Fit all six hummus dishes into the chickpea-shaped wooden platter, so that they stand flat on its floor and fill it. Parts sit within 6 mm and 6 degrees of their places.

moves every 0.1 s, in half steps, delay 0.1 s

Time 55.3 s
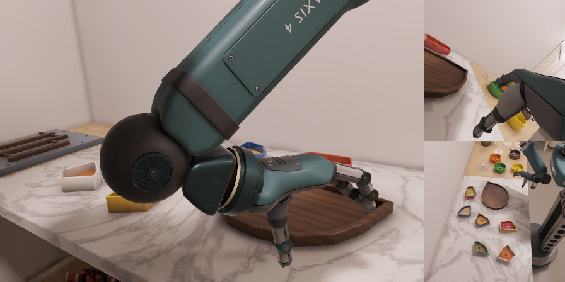C517 R530554334544588518584452525096t515488623i524605624m506606625e543458334

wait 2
Ri501500500
Ri502500500m501500500
Rm502500500
Rm502500500
hold
Ri501500500
hold
Rt500501500i501499500m500499500
R497500503500498502500t500511501i500485501m500488500
R490500509503498503500t500512501i500485501
R477500522507494511500t500515501i500487500m500488500
R458500539509488520500t500513500i500489500m500488500
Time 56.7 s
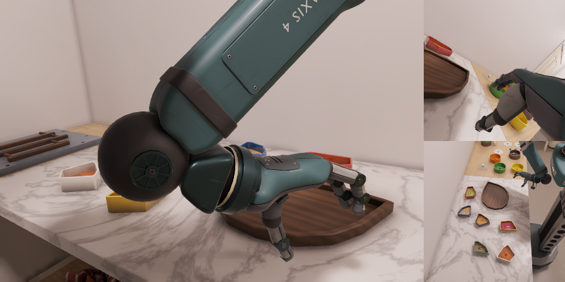C517 R528554335542589520585454526080t515498624i524592625m506596625e542458335

R440500556512482530500t500513500i500488500m500488500
R425500572514478538500t500512500i500488500m500488500
R419502580513478542500t500512500i500488500m500488500
R416502583509478545500t500510500i500488500m500488500
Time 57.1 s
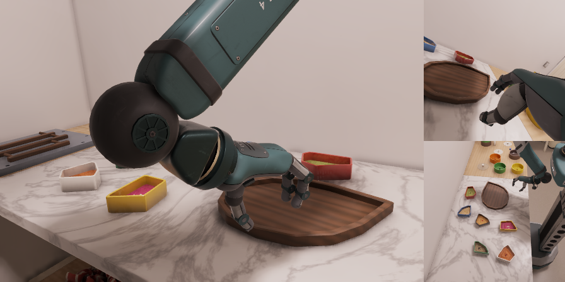C517 R514554349516593533590472535052t515513624i524578625m506582625e535453352

R412502586505480546500t500509500i500488500m500488500
R411502588499482546500t500509500i500495500m500488500
R411502588492484543500t500509500i500495500m500495500
R411502588487486540500t500504500m500495500
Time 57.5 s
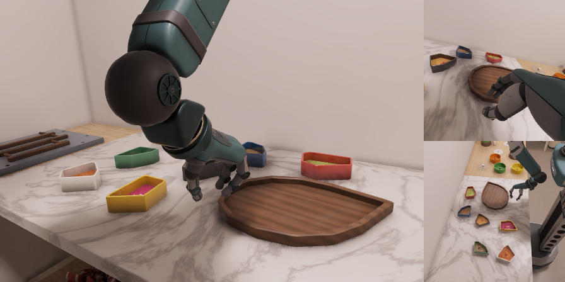C517 R494555368479591535588502547028t515524625i524567625m506567626e513440376

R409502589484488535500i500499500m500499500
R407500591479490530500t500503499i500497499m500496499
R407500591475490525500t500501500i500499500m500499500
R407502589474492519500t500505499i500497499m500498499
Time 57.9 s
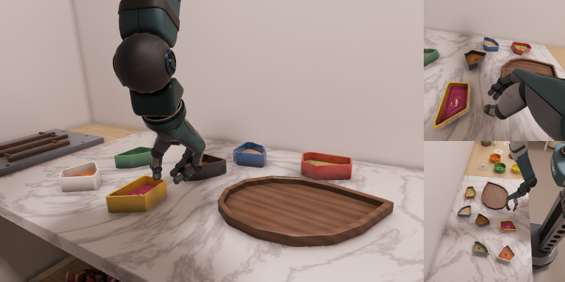C517 R473556388453586520580531552020t515529624i524564625m506564625e486422388

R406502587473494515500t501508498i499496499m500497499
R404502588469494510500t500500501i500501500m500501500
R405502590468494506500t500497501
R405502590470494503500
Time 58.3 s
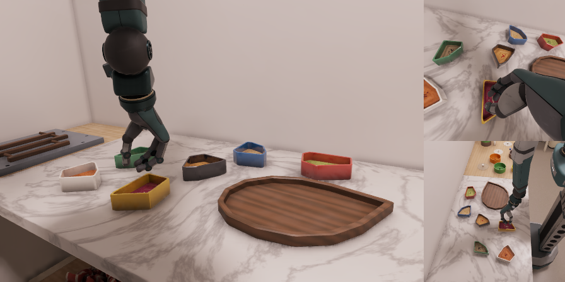C517 R453556407444583500573549547015t516532624i524562625m506563625e465412388

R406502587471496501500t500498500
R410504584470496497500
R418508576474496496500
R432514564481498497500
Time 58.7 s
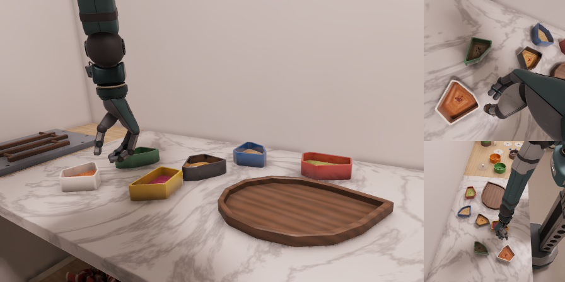C517 R433557426444581480572559537020t515529624i524564625m506564625e450415388

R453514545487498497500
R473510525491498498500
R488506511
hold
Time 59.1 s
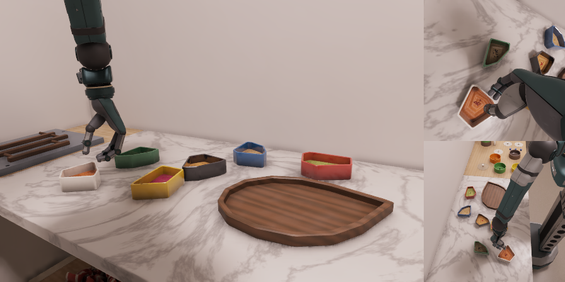C517 R423559435446579471573561532020t515529624i524564625m506564625e444426389

R500500500
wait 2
R505504503
R507508504
R505514505
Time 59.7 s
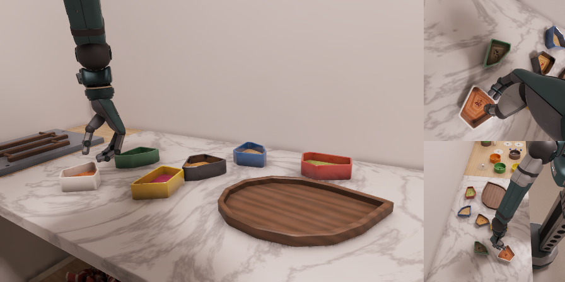C517 R424560435446579471572561533020t515529624i524564625m506564625e444428389

R502520501
R500532498
R500538500t500505500i500496500m500495500
R500532500
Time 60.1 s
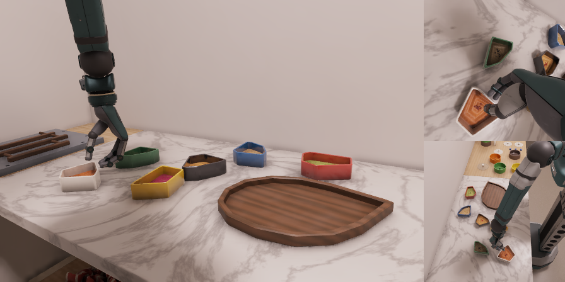C517 R424565435446579471572561533020t515529624i524564625m506564625e445432389

R500522500t500505500i500496500
R500512500t500505500i500496500m500495500
Rt500504500i500496500m500495500
Rt500504500i500495500m501500500
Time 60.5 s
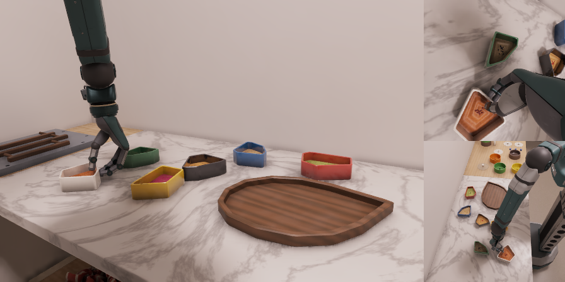C517 R424570436446579471572561533010t515535624i524559625m506559625e444438390

Rt500500499i500495500
Rt500503499i499500500m500499499
Rt500508498i499498499m500496499
Rt501513496i499496498m499494498
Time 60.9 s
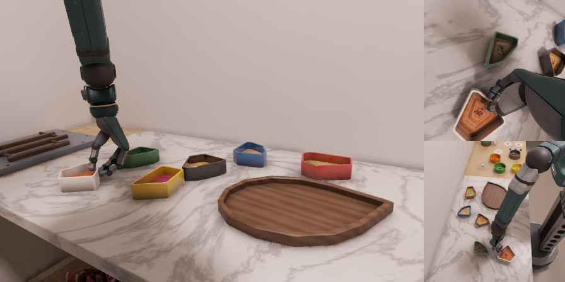C517 R424570436446579472572561533008t515534625i524556626m507559625e444438390

Rt501514496i499495498m499494498
hold
Ri499495498m500493497
R502498500i499494498m500493497
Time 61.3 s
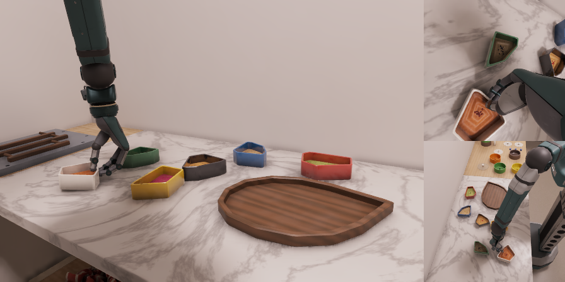C517 R424570436446579472572561533004t515538624i524556625m506557625e444438390

R502492500t501512496m500493497
R500480500i499493498m499492497
R500458500
R500440500
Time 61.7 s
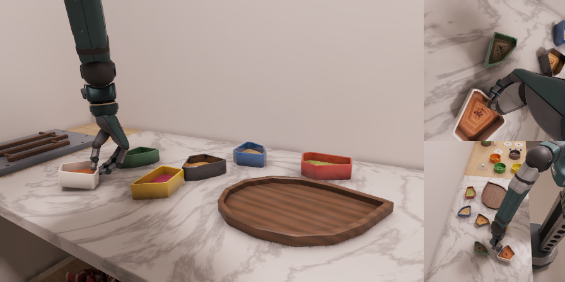C517 R424568435446579471572561533003t515539624i524556625m506556625e444436390

R504438499498502500500
R509448496498506499500
R523468484498516499500
R538486472500526498500
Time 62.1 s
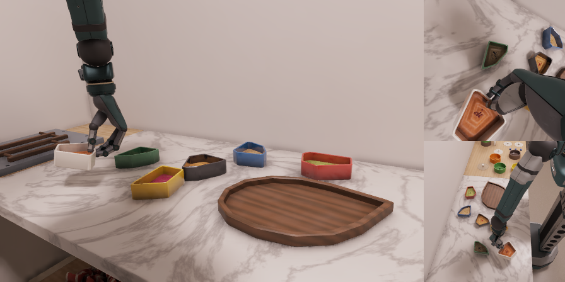C517 R425556435446579472573561531002t515538624i524555625m506555625e445424389

R558494459500540498500
R573496445498550499500
R581498437497556497500
R583500436497560497500
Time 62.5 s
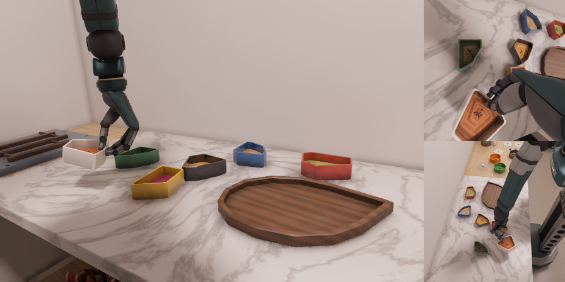C517 R436555427441580488580560508002t515538624i524555625m506555625e451416388

R583498436497562497500
R583498434497562497500
R583498434497560497500
R583500434497560497500
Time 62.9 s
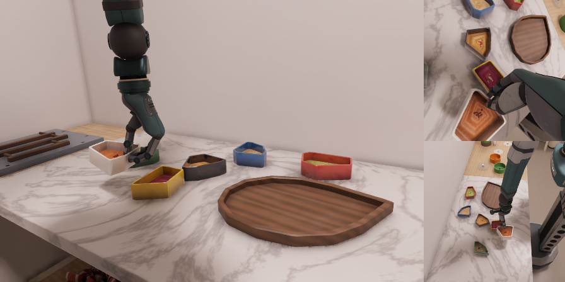C517 R455555413443581515575558470002t515538624i524555625m506555625e462410387

R581500435497562497500
R579498435497560497500
R579498435495560497500
R579498437495562497500
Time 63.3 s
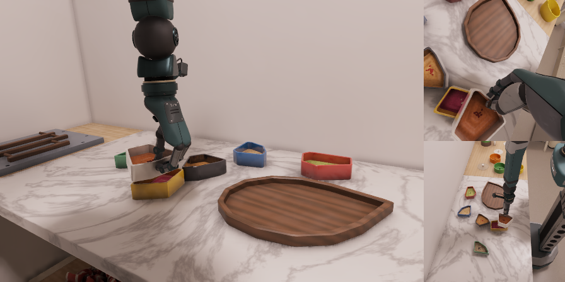C517 R473555399458583537554556438002t515538624i524555625m506555625e475407386

R578498439497562497500
R578498439497560497500
R577500437498560499500
R576500440498560499500
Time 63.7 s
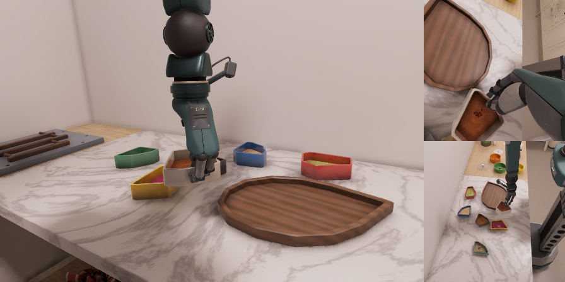C517 R491554385480585550520553418002t515538624i524555625m506555625e492406381

R576500442496562499500
R574500442496560499500
R566504449498554499500
R556512459498544499500
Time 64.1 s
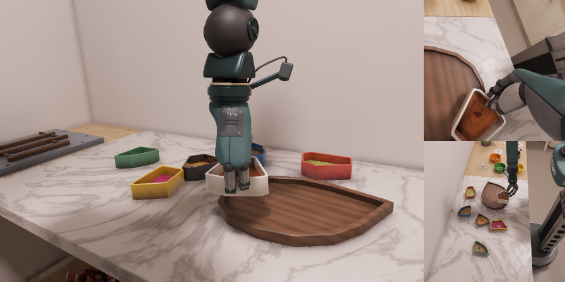C517 R509555372505586551482551416002t515538624i524555625m506555625e510407372

R539522474498532499500
R521526484498520499500
R509520494
R501512498500502500500
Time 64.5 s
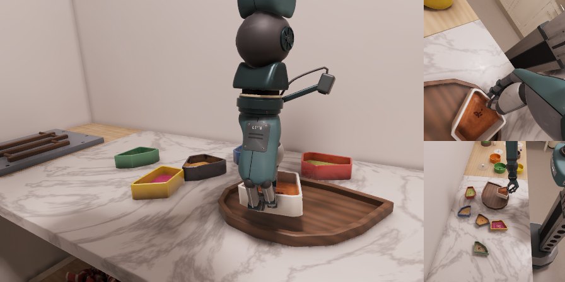C517 R519559364518587546461549422002t515538624i524555625m506555625e519411366

R500506500t502512496i498493497m500493496
hold
hold
hold
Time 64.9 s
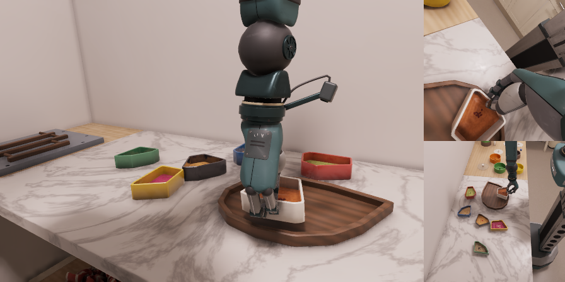C517 R519561364518587545460549423002t515538624i524555625m506555625e520413367

R500498500502500500500
hold
R500498498
hold
hold
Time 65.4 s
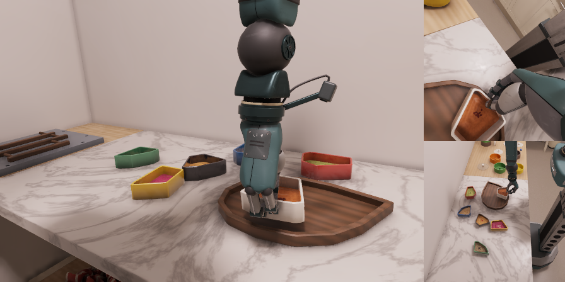C517 R519561364519587546460549423002t515538624i524555625m506555625e520413367

hold
R498506500502498500500
R496514501502494500500
R498520499
R500522500
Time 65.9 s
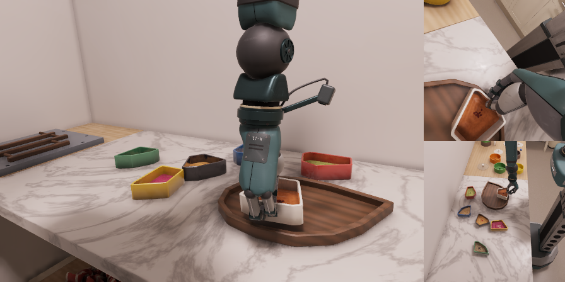C517 R519563364518587546462550422002t515538624i524555625m506555625e520415367

R500518498
R500512498
R500508498
hold
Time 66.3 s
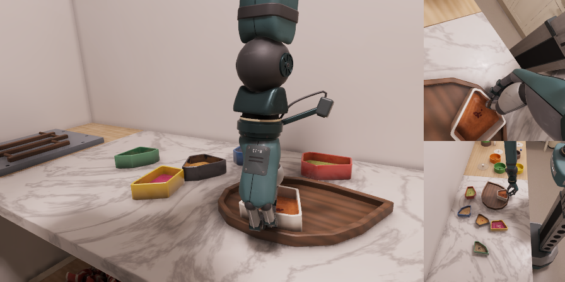C517 R519567365517587547462550422001t516538624i524554625m506554624e521419368

hold
hold
hold
Rt500509497i499496498m500495497
R502498500t500507498i499497499m500496498
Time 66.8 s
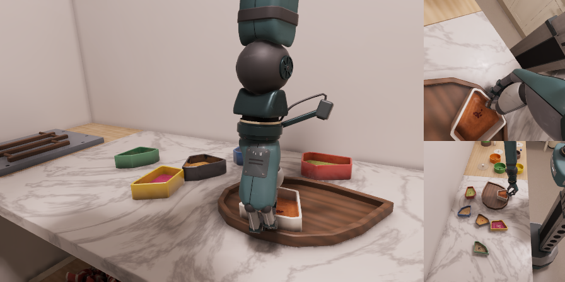C517 R519568364517587547462550422001t516538624i524554625m506554624e521420368

R502498500500498500500t500505498i499498499m500497498
R502500500t500504499i500498499m499498499
Rt500502500i500499500m500499500
Rt500501500i500501500m500501500
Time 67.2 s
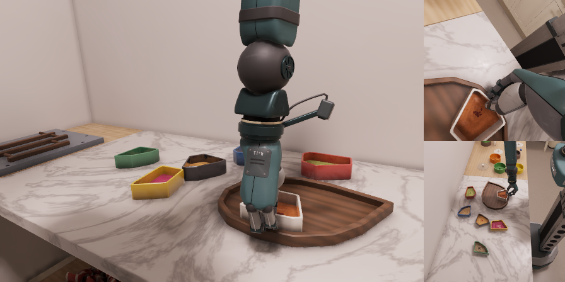C517 R519568364517587547463550422004t516536625i524555625m506554624e521420368

Rt500499499i500503500m500504500
Rt500497499i500505500m500505500
hold
Ri500502500
Ri500501500m500501500
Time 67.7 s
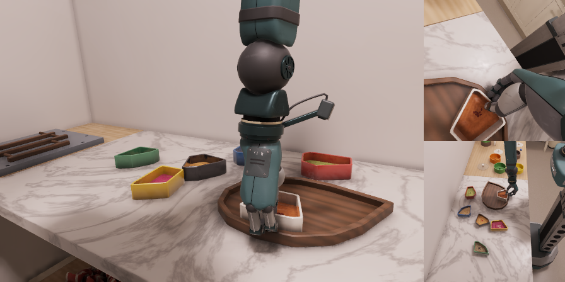C517 R519568364517587547463550422011t515533624i524559625m506559624e521420368

Ri500501500m500502501
hold
Ri500501500
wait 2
R500490500
R500478500
R500462500
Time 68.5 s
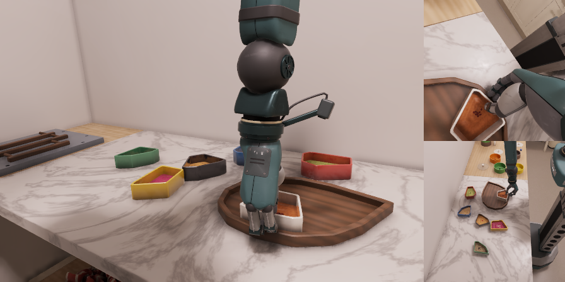C517 R519567364517587547463550422013t516532624i524561625m507561625e521419368

R499450502500498500500m500501500
R494458516500494500500
R487474532500488500500t500497500i500503500m500503500
R476488560502478500500
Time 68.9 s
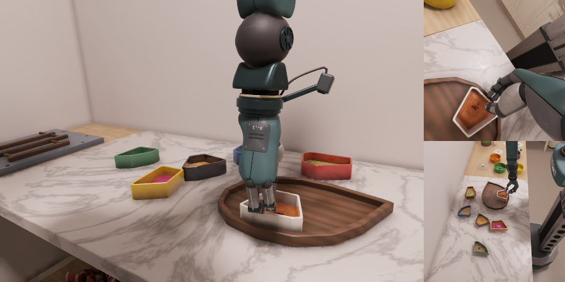C517 R518558366516587547464550421014t516532624i524561625m507562625e518410367

R467496582504468499500
R460500603504460499500
R454502614504456499500
R453502619506456499500
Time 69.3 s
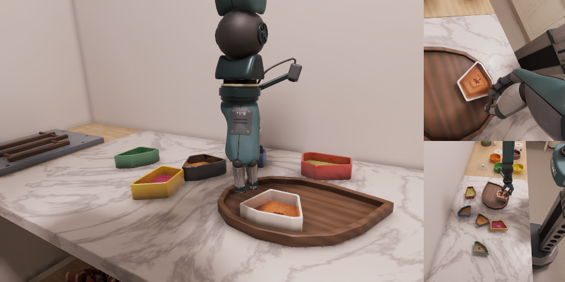C517 R511556383505586551483552416019t515530624i524564625m507564625e506408375

R453500619506456500500
R455500618506454500500
R456502614506456500500
R463508598504462501500
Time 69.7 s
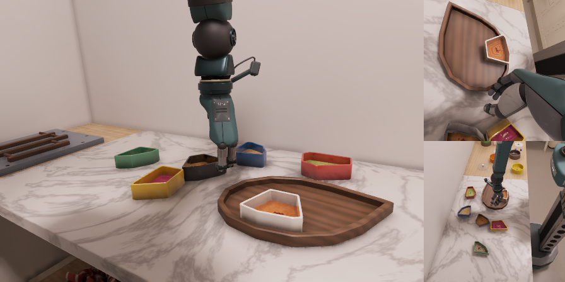C517 R500556410487584553513555417019t515530624i524564625m507564625e492412383

R470512580504470501500
R482512552504480499500
R490510527502490500500
R497506511
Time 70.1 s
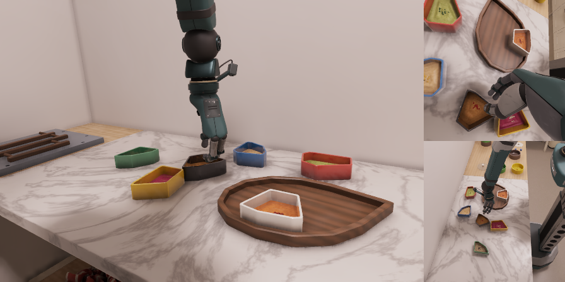C517 R493559428475582551531557424019t515530624i524564625m507564625e485418387

hold
hold
R501498498500500500500
hold
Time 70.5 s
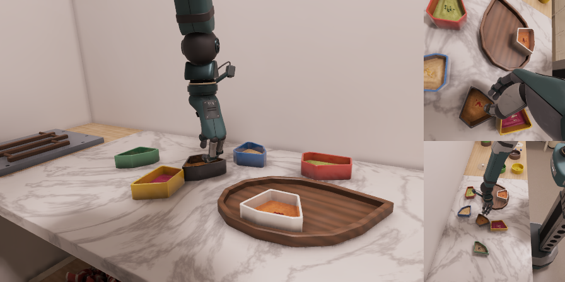C517 R492559430474582551532557424019t515530624i524564625m507564625e484419388

hold
R500500500
hold
R500502500
R500514500
R502526500
R502536501
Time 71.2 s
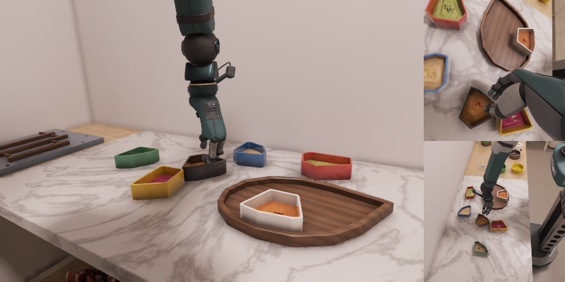C517 R492561429474582551532557424019t515530624i524564625m507564625e484421388

R500542500t500505500i500497500m500495500
R500536500
R500524500i500497500m500495500
R500512500t500504500i500496500m500495500
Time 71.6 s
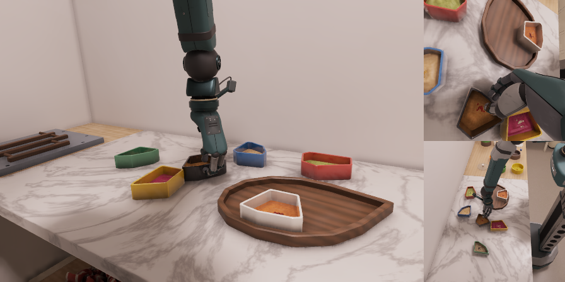C517 R493569430474582551532557424014t515533624i524562625m507561625e485428389

Rt500504500m500495500
Ri500496500m500495500
Rt500499500i500496501m500501500
Ri500496500
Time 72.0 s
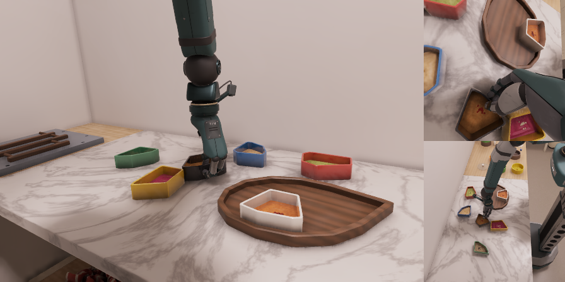C517 R493570430474582551532557424008t515535625i524558625m507557626e485430389

Ri500495500
Rt500506499i500499499m500496499
Rt500511497i499498498m499494498
Rt501514496i499497498m499493498
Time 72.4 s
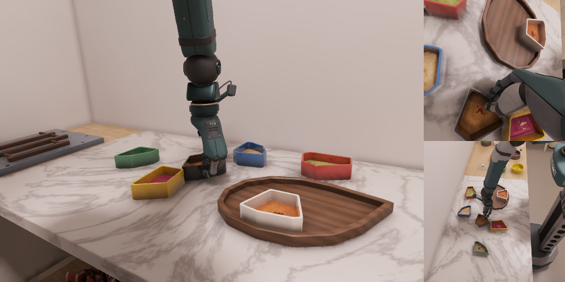C517 R493570430474582551532557424008t516533625i524555626m507558626e485430389

Ri499496498
R502498500i499495498m500493497
R502492500i499494498
R500480500t501510496m500493496
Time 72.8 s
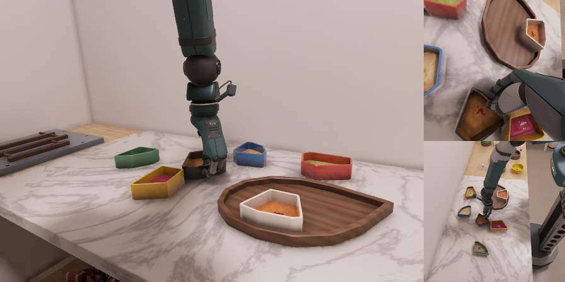C517 R493570430474582551532557424003t515538624i524555625m506556626e485430389

R500458500
R501440498
R503440495
R508450490
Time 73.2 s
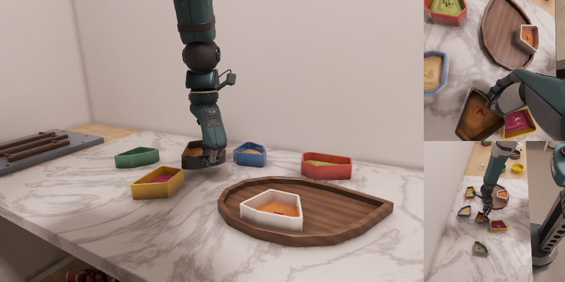C517 R493562430474582551532557424002t516538623i524555625m507555625e485422388

R521468476
R537484458
R556494436502498501500
R570498419
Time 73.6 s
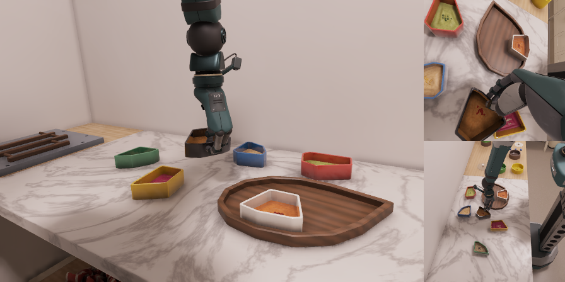C517 R497555424474582551532557424002t516538623i524555625m507555625e488414385

R580500408
R583500403
R583500401502500501500
R583498401
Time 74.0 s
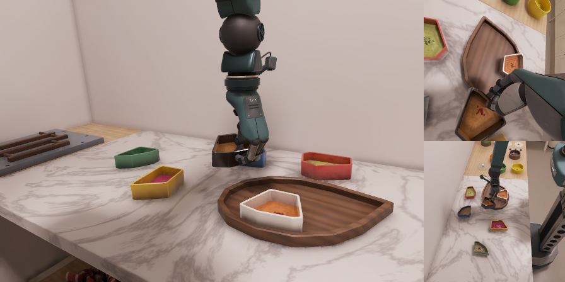C517 R514555404473581551532558425002t516538623i524555625m507555625e504410377

R583498403
R583500403
R583500403502502500500
R580500408
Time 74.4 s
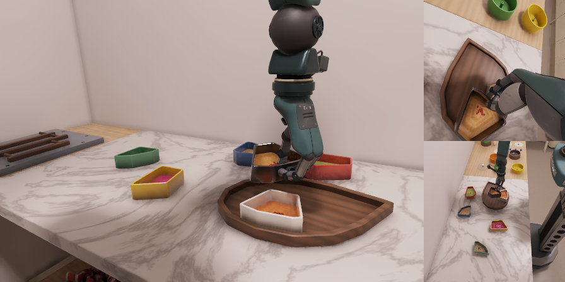C517 R532555382472581552532559426002t516538623i524555625m507555625e521408363

R567502421502500500500
R554504437
R535504460
R519504479
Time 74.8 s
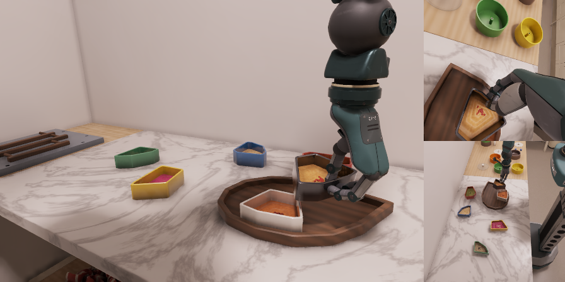C517 R546555364473580553532560427002t516538623i524555625m507555625e534409348

R508502492
hold
hold
hold
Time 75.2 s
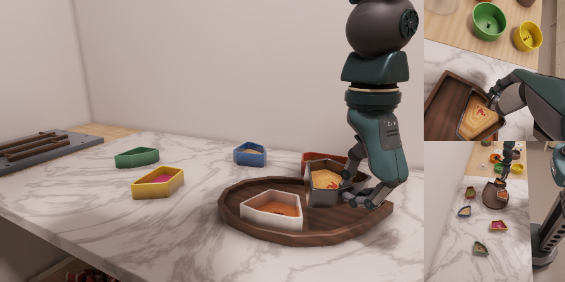C517 R549556362473580554532560427002t516538623i524555625m507555625e536410345

hold
R498504499500498500500
R498510499
R500518500
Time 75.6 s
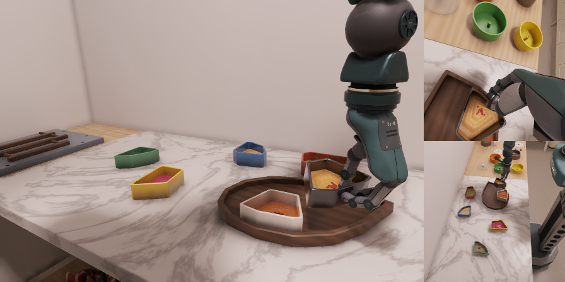C517 R549556362473580553532560427002t516538623i524555625m507555625e536410345

R500526500
R500528500t501509497m499493496
R500524498
R500516500
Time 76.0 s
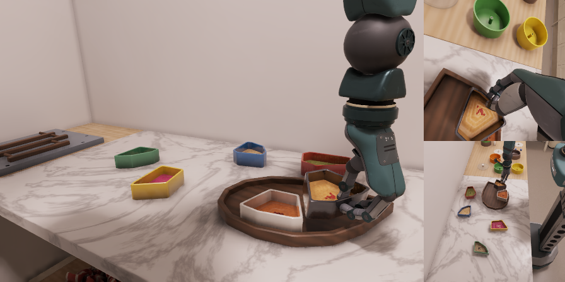C517 R549562362472580553532560427002t516538623i524554625m507555625e537415346

R498510500
R498510500
R500514500
R500514500
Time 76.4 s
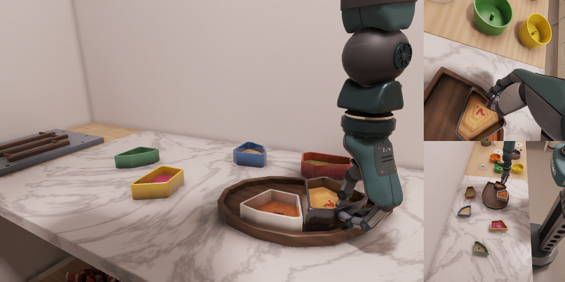C517 R548565362472580553532560427002t516538623i524554625m507554624e537418346

R502512500
R501508498
R500504498
hold
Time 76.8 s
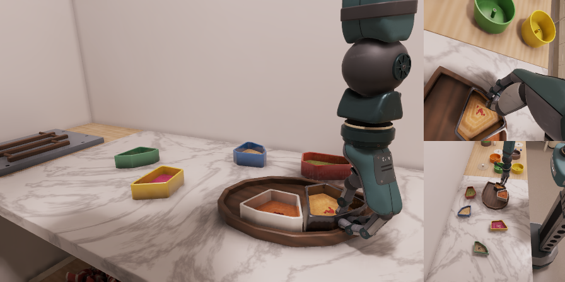C517 R549568362472580553532560427002t516538623i524554625m507554624e538421347

hold
hold
R500498500500498500500t500507499i499496499m499495498
R500496502t500505499i499497499m499496498
R499496502500498500500t500504499i499498499
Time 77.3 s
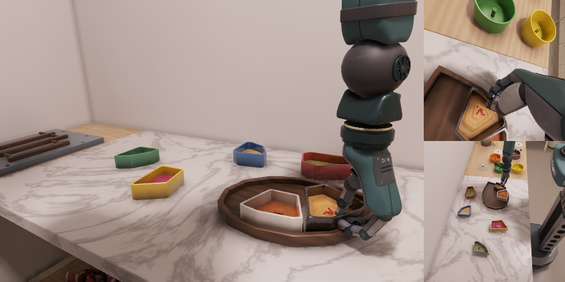C517 R548568362472580553533560427002t516537624i524554625m506554624e538421347

R499498502500496500500t500504499i499499499m500497499
Rt500502500i500499500m500499500
Rt500500499i500501500m500501500
Rt500498499i501503500m500503500
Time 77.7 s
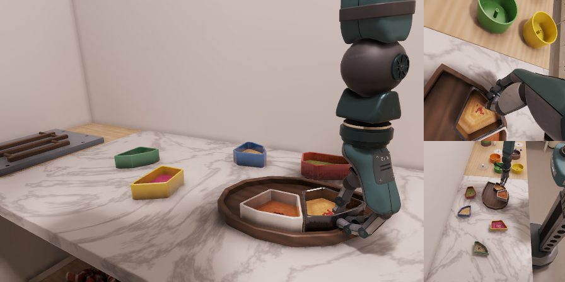C517 R548568363471580553534560428005t515535625i524555625m506555625e538421347

Rt500498499i500504500m500505500
hold
hold
R500490500i500502500
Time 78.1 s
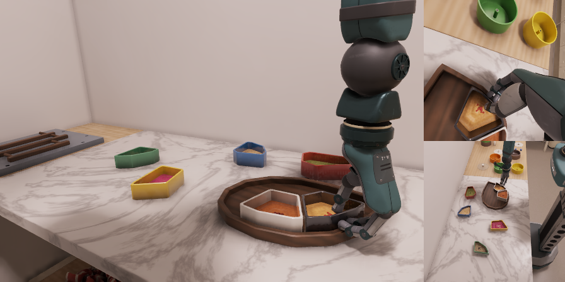C517 R548568362471580553534560428012t515532624i524559625m506559625e538421347

R500478500m500501500
R500462500m500501500
R501450504500502500500
R502458518500506500500m500501500
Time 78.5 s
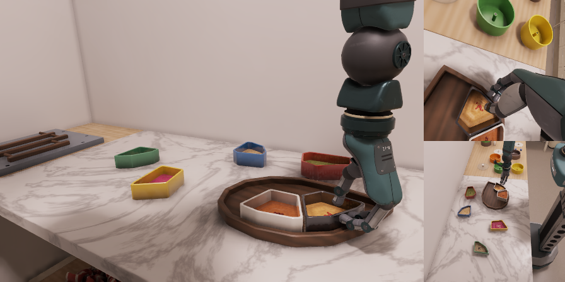C517 R548563362471580553534560428014t515532624i524561625m506560625e537417347

R507472535500510500500t500497500i500503500m500504500
R512486565500516498500
R519496592500524498500
R522502614500530498500
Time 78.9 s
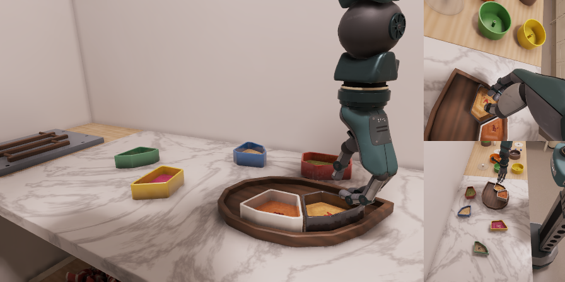C517 R550556371476580555529560425018t515530624i524563625m506564625e533411350

R525500626501534498500
R526500630501536498500
R527502625503534497500
R523508608503530497500
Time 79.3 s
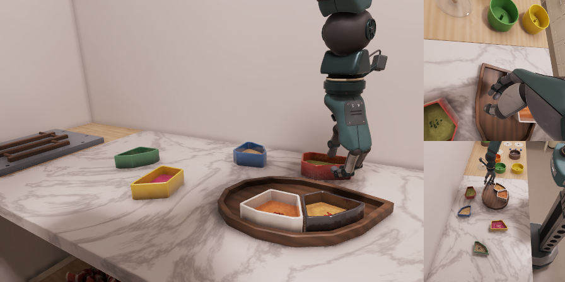C517 R557556398491580559510560420020t515529624i524564625m506565625e526418363

R517514586501524498500
R512512557501516498500
R505508530501508498500
R503504512
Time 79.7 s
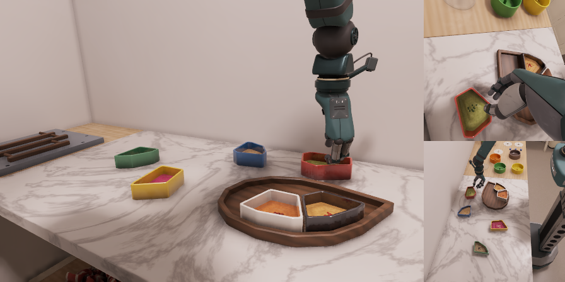C517 R561559417503580560496560420020t515529624i524564625m506565625e521428369

hold
R500500500500500500500
hold
hold
R500514498
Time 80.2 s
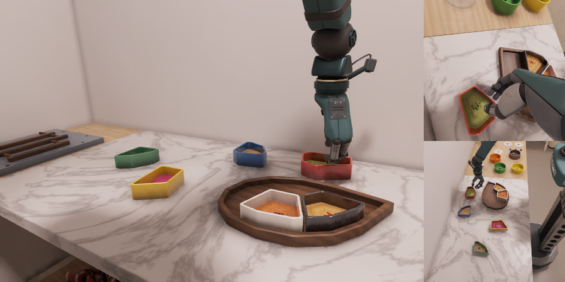C517 R562559419504579561495561421020t515529624i524564625m506565625e521430370

R502530500
R502540500
R500542500t500504500i500496500m500496500
R500534500
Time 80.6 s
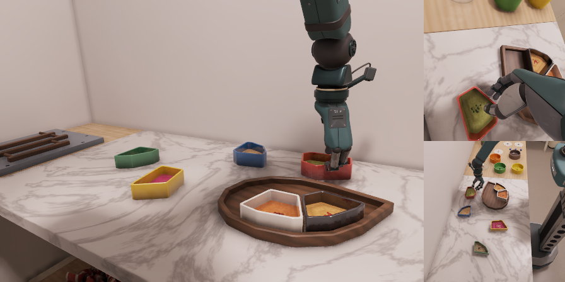C517 R562565419504579561495561421020t515529624i524564625m506565625e521435370

R500524500t500504500i500495500
R500512500t500504500i500495500m500496500
Ri500495500m500496500
R500500500t500503500i500495500m500496500
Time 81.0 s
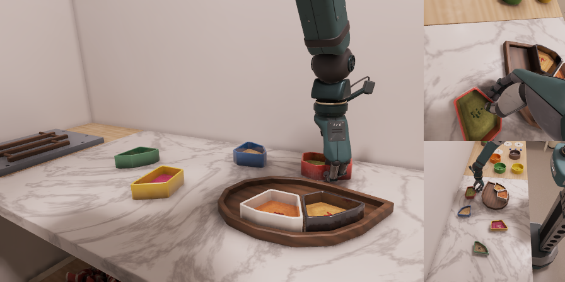C517 R562570419504579561495561421011t515534624i524559625m506560625e521441370

Rt500499500i500501500m500496500
Rm500496500
Rt500503499i499497499m500500499
Rt500510498i499494499m500498499
Rt501515496i498491498m500496498
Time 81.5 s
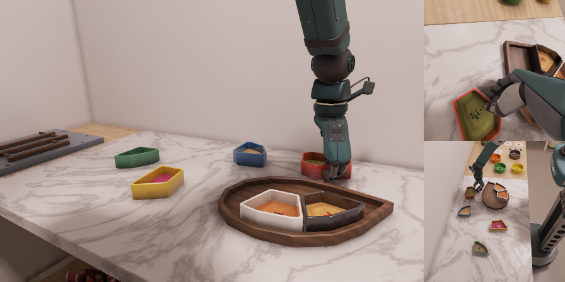C517 R562570418504579561495561421009t515533624i524558625m506556625e521441370

Rt501515496m500495498
Rt501515495i498493497m500494497
Ri499492497m499493497
R500492500t501514495i499491497
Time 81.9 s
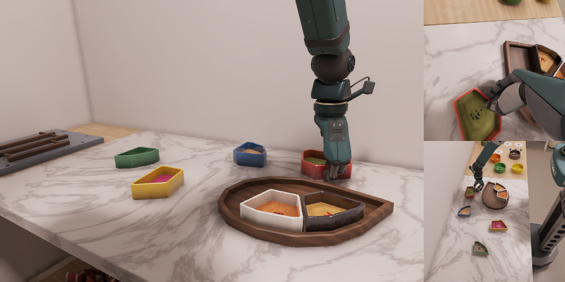C517 R562570419504579561495561421004t515537624i523555626m507556625e521441370

R500480500
R500460500
R500442500
R500438498
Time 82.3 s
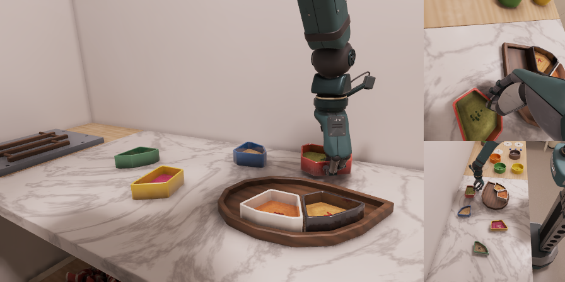C517 R562566418504579561495561421003t515537624i525554626m506556625e521436370

R499448494500496500500
R497468488500484500500
R495486481500472500500
R490496469500458500500
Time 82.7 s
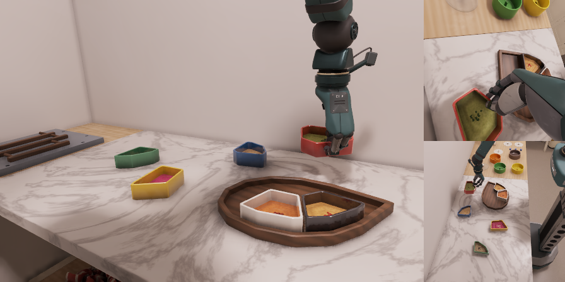C517 R561555417501579561500561421002t515538624i525554626m506555625e521426369

R488496462501446498500
R485498456501438498500
R485498454500436500500
R483500455500436500500
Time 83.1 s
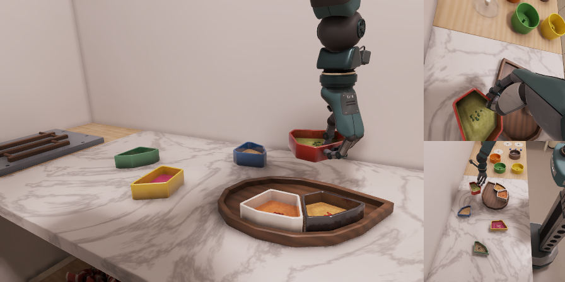C517 R558555409479579557530561427002t515537624i525554626m506555625e523421366

R483498457500434500500
R483498457500436500500
R484500459500438500500t503513495i497491496
R485500467500446500500
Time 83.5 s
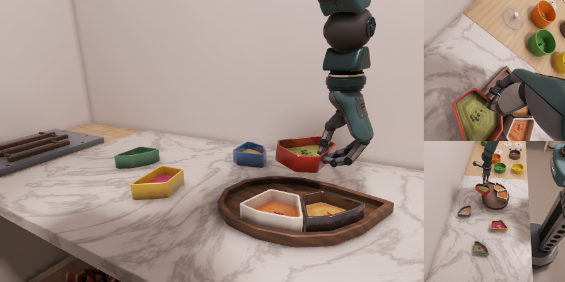C517 R553555399455580539562560449002t515537624i525554626m506555625e526418362

R487502474500458500500
R491502482500472500500
R495502489500484500500
hold
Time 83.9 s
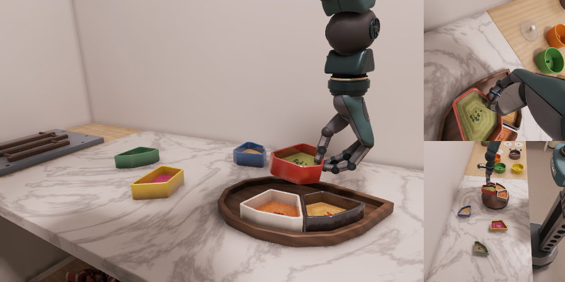C517 R550556392445580523575560472002t515537624i524554625m506555625e527417361

hold
hold
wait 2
R500502498
R499508496500502502500
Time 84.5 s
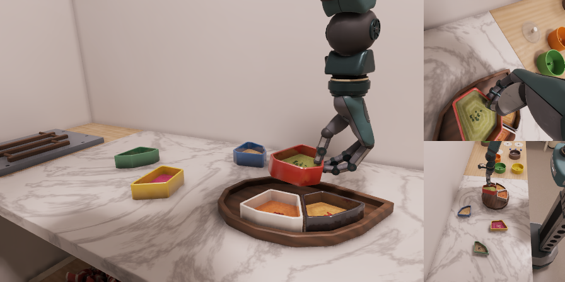C517 R549556392444580521576559474002t515537624i524554625m506555625e527417361

R500514498
R500520500500502500500
R500522500
R500522498
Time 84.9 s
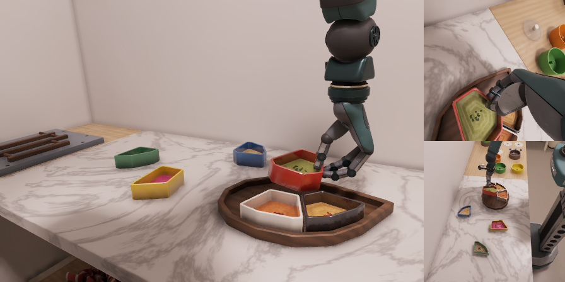C517 R549559391444580522576560473002t515537624i524554625m506555625e528420361

R499518496
R497514495
R497512497
R498516499
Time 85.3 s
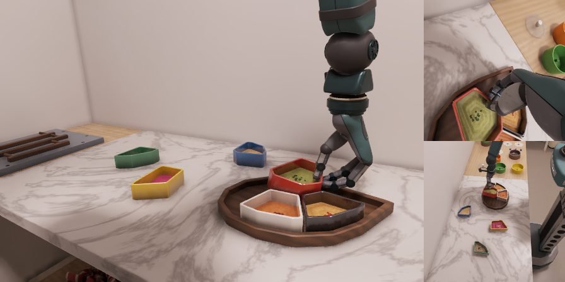C517 R549564391445580522576560473002t515537624i524554625m506555625e528423361

R500516498
R500512500
R500506500t501513495
R500504498
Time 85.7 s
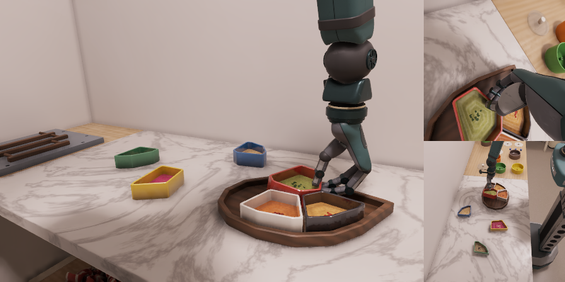C517 R549567391445580522576560473002t516537624i524554625m506555625e529427362

hold
hold
hold
R500498500t500510497i498493497m500497498
Rt500507498i499494498m500498499
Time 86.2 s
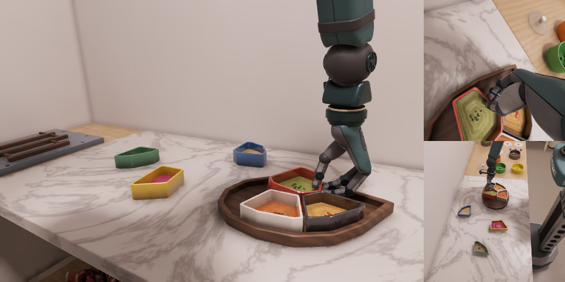C517 R549568391445580522576560473002t516537624i524554625m506555624e529427362

R500498502500498500500t500506499i499495498m501499499
R502498501t500505499
R502498501500498500500t500505499i499496499m500499500
R500500502t500505499i499497499m500499500
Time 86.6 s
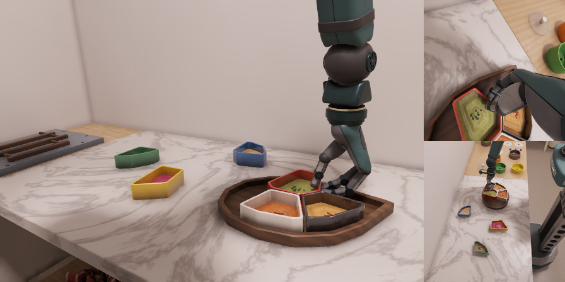C517 R549568391444580521576560473005t515534625i524554625m507555624e529427362

R500500502t500502500i500499500m499500500
Rt500500499i500501500m500501500
Rt500498499i500504500m500504500
Rt500497499i500505500m500505500
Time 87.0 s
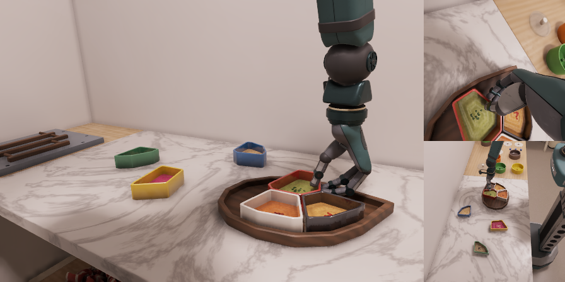C517 R549568391444580521576560474007t515533625i524554626m506556624e529427362

Rt500497500m500503500
Ri500503500
Rt500501500i500503500m500501501
hold
Rm500502501
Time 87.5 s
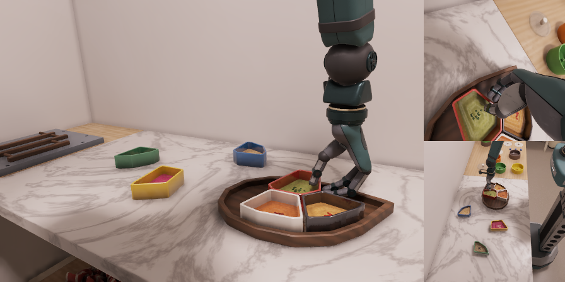C517 R549568391444580521576560474015t515531624i524560625m506560625e529427362

hold
hold
R500490500
R500478500
R500460500
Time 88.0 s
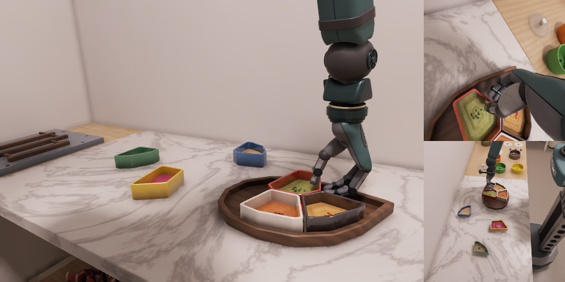C517 R549566391444580521576559474015t515532624i524561625m506562625e529427362

R499446502500498500500
R495448512
R492454525500498500500
R486452543498494500500
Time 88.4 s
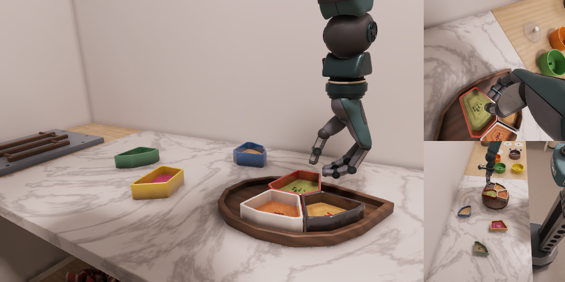C517 R548556393444580521576559475015t515532624i524561626m506562625e527417361

R480446559499492502500
R476438576498492500500
R474430585500490500500
R470428588500490500500
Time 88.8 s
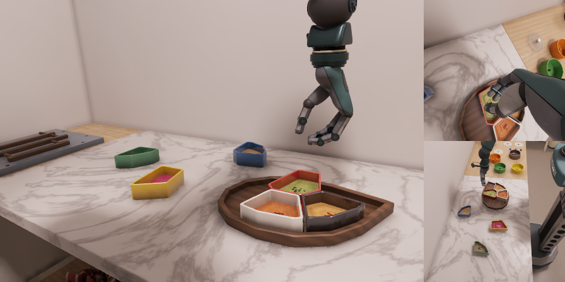C517 R544543407443580517577560479015t515532624i524561626m506562625e520410365

R470426588500490500500
R470426588498490500500
R472428587498490500500
R472430587500490500500
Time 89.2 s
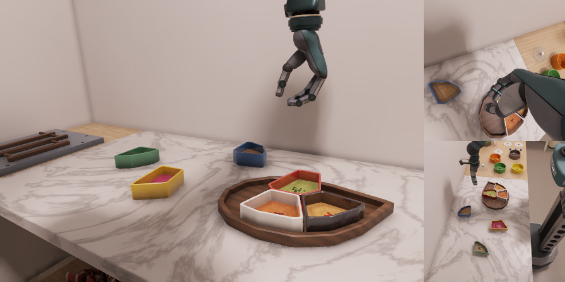C517 R538527427441580512578560485015t515532624i524561626m506562625e511404370

R471432583500490500500
R477440572500492500500
R481452556500494500500t500498500i500503500m500503500
R488470536
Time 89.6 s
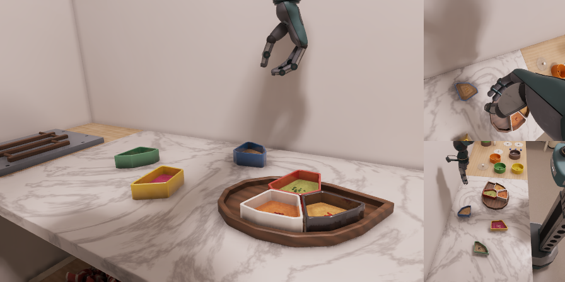C517 R532513444441580508579560490015t515532624i524561625m506562625e504404374

R495484520500498500500
R498492509
hold
hold
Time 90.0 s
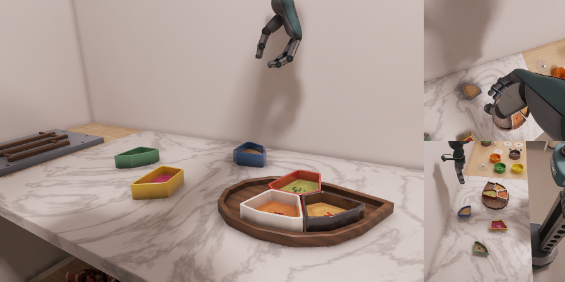C517 R531509447440580507579560491020t515530624i524564626m506564625e502405376

hold
R500504500
R500512500e500514500
R500522500e500526500
R500534500e500534500
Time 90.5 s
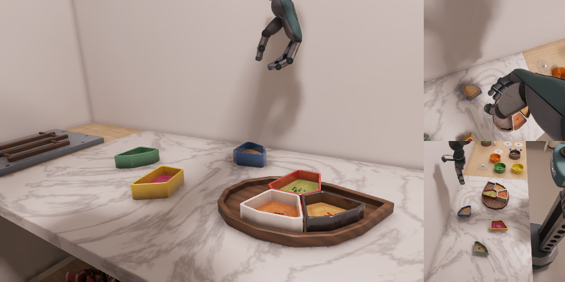C517 R531512447440580507579560491020t515530624i524564626m506565625e502406376

R502542500e500542502
R502552500e502550501
R500554500e500550502
R500546500e500546502
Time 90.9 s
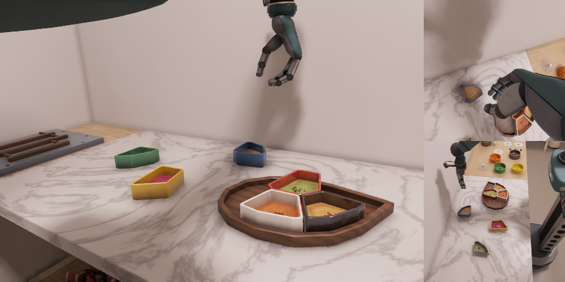C517 R531522448440580507579560491020t515530624i524564626m506565625e502415376

R500544498e500544500
R500544498e500544500
R500542500e500544500
R500542500e500544500
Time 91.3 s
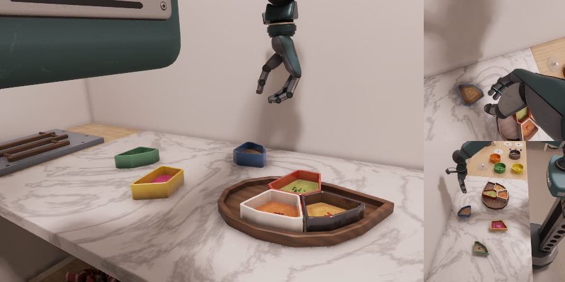C517 R531532447440580507579560491020t515530624i524564626m506565625e503425376

R500546500e500546500
R500546500e500546502
R500542500e500542500
R500538500e500540500
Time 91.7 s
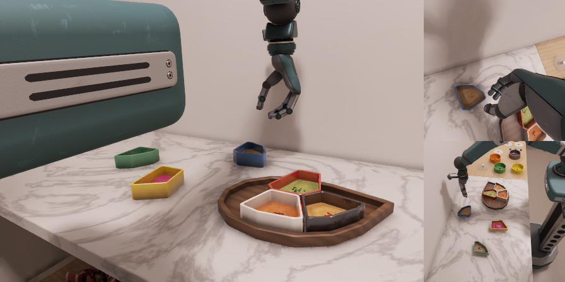C517 R531542448440580507579560491020t515530624i524564626m506565625e503435376

R500538498e500540500
R500538498e500542500
R500534500e500538498
R500522500e500526498
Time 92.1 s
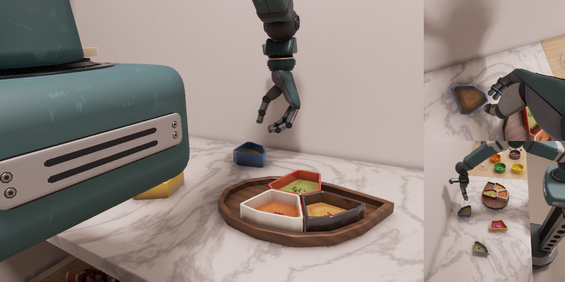C517 R531550447440580507579560491020t515530624i524564626m506565625e502444376

R500508500
hold
hold
hold
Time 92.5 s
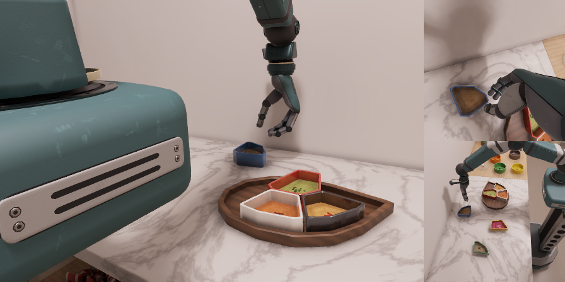C517 R531552447440580507579560491020t515530624i524564626m506565625e502448376

hold
R500504508500498500500
R500510516500494500500
R501524531500490500500
R501534539500486500500
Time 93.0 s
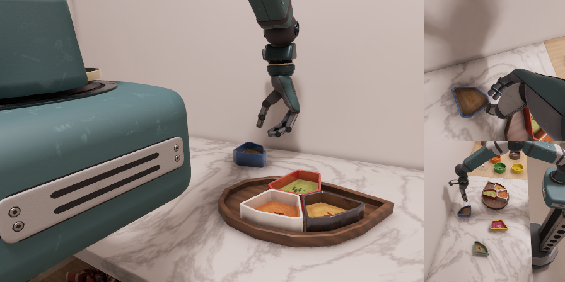C517 R531553449440580506580560493020t515530624i524564626m506565625e502450377

R500530535502488500500
R499520523502492500500
hold
hold
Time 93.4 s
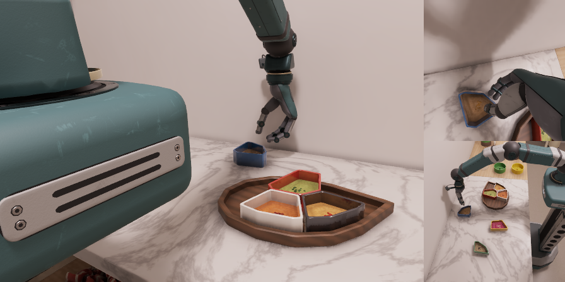C517 R531559456440580501580560499020t515530624i524564626m506565625e503462381

R500500500
hold
hold
R500514502
R500528502502502500500
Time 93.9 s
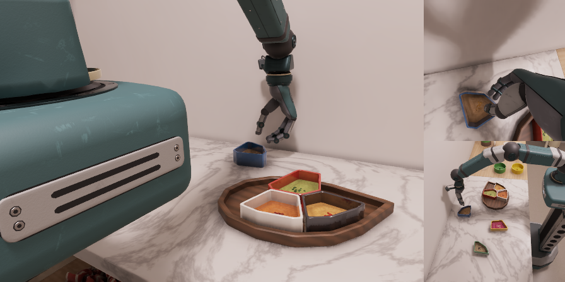C517 R531559456440580501580560500020t515530624i524564626m506565625e503462381

R500538502
R500542500t500505500i500495500m500495500
R502536500500500500500
R501524498t500505500i500494500m500495500
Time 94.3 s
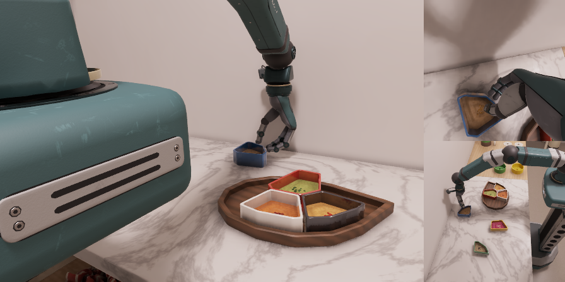C517 R531567457440580502580560500018t515530624i524564626m506564626e503468382

R500512500t500505500i500494500m500494500
Rt500504500i500494500m500495500
Rt500499500m500494500
Rt501505498i499498499m500498498
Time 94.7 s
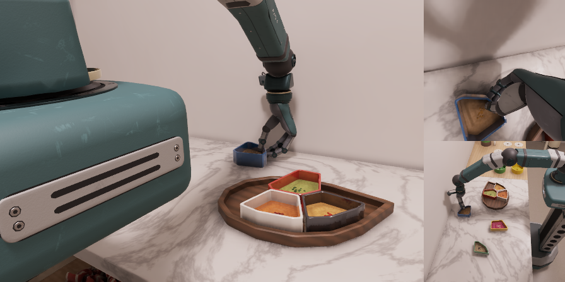C517 R532570457440580502580560499008t515535625i524557626m506558626e503470382

Rt501510496i499498498m500497497
Rt502515495i499497498m500497497
Rt501513496i499496498
Rm499495498
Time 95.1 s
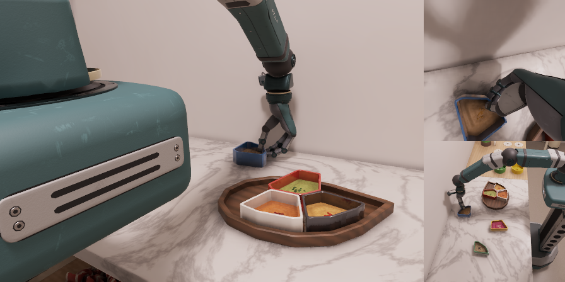C517 R531570457440580502580560500005t515536624i524556625m507557625e503470382

Rt501508497i499495498m499494497
hold
R500498500
R500490500
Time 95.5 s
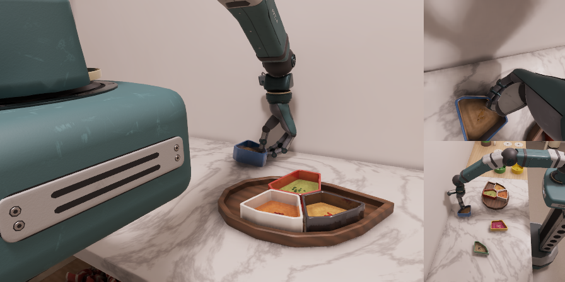C517 R531570457440580502580560500003t515538623i524556625m506557625e503470382

R500480500
R500460498
R501440498
R501436498500498500500
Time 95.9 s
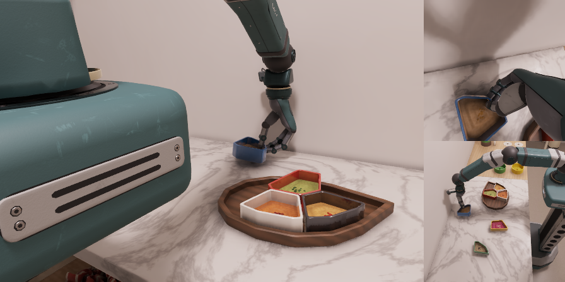C517 R531566457440580502580560500004t515538623i524556625m506557625e503466381

R499448496500494500500
R494468491498486500500
R490484484498474500500
R485496473498460500500
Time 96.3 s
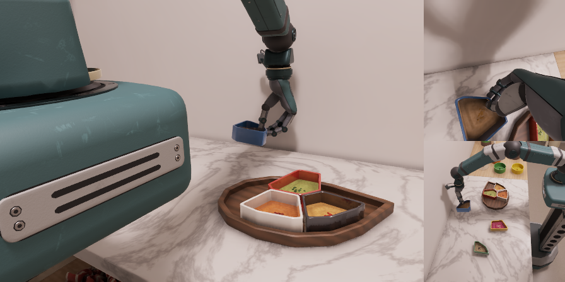C517 R531555455440580499580560504003t515538623i524556625m506556624e502458380

R481498466500450500500
R478498460500444500500
R475498459498440500500
R475498459498440500500
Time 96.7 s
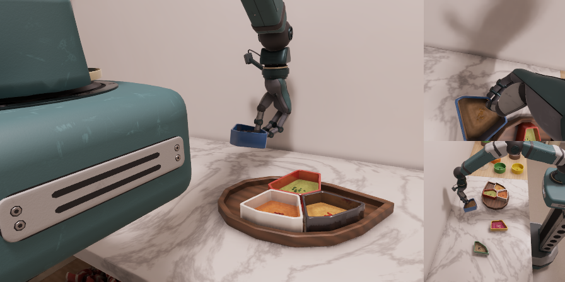C517 R527555448445581478574559532003t515538623i524556625m506556624e501451378

R475498459498440500500
R475498457498440500500
R475498457498440500500
R473498457498440500500t500508498
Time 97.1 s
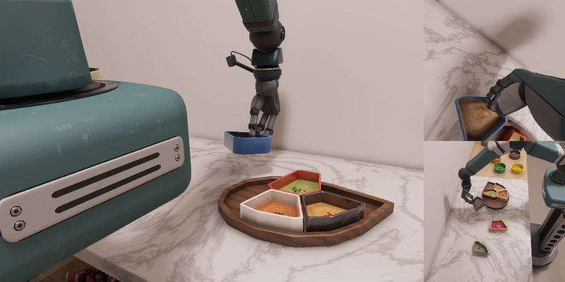C517 R522555438461580455552560561003t515538623i524556625m506556624e498444376

R472498455498438500500
R472498453498438500500
R472498455498440500500
R472498455498440500500
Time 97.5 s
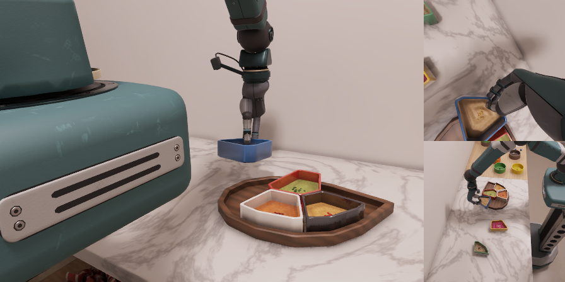C517 R516555427486580442519560578004t515537624i524556625m506556624e495437374

R472498453498440500500
R471498451498440500500
R473498451498440500500
R474498453498440500500
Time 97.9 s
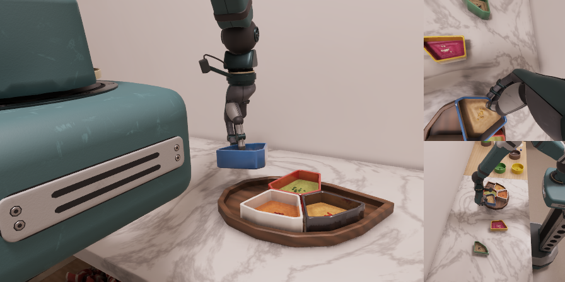C517 R511555417513580441482560578004t515537624i524555625m506556624e490430371

R473500451498440500500
R473500449498440500500
R473498449499440502500
R473498451499442502500
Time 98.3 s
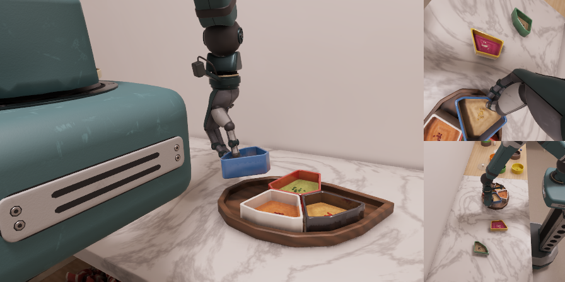C517 R506555407538580453449560561004t515537624i524555625m506556624e486424367

R476500452499444502500
R479502458499450502500
R483502465500460502500
R490502478500474500500
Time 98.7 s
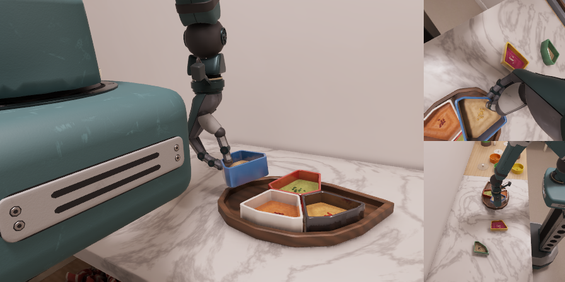C517 R501555397554580473428560534003t514538624i524555625m506556624e482419363

R495502489498486500500
Rt501509497m500496499
hold
hold
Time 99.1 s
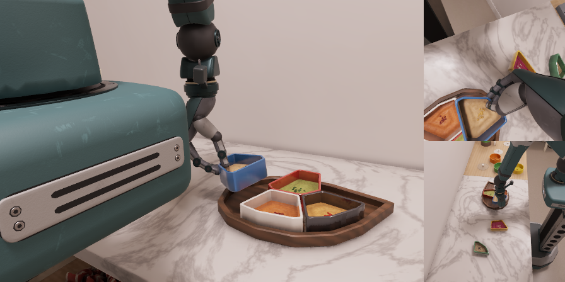C517 R500556394557580480424560524004t515538624i524555625m506556625e481418363

hold
hold
R500504500
R500508498
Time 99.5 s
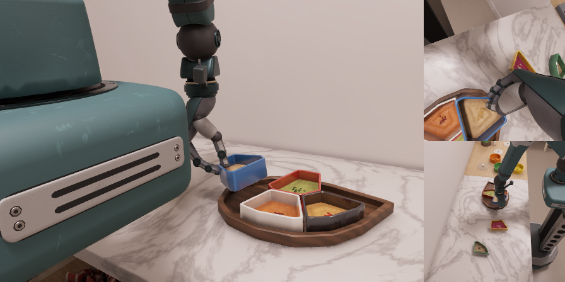C517 R500556394557580479424560524003t515538624i524555625m506556625e481418363

R500514498
R500520500
R500524500
R500524500
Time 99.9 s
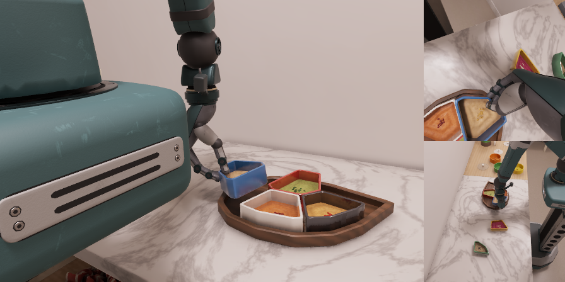C517 R500560394557580479424560524003t515538624i524555625m506556625e482420365

R503518497
R507514496
R506514499502500500500
R502516500
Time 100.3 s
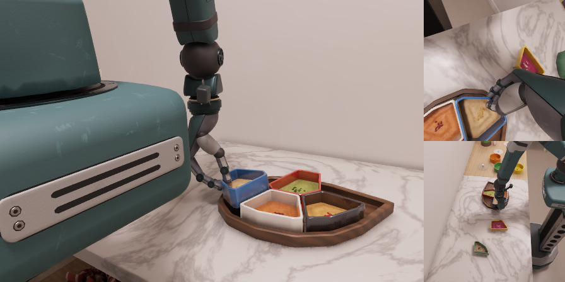C517 R501564394557580480424560525003t515538624i524555625m506556625e484424368

R500514500
R500510500
R500508500
hold
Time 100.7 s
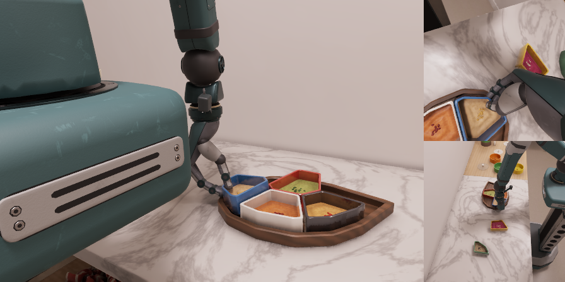C517 R501567394557580480424560525003t515538624i524555625m506556625e484426369

R498500500
hold
hold
hold
R501498498t500506498i500497499m500497498
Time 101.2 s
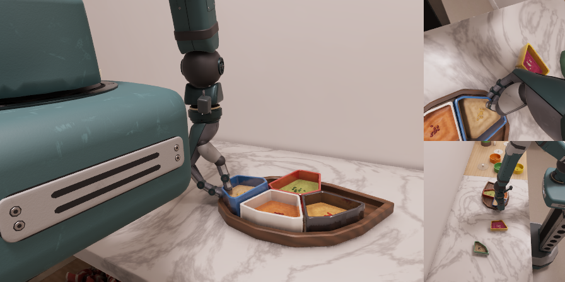C517 R501568394557580480424560525003t515538624i524555625m506556625e484426370

R501498498500498500500t500505499i500498500
Rt500503499m500498499
R501500498t500503499i499499499m500498499
Rt500502499i500499499m500499500
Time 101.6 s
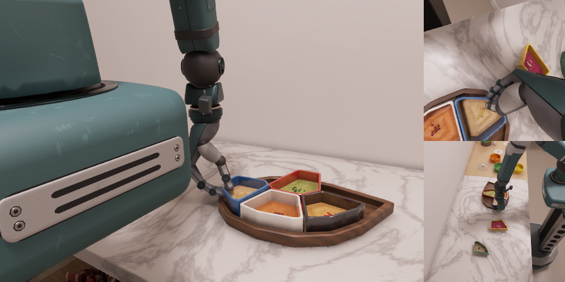C517 R501568394557580481424560524005t515536624i524556625m506557625e485426370

Rt500500499i500501499m500501500
Rt500499499i500503500m500503500
Rt500499499i500503500m500504500
Rt500499500m500503500
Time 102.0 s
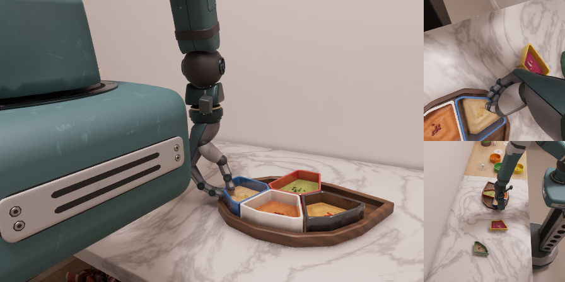C517 R501568393557580481424560524009t515534624i524558625m506558625e485426370

hold
hold
R500490500
R500478500t500501500
R500462500t501500500i500502500
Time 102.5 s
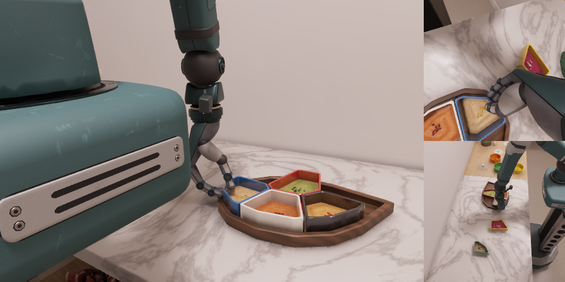C517 R501567393557580481424560524012t515533624i524559625m506560625e485426369

R497450503t500499500
R485458508i500502501m500501501
R473472517500502500500t500496501i500504501m500504501
R450486531500506500500
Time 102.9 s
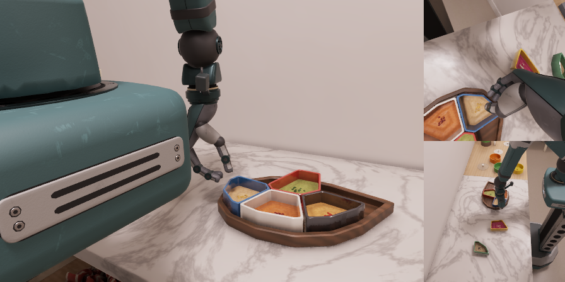C517 R500558394557580481424560524013t515533624i524561625m506561625e482419364

R429496545500508500500t500497500
R413502555502508500500
R402502562502510500500
R398500562502512500500
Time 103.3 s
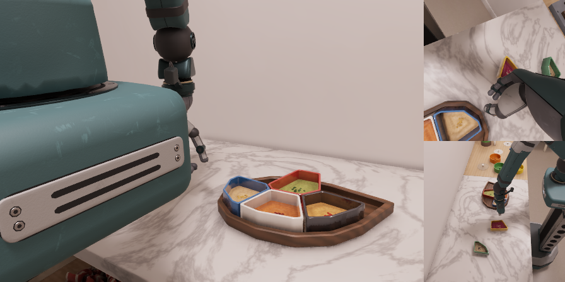C517 R485556404556580478425560528020t515530624i524564626m506564626e473420367

R401502560502510500500
R414510552502508500500
R432514542502508500500
R457514527
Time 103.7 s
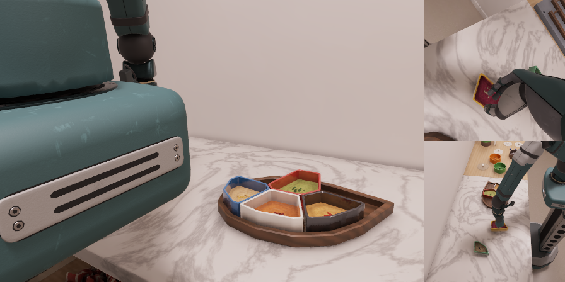C517 R464557417554580475428560534020t515529624i524564626m506564626e461426372

R477510514
hold
R498500500
hold
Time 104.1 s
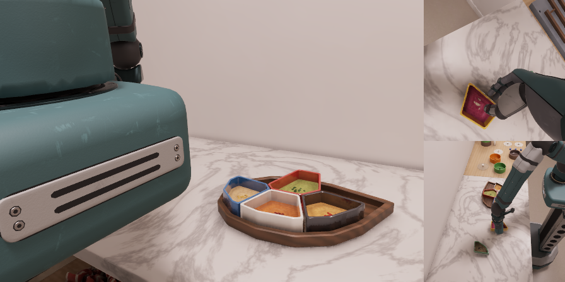C517 R458559421554580474428560536020t515529624i524564626m506564626e457429375

hold
hold
R502514501500502500500
R502528501
R500538500
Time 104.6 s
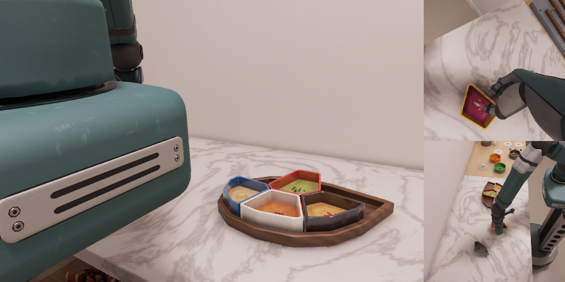C517 R458561421554580473429560537020t515529624i524564626m506564626e457430375

R500540500t500504501i500494500m500494500
R500536498
R500526500t500505500i500494500m500494500
R500512500t500506500i500493500m500494500
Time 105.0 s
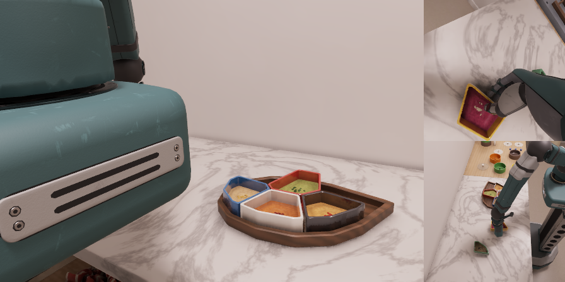C517 R458569421554580473429560537012t515532625i524560626m506560626e457436379

Rt500506500i500494500m500494500
Rt500501500m500499500
Rt501506498i499498499m500498498
Rt501510496i498497498m500496497
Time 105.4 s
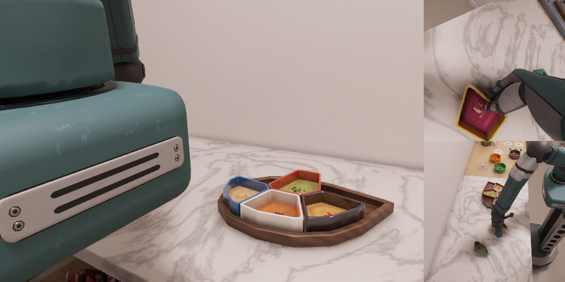C517 R458570421554580474429560537007t515533626i525555626m507556626e457437380

Rt501514495i498495497m499495497
Rt501512496
Rt501511497i499494498m499493498
Rm500494497
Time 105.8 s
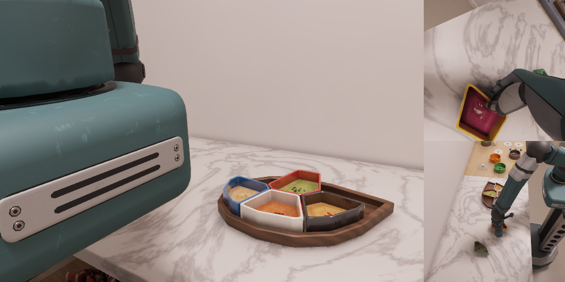C517 R458570421554580474429560537003t515537624i523555625m506556625e457437380

Ri499494498
R500498500
R500492500
R500480500
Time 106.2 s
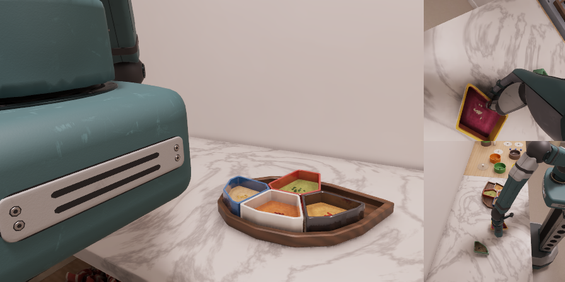C517 R458570421554580474429560537003t515538624i524555625m507555625e457437380

R500458500
R502440500
R503438497500502500500
R510448498500506500500
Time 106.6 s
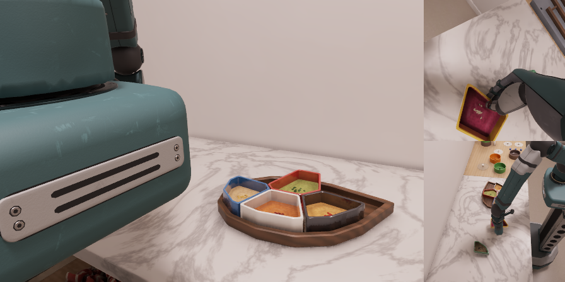C517 R458560421554580474429560537003t515538624i524555625m507556625e457431376

R530468495500514500500
R553484489500526500500
R580494482502540501500
R603498476504552501500
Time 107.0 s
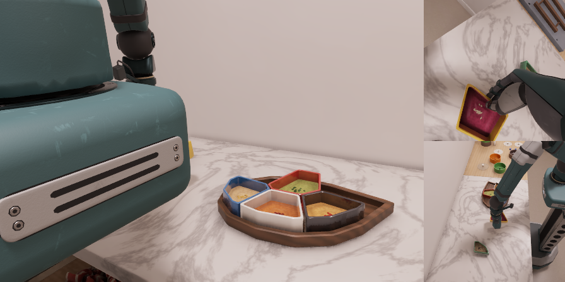C517 R466555419549581467435559548002t515538624i524555625m507556625e462425372

R617498475504558501500
R621498474504560501500
R623498473504562501500
R625498473504562501500
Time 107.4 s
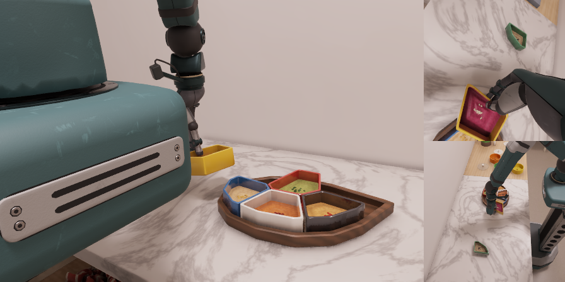C517 R491555412530582452463557573002t515538624i524555625m507556625e476423369

R627498471504562501500
R629498470504560501500
R629498470506560500500
R628498468506562500500
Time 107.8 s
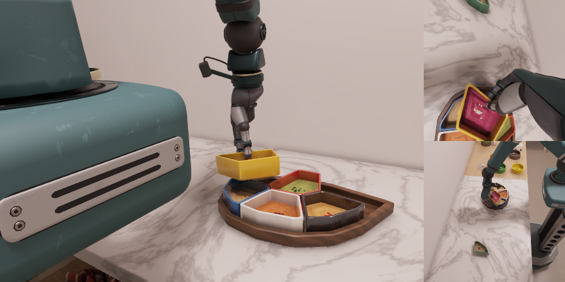C517 R517554405505584446501554584002t515538624i524555625m507556625e492423364

R628498468506562500500
R628498468506560500500
R626500467506560500500
R619500466506558500500
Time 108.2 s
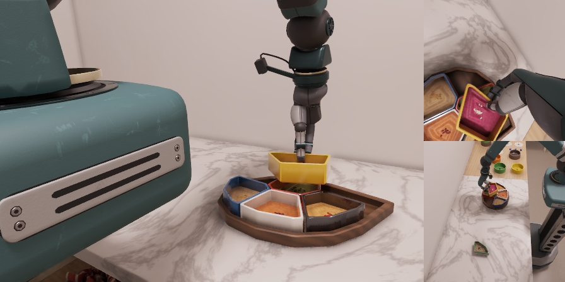C517 R544554398480586454539550577002t515538624i524555625m507555625e507426357

R604500470506550500500
R585504477504540499500
R556504486504526499500
R529502491502514500500
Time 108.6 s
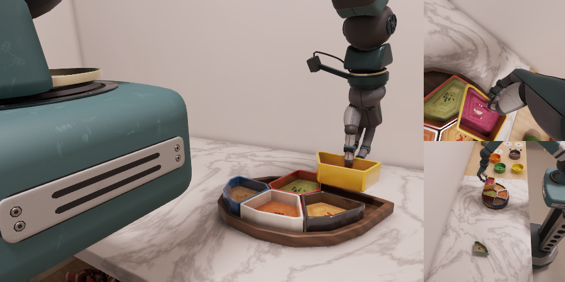C517 R564555392466588466564548560002t515538624i524554625m507556625e518431351

R511500495
hold
R502498500
hold
hold
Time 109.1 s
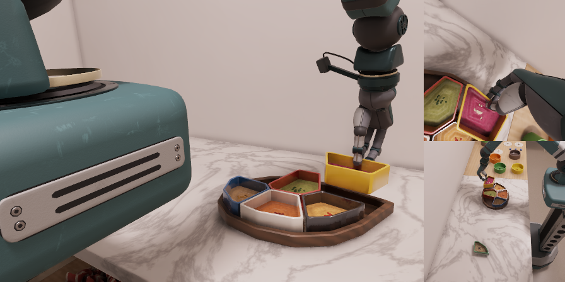C517 R566556392465588468566547558002t515538624i524555625m507555625e520432350

Rt500510496m499495498
hold
hold
R500504500500502500500
R500510502500504502500
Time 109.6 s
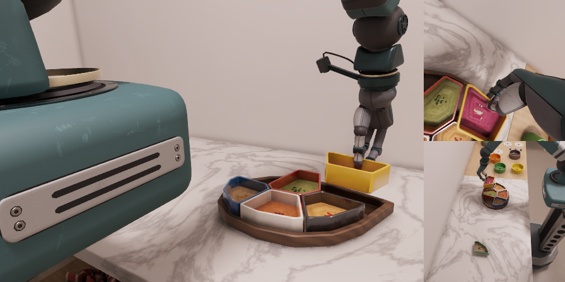C517 R566556392465588468566547558002t514538624i524554625m506555625e520432350

R500520502
R498528500500502500500
R493530498
R491528496
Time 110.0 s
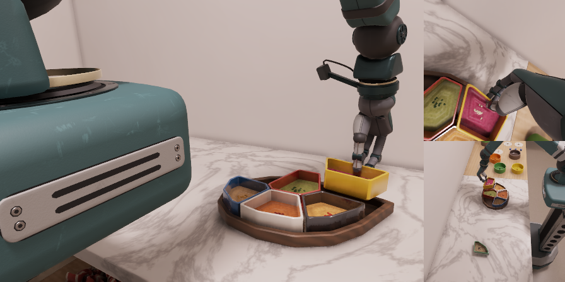C517 R566560392464588469567547557002t514538624i524554625m506555625e521435352

R495522497
R500518498
R502514500
R502512500
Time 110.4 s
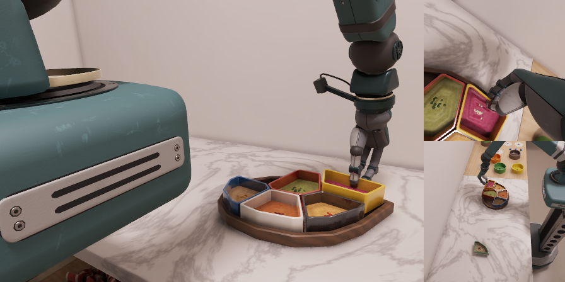C517 R565566391464588469568547557002t514538624i524554625m506555625e522438353

R502508500
R500504500
hold
hold
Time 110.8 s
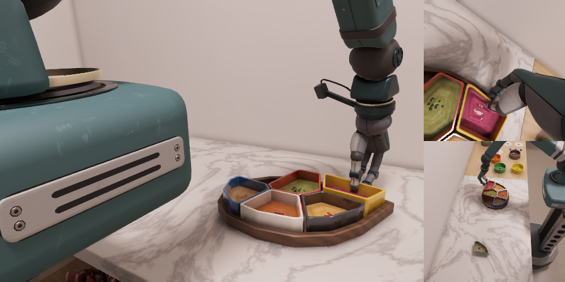C517 R565568391464588469568547557002t514538624i524554625m506555625e523440353

hold
Rt500507498i499496499m500497499
R500498500t500505499i500497499m500498500
Rt500504499
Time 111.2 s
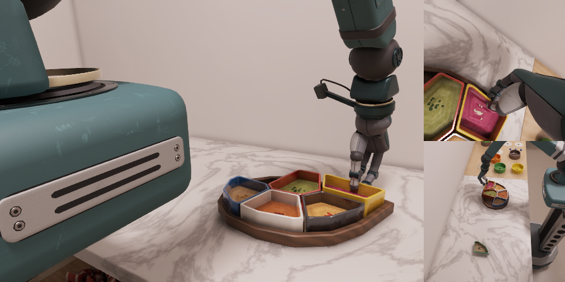C517 R565568391464588469568547557002t514538624i524554625m506555625e523440353

Rt500504499i500498499m500499500
Rt500502499i499500500
Rt500500499i499501500m500501499
R498500500t500498499i500504500m500503499
Rt500497500i500505500m500505500
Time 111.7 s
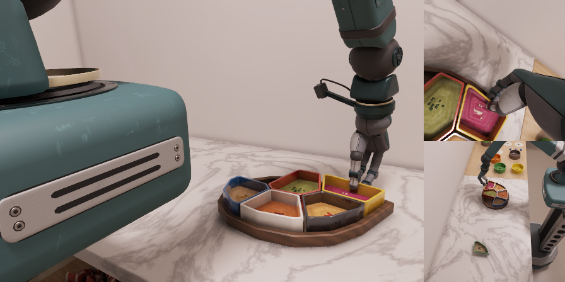C517 R565568391464588469568547557005t514535624i523555625m506555625e523439353

hold
Ri500504500
Rt501499500m500502500
hold
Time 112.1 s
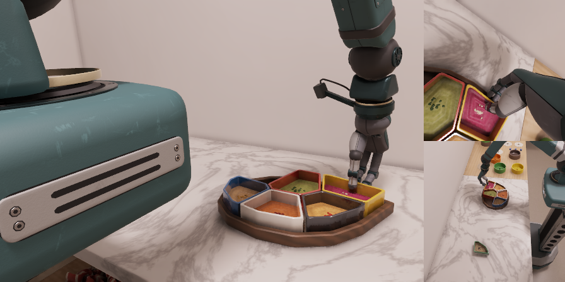C517 R565568391464588469568547557012t514533624i524560625m506560625e523439353

hold
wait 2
R500490500
R500478500
R500462498
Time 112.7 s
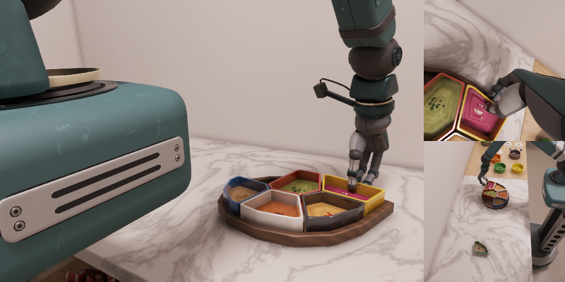C517 R565567392464588469568547557014t515532624i524561625m506561625e523439353

R498450500
R487456507500506502500
R471472516501512504500t500497500i500503500m500503500
R447488528500522506500
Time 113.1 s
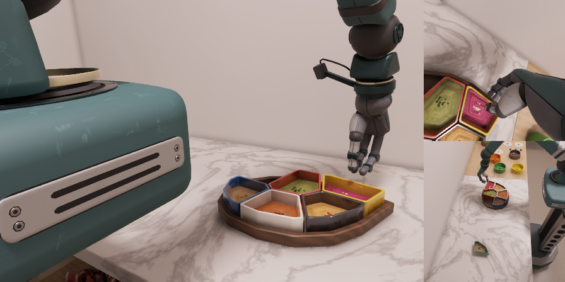C517 R564558392463588470568547555014t515532624i524561625m506561625e519433351

R427498537500532508500
R409500547500540510500
R396500553499546511500
R392500554499548511500
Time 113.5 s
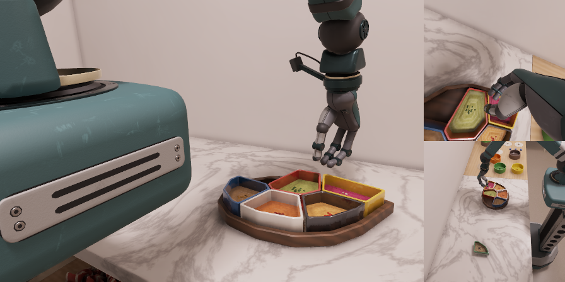C517 R548556400452586480576551539020t515530624i524564625m506564625e513429355

R390500556496548509500
R390500556496550509500
R390500554496550507500
R390500554493548506500
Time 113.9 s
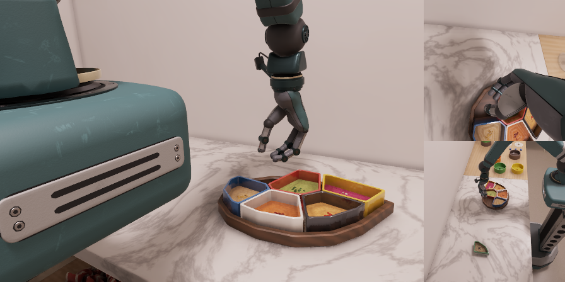C517 R524556414442582499581558509020t515530624i524564625m506564625e501427363

R388500555493548504500
R388500555492550502500
R390500554492550502500
R390500554492548500500
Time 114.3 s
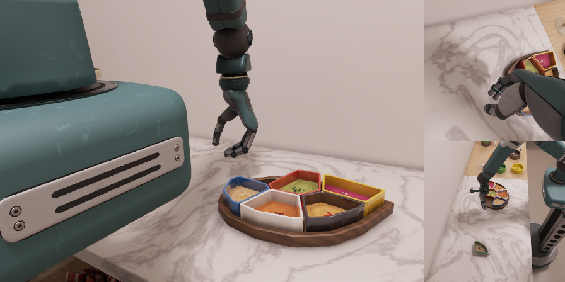C517 R499556427442580516576560476020t515530624i524564625m506564625e488428370

R388500555491548498500
R388498555491548496500
R388498555492548494500
R392500556492548494500
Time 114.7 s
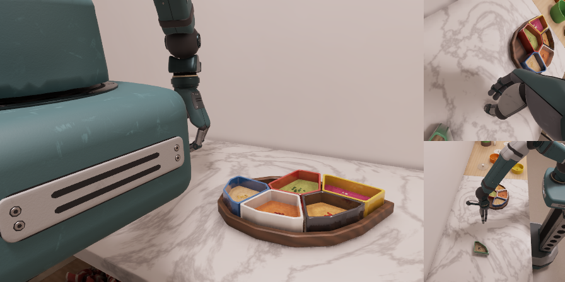C517 R475556440452582530562557446020t515530624i524564625m506564625e473432377

R396502553492546492500
R408508546494540491500
R427512537496532493500
R454512524499520496500
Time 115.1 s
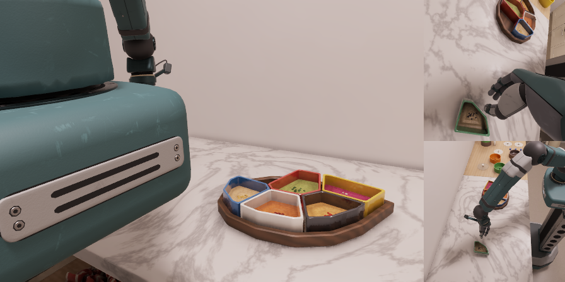C517 R452557452469587539543549425020t515530624i524564625m506564625e458442383

R479508514500510498500
R493504506
R500502502502502500500
hold
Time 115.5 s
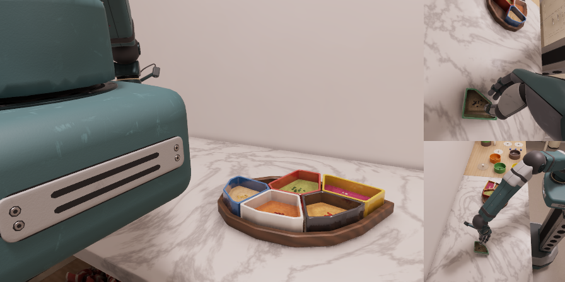C517 R445559456475588540537547420020t515530624i524564625m506564625e454448385

R502498500500500500500
hold
hold
R502514500
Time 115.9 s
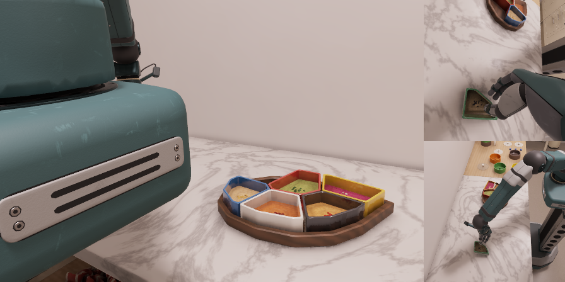C517 R446559456475588541536548420020t515530624i524564625m506564625e454447385

R502528500
R500538502
R500542500t500504500i500496500m500496500
R500536500
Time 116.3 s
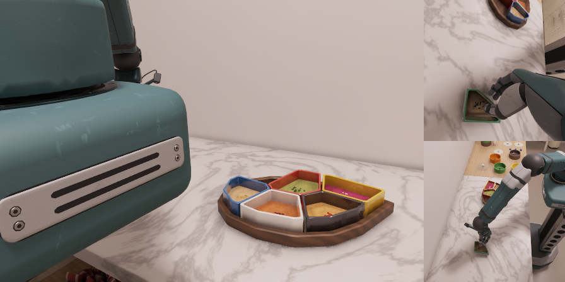C517 R446564456475588541536547420020t515530624i524564625m506564625e454451386

R500526500i500495500m500496500
Rt500503500i500495500m500495500
Rt500503500i500495500
Ri500495500m500495500
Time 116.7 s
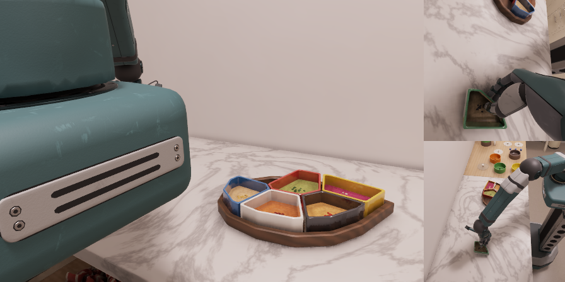C517 R446570456475588541536547420011t515534624i524559625m506560625e454455388

R500500500t500503501i500495500m500495500
Rt500503501i500499500m500495500
Rt500501499i500499499m500499499
Rt501506497i499498498m500499498
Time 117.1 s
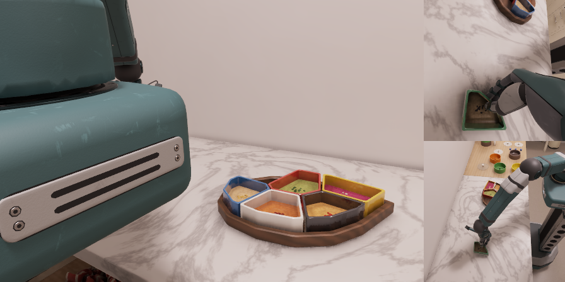C517 R446570456475588541536548420005t515535625i524555626m506555626e454455387

Rt501510496i499495498m500498498
Rt501509497i499496499
Rm500497499
R502498500i499496499
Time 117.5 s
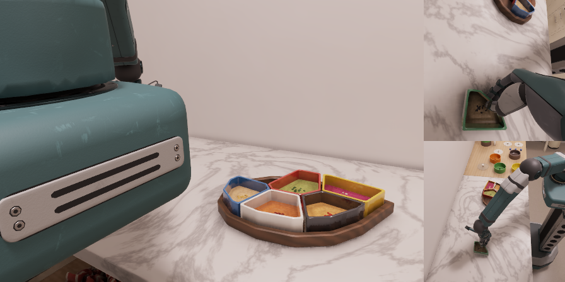C517 R446570456475588541536547420003t515537624i524555625m506555625e454455388

R502490500m500496498
R500480500
R500458500
R501442498500498500500
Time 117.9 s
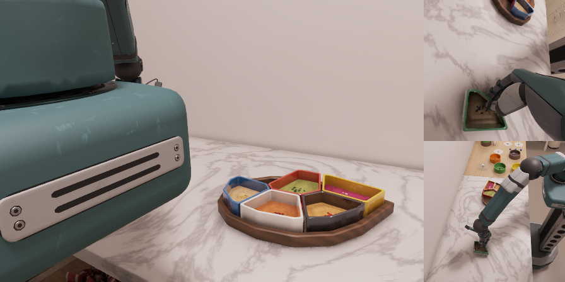C517 R446568456475588541536547420002t515537624i524554625m507555625e454454387

R503438497
R507448496500494502500
R515468494503484503500
R528486489501474506500
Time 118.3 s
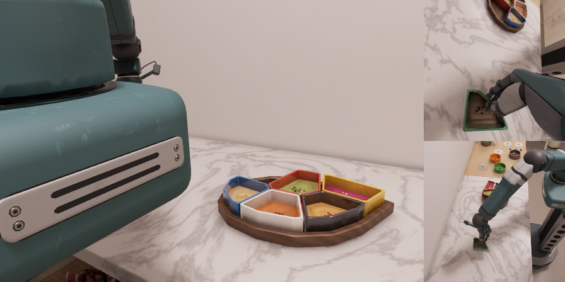C517 R446556456474588540538548421002t515537624i524554625m507555625e455445384

R543494483502460508500
R554498478504450509500
R558500475504444509500
R559500473504440509500
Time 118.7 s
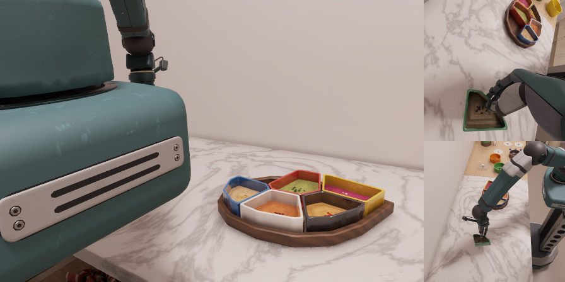C517 R454555452459585533556552436002t515537624i524554625m507555625e461439382

R561500472504438509500
R562500474506438507500
R560500475506438507500
R558498475505438505500
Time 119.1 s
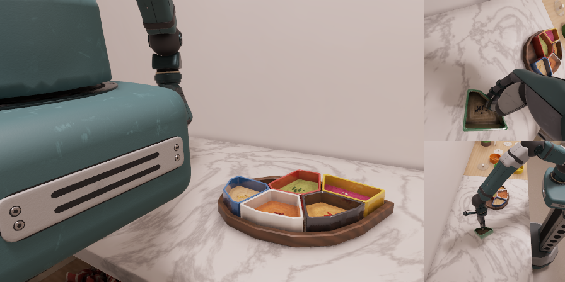C517 R467555445443581512575558469002t515537624i524554625m507555625e470435379

R558498475505438505500
R558500475505438503500
R558500475507438502500
R556498476507438502500
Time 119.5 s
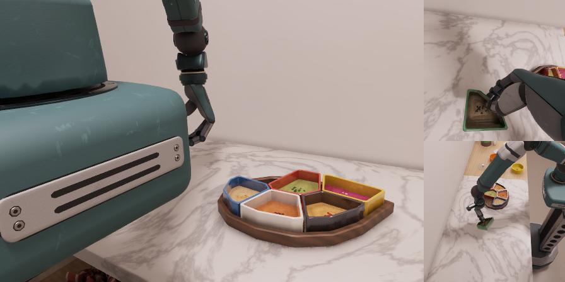C517 R480555439440579487578561508002t515537624i524554625m507555625e478434377

R554498476504438501500
R553498474504436501500
R555498474506436499500
R555498474506438499500
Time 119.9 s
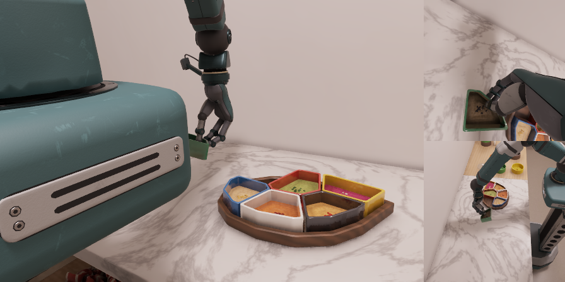C517 R492555432451579464565561546002t515537624i524554625m507555625e484433375

R553500472503438497500
R551500473503438497500
R551498473503438497500
R550498471503438495500
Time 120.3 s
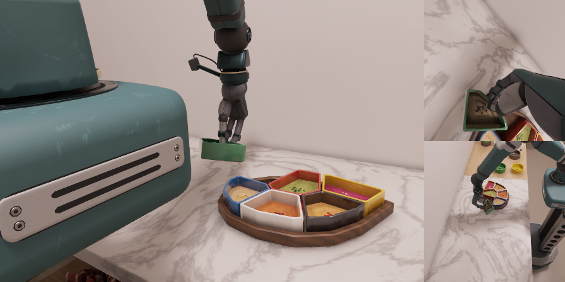C517 R505555425474582449537558573002t515537624i524554625m507555625e489432372

R552498470503438495500
R550498471503440495500
R541502475501448496500
R534504479501460496500
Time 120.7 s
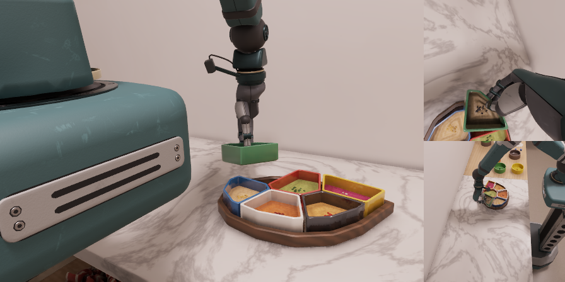C517 R517555419502583445502555583002t515537624i524554625m507555625e494430369

R521504486501474498500
R513502493500486498500
R505502497
R502500500500498500500
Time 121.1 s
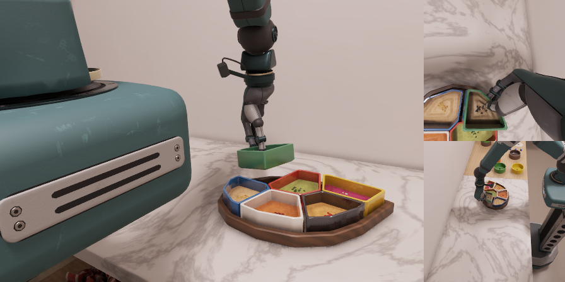C517 R523556416516584447485555582002t515537624i524554625m507555625e496430368

hold
hold
hold
R500506500500504500500
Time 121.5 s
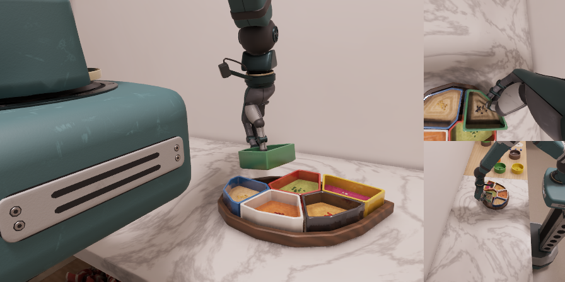C517 R523556416517584448484555582002t515537624i524554625m507555625e496430368

R500512500500506500500
R500516500
R500520500500502500500
R500522500
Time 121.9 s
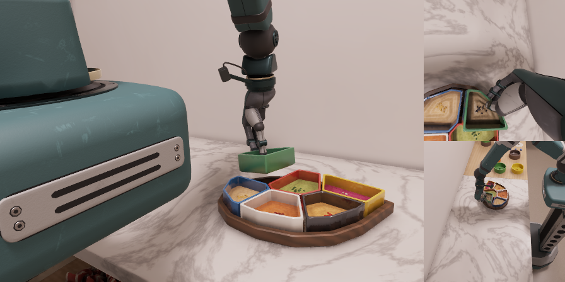C517 R523558415515584447486555583002t515537624i524554625m507555625e496431369

R500522498
R500518494
R502516491
R502516493m499497499
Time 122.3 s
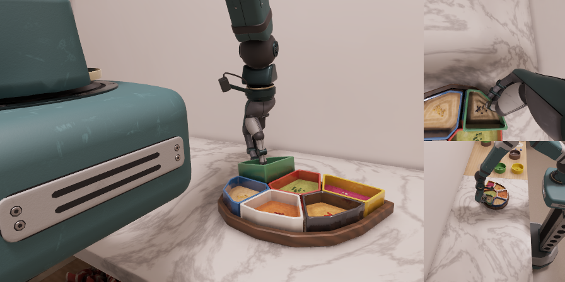C517 R523563415515584447487555583002t515537624i524554625m507555625e497434370

R501516498
R500514500
R500512500
R500508500
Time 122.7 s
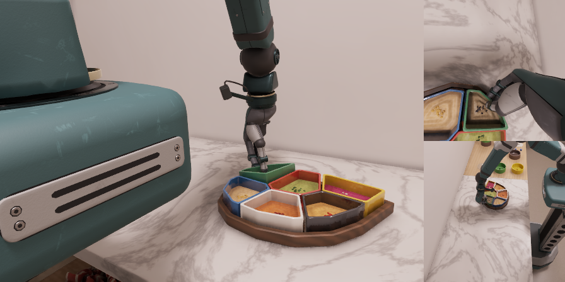C517 R523567414515584447487555583002t515537624i524554625m506555625e498436371

R500504500
hold
hold
hold
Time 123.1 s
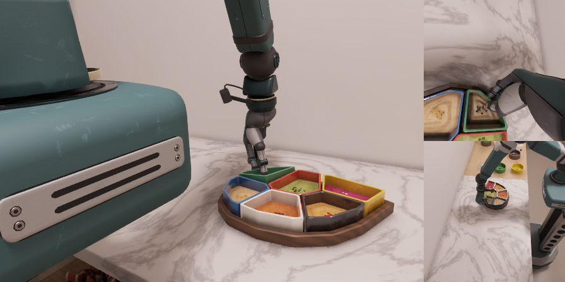C517 R523568414515584447487555583002t515537624i524554625m506555625e499437372

Rt500505499m500498500
R501496498t500504499i500497499
Rt500503499m500499499
Rt500503499i500498499m500499499
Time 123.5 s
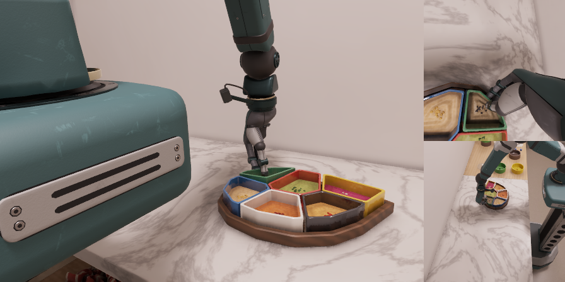C517 R523568414515584447487555583003t515537624i524554625m506555626e499437372

R500498498t500501500i499500500
Rt500499500i499501500m500501500
Rt500498500i500503500m500503500
Rt500497499i500504500m500505500
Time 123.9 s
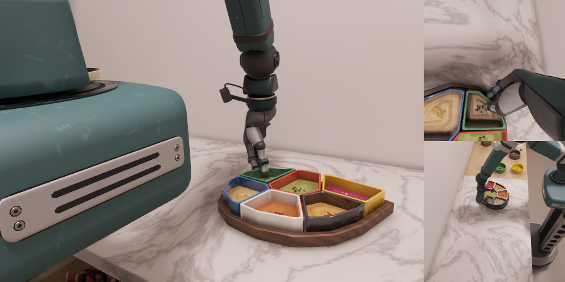C517 R523568414515584447487555583007t515534624i524555625m506556625e499437372

Rm500504500
hold
Rt501500500i500503500m500502500
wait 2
Rt500500501
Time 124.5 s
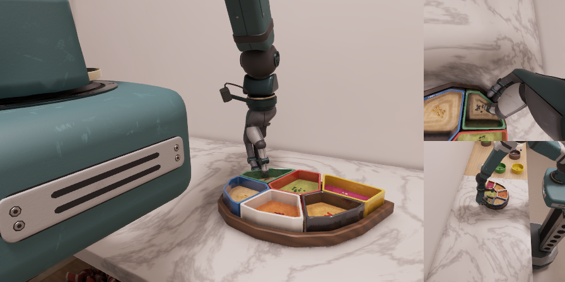C517 R523568414515584447487555583014t515532624i524561625m506562625e499437372

Ri500501500
hold
R500498500
R500492500i500501500
R500482500
R500458500
R500434500t500494500i500506500m500506500
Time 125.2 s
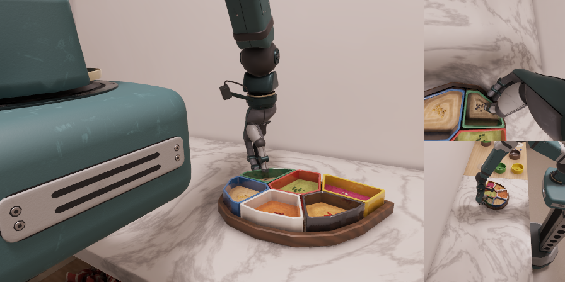C517 R523566414515584447487555583015t515532625i524562625m506562625e498435371

R500414498t500489500i500511500m500511500
R501404498
R501414498
R499432496
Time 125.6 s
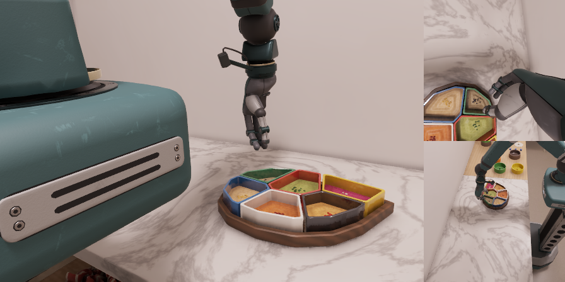C517 R523548414515584448487554583032t515524625i524571625m506571625e494424364

R492456485
R484476471
R473490451
R466498436
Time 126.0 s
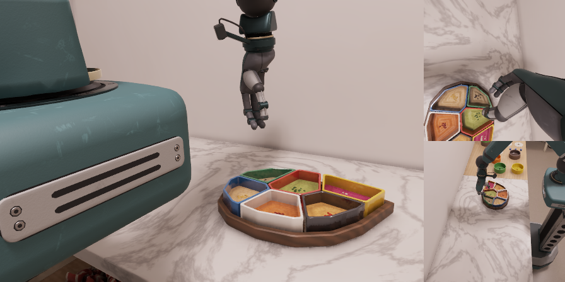C517 R521537410515584447487554583036t515521625i524573625m506572625e491417357

R465500434
R471500441
R480500460
R488500478
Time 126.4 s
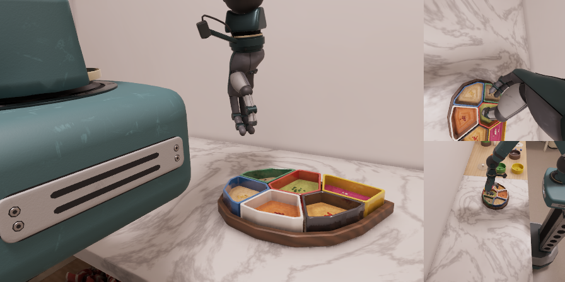C517 R514537397515584448487554583036t515521625i524573625m506573625e487410350

hold
hold
hold
R500500500
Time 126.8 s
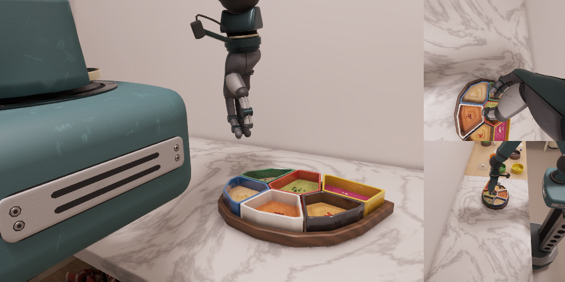C517 R512537394515584447487554583036t515521625i524573625m506573625e486409348

hold
hold
hold
hold
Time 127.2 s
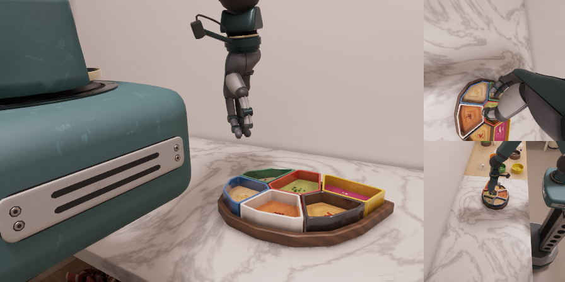C517 R512537394515584447487555583036t515521625i524573625m506573625e486409349

hold
hold
hold
hold
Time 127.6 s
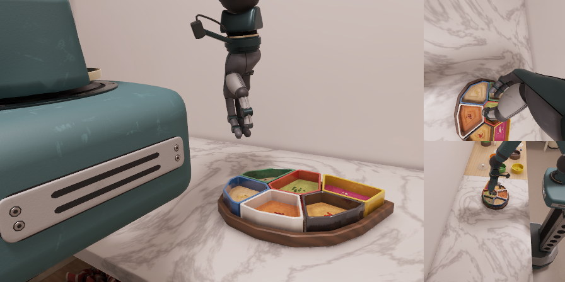C517 R512537394515584447487555583036t515521625i524573625m506573625e486409349

done
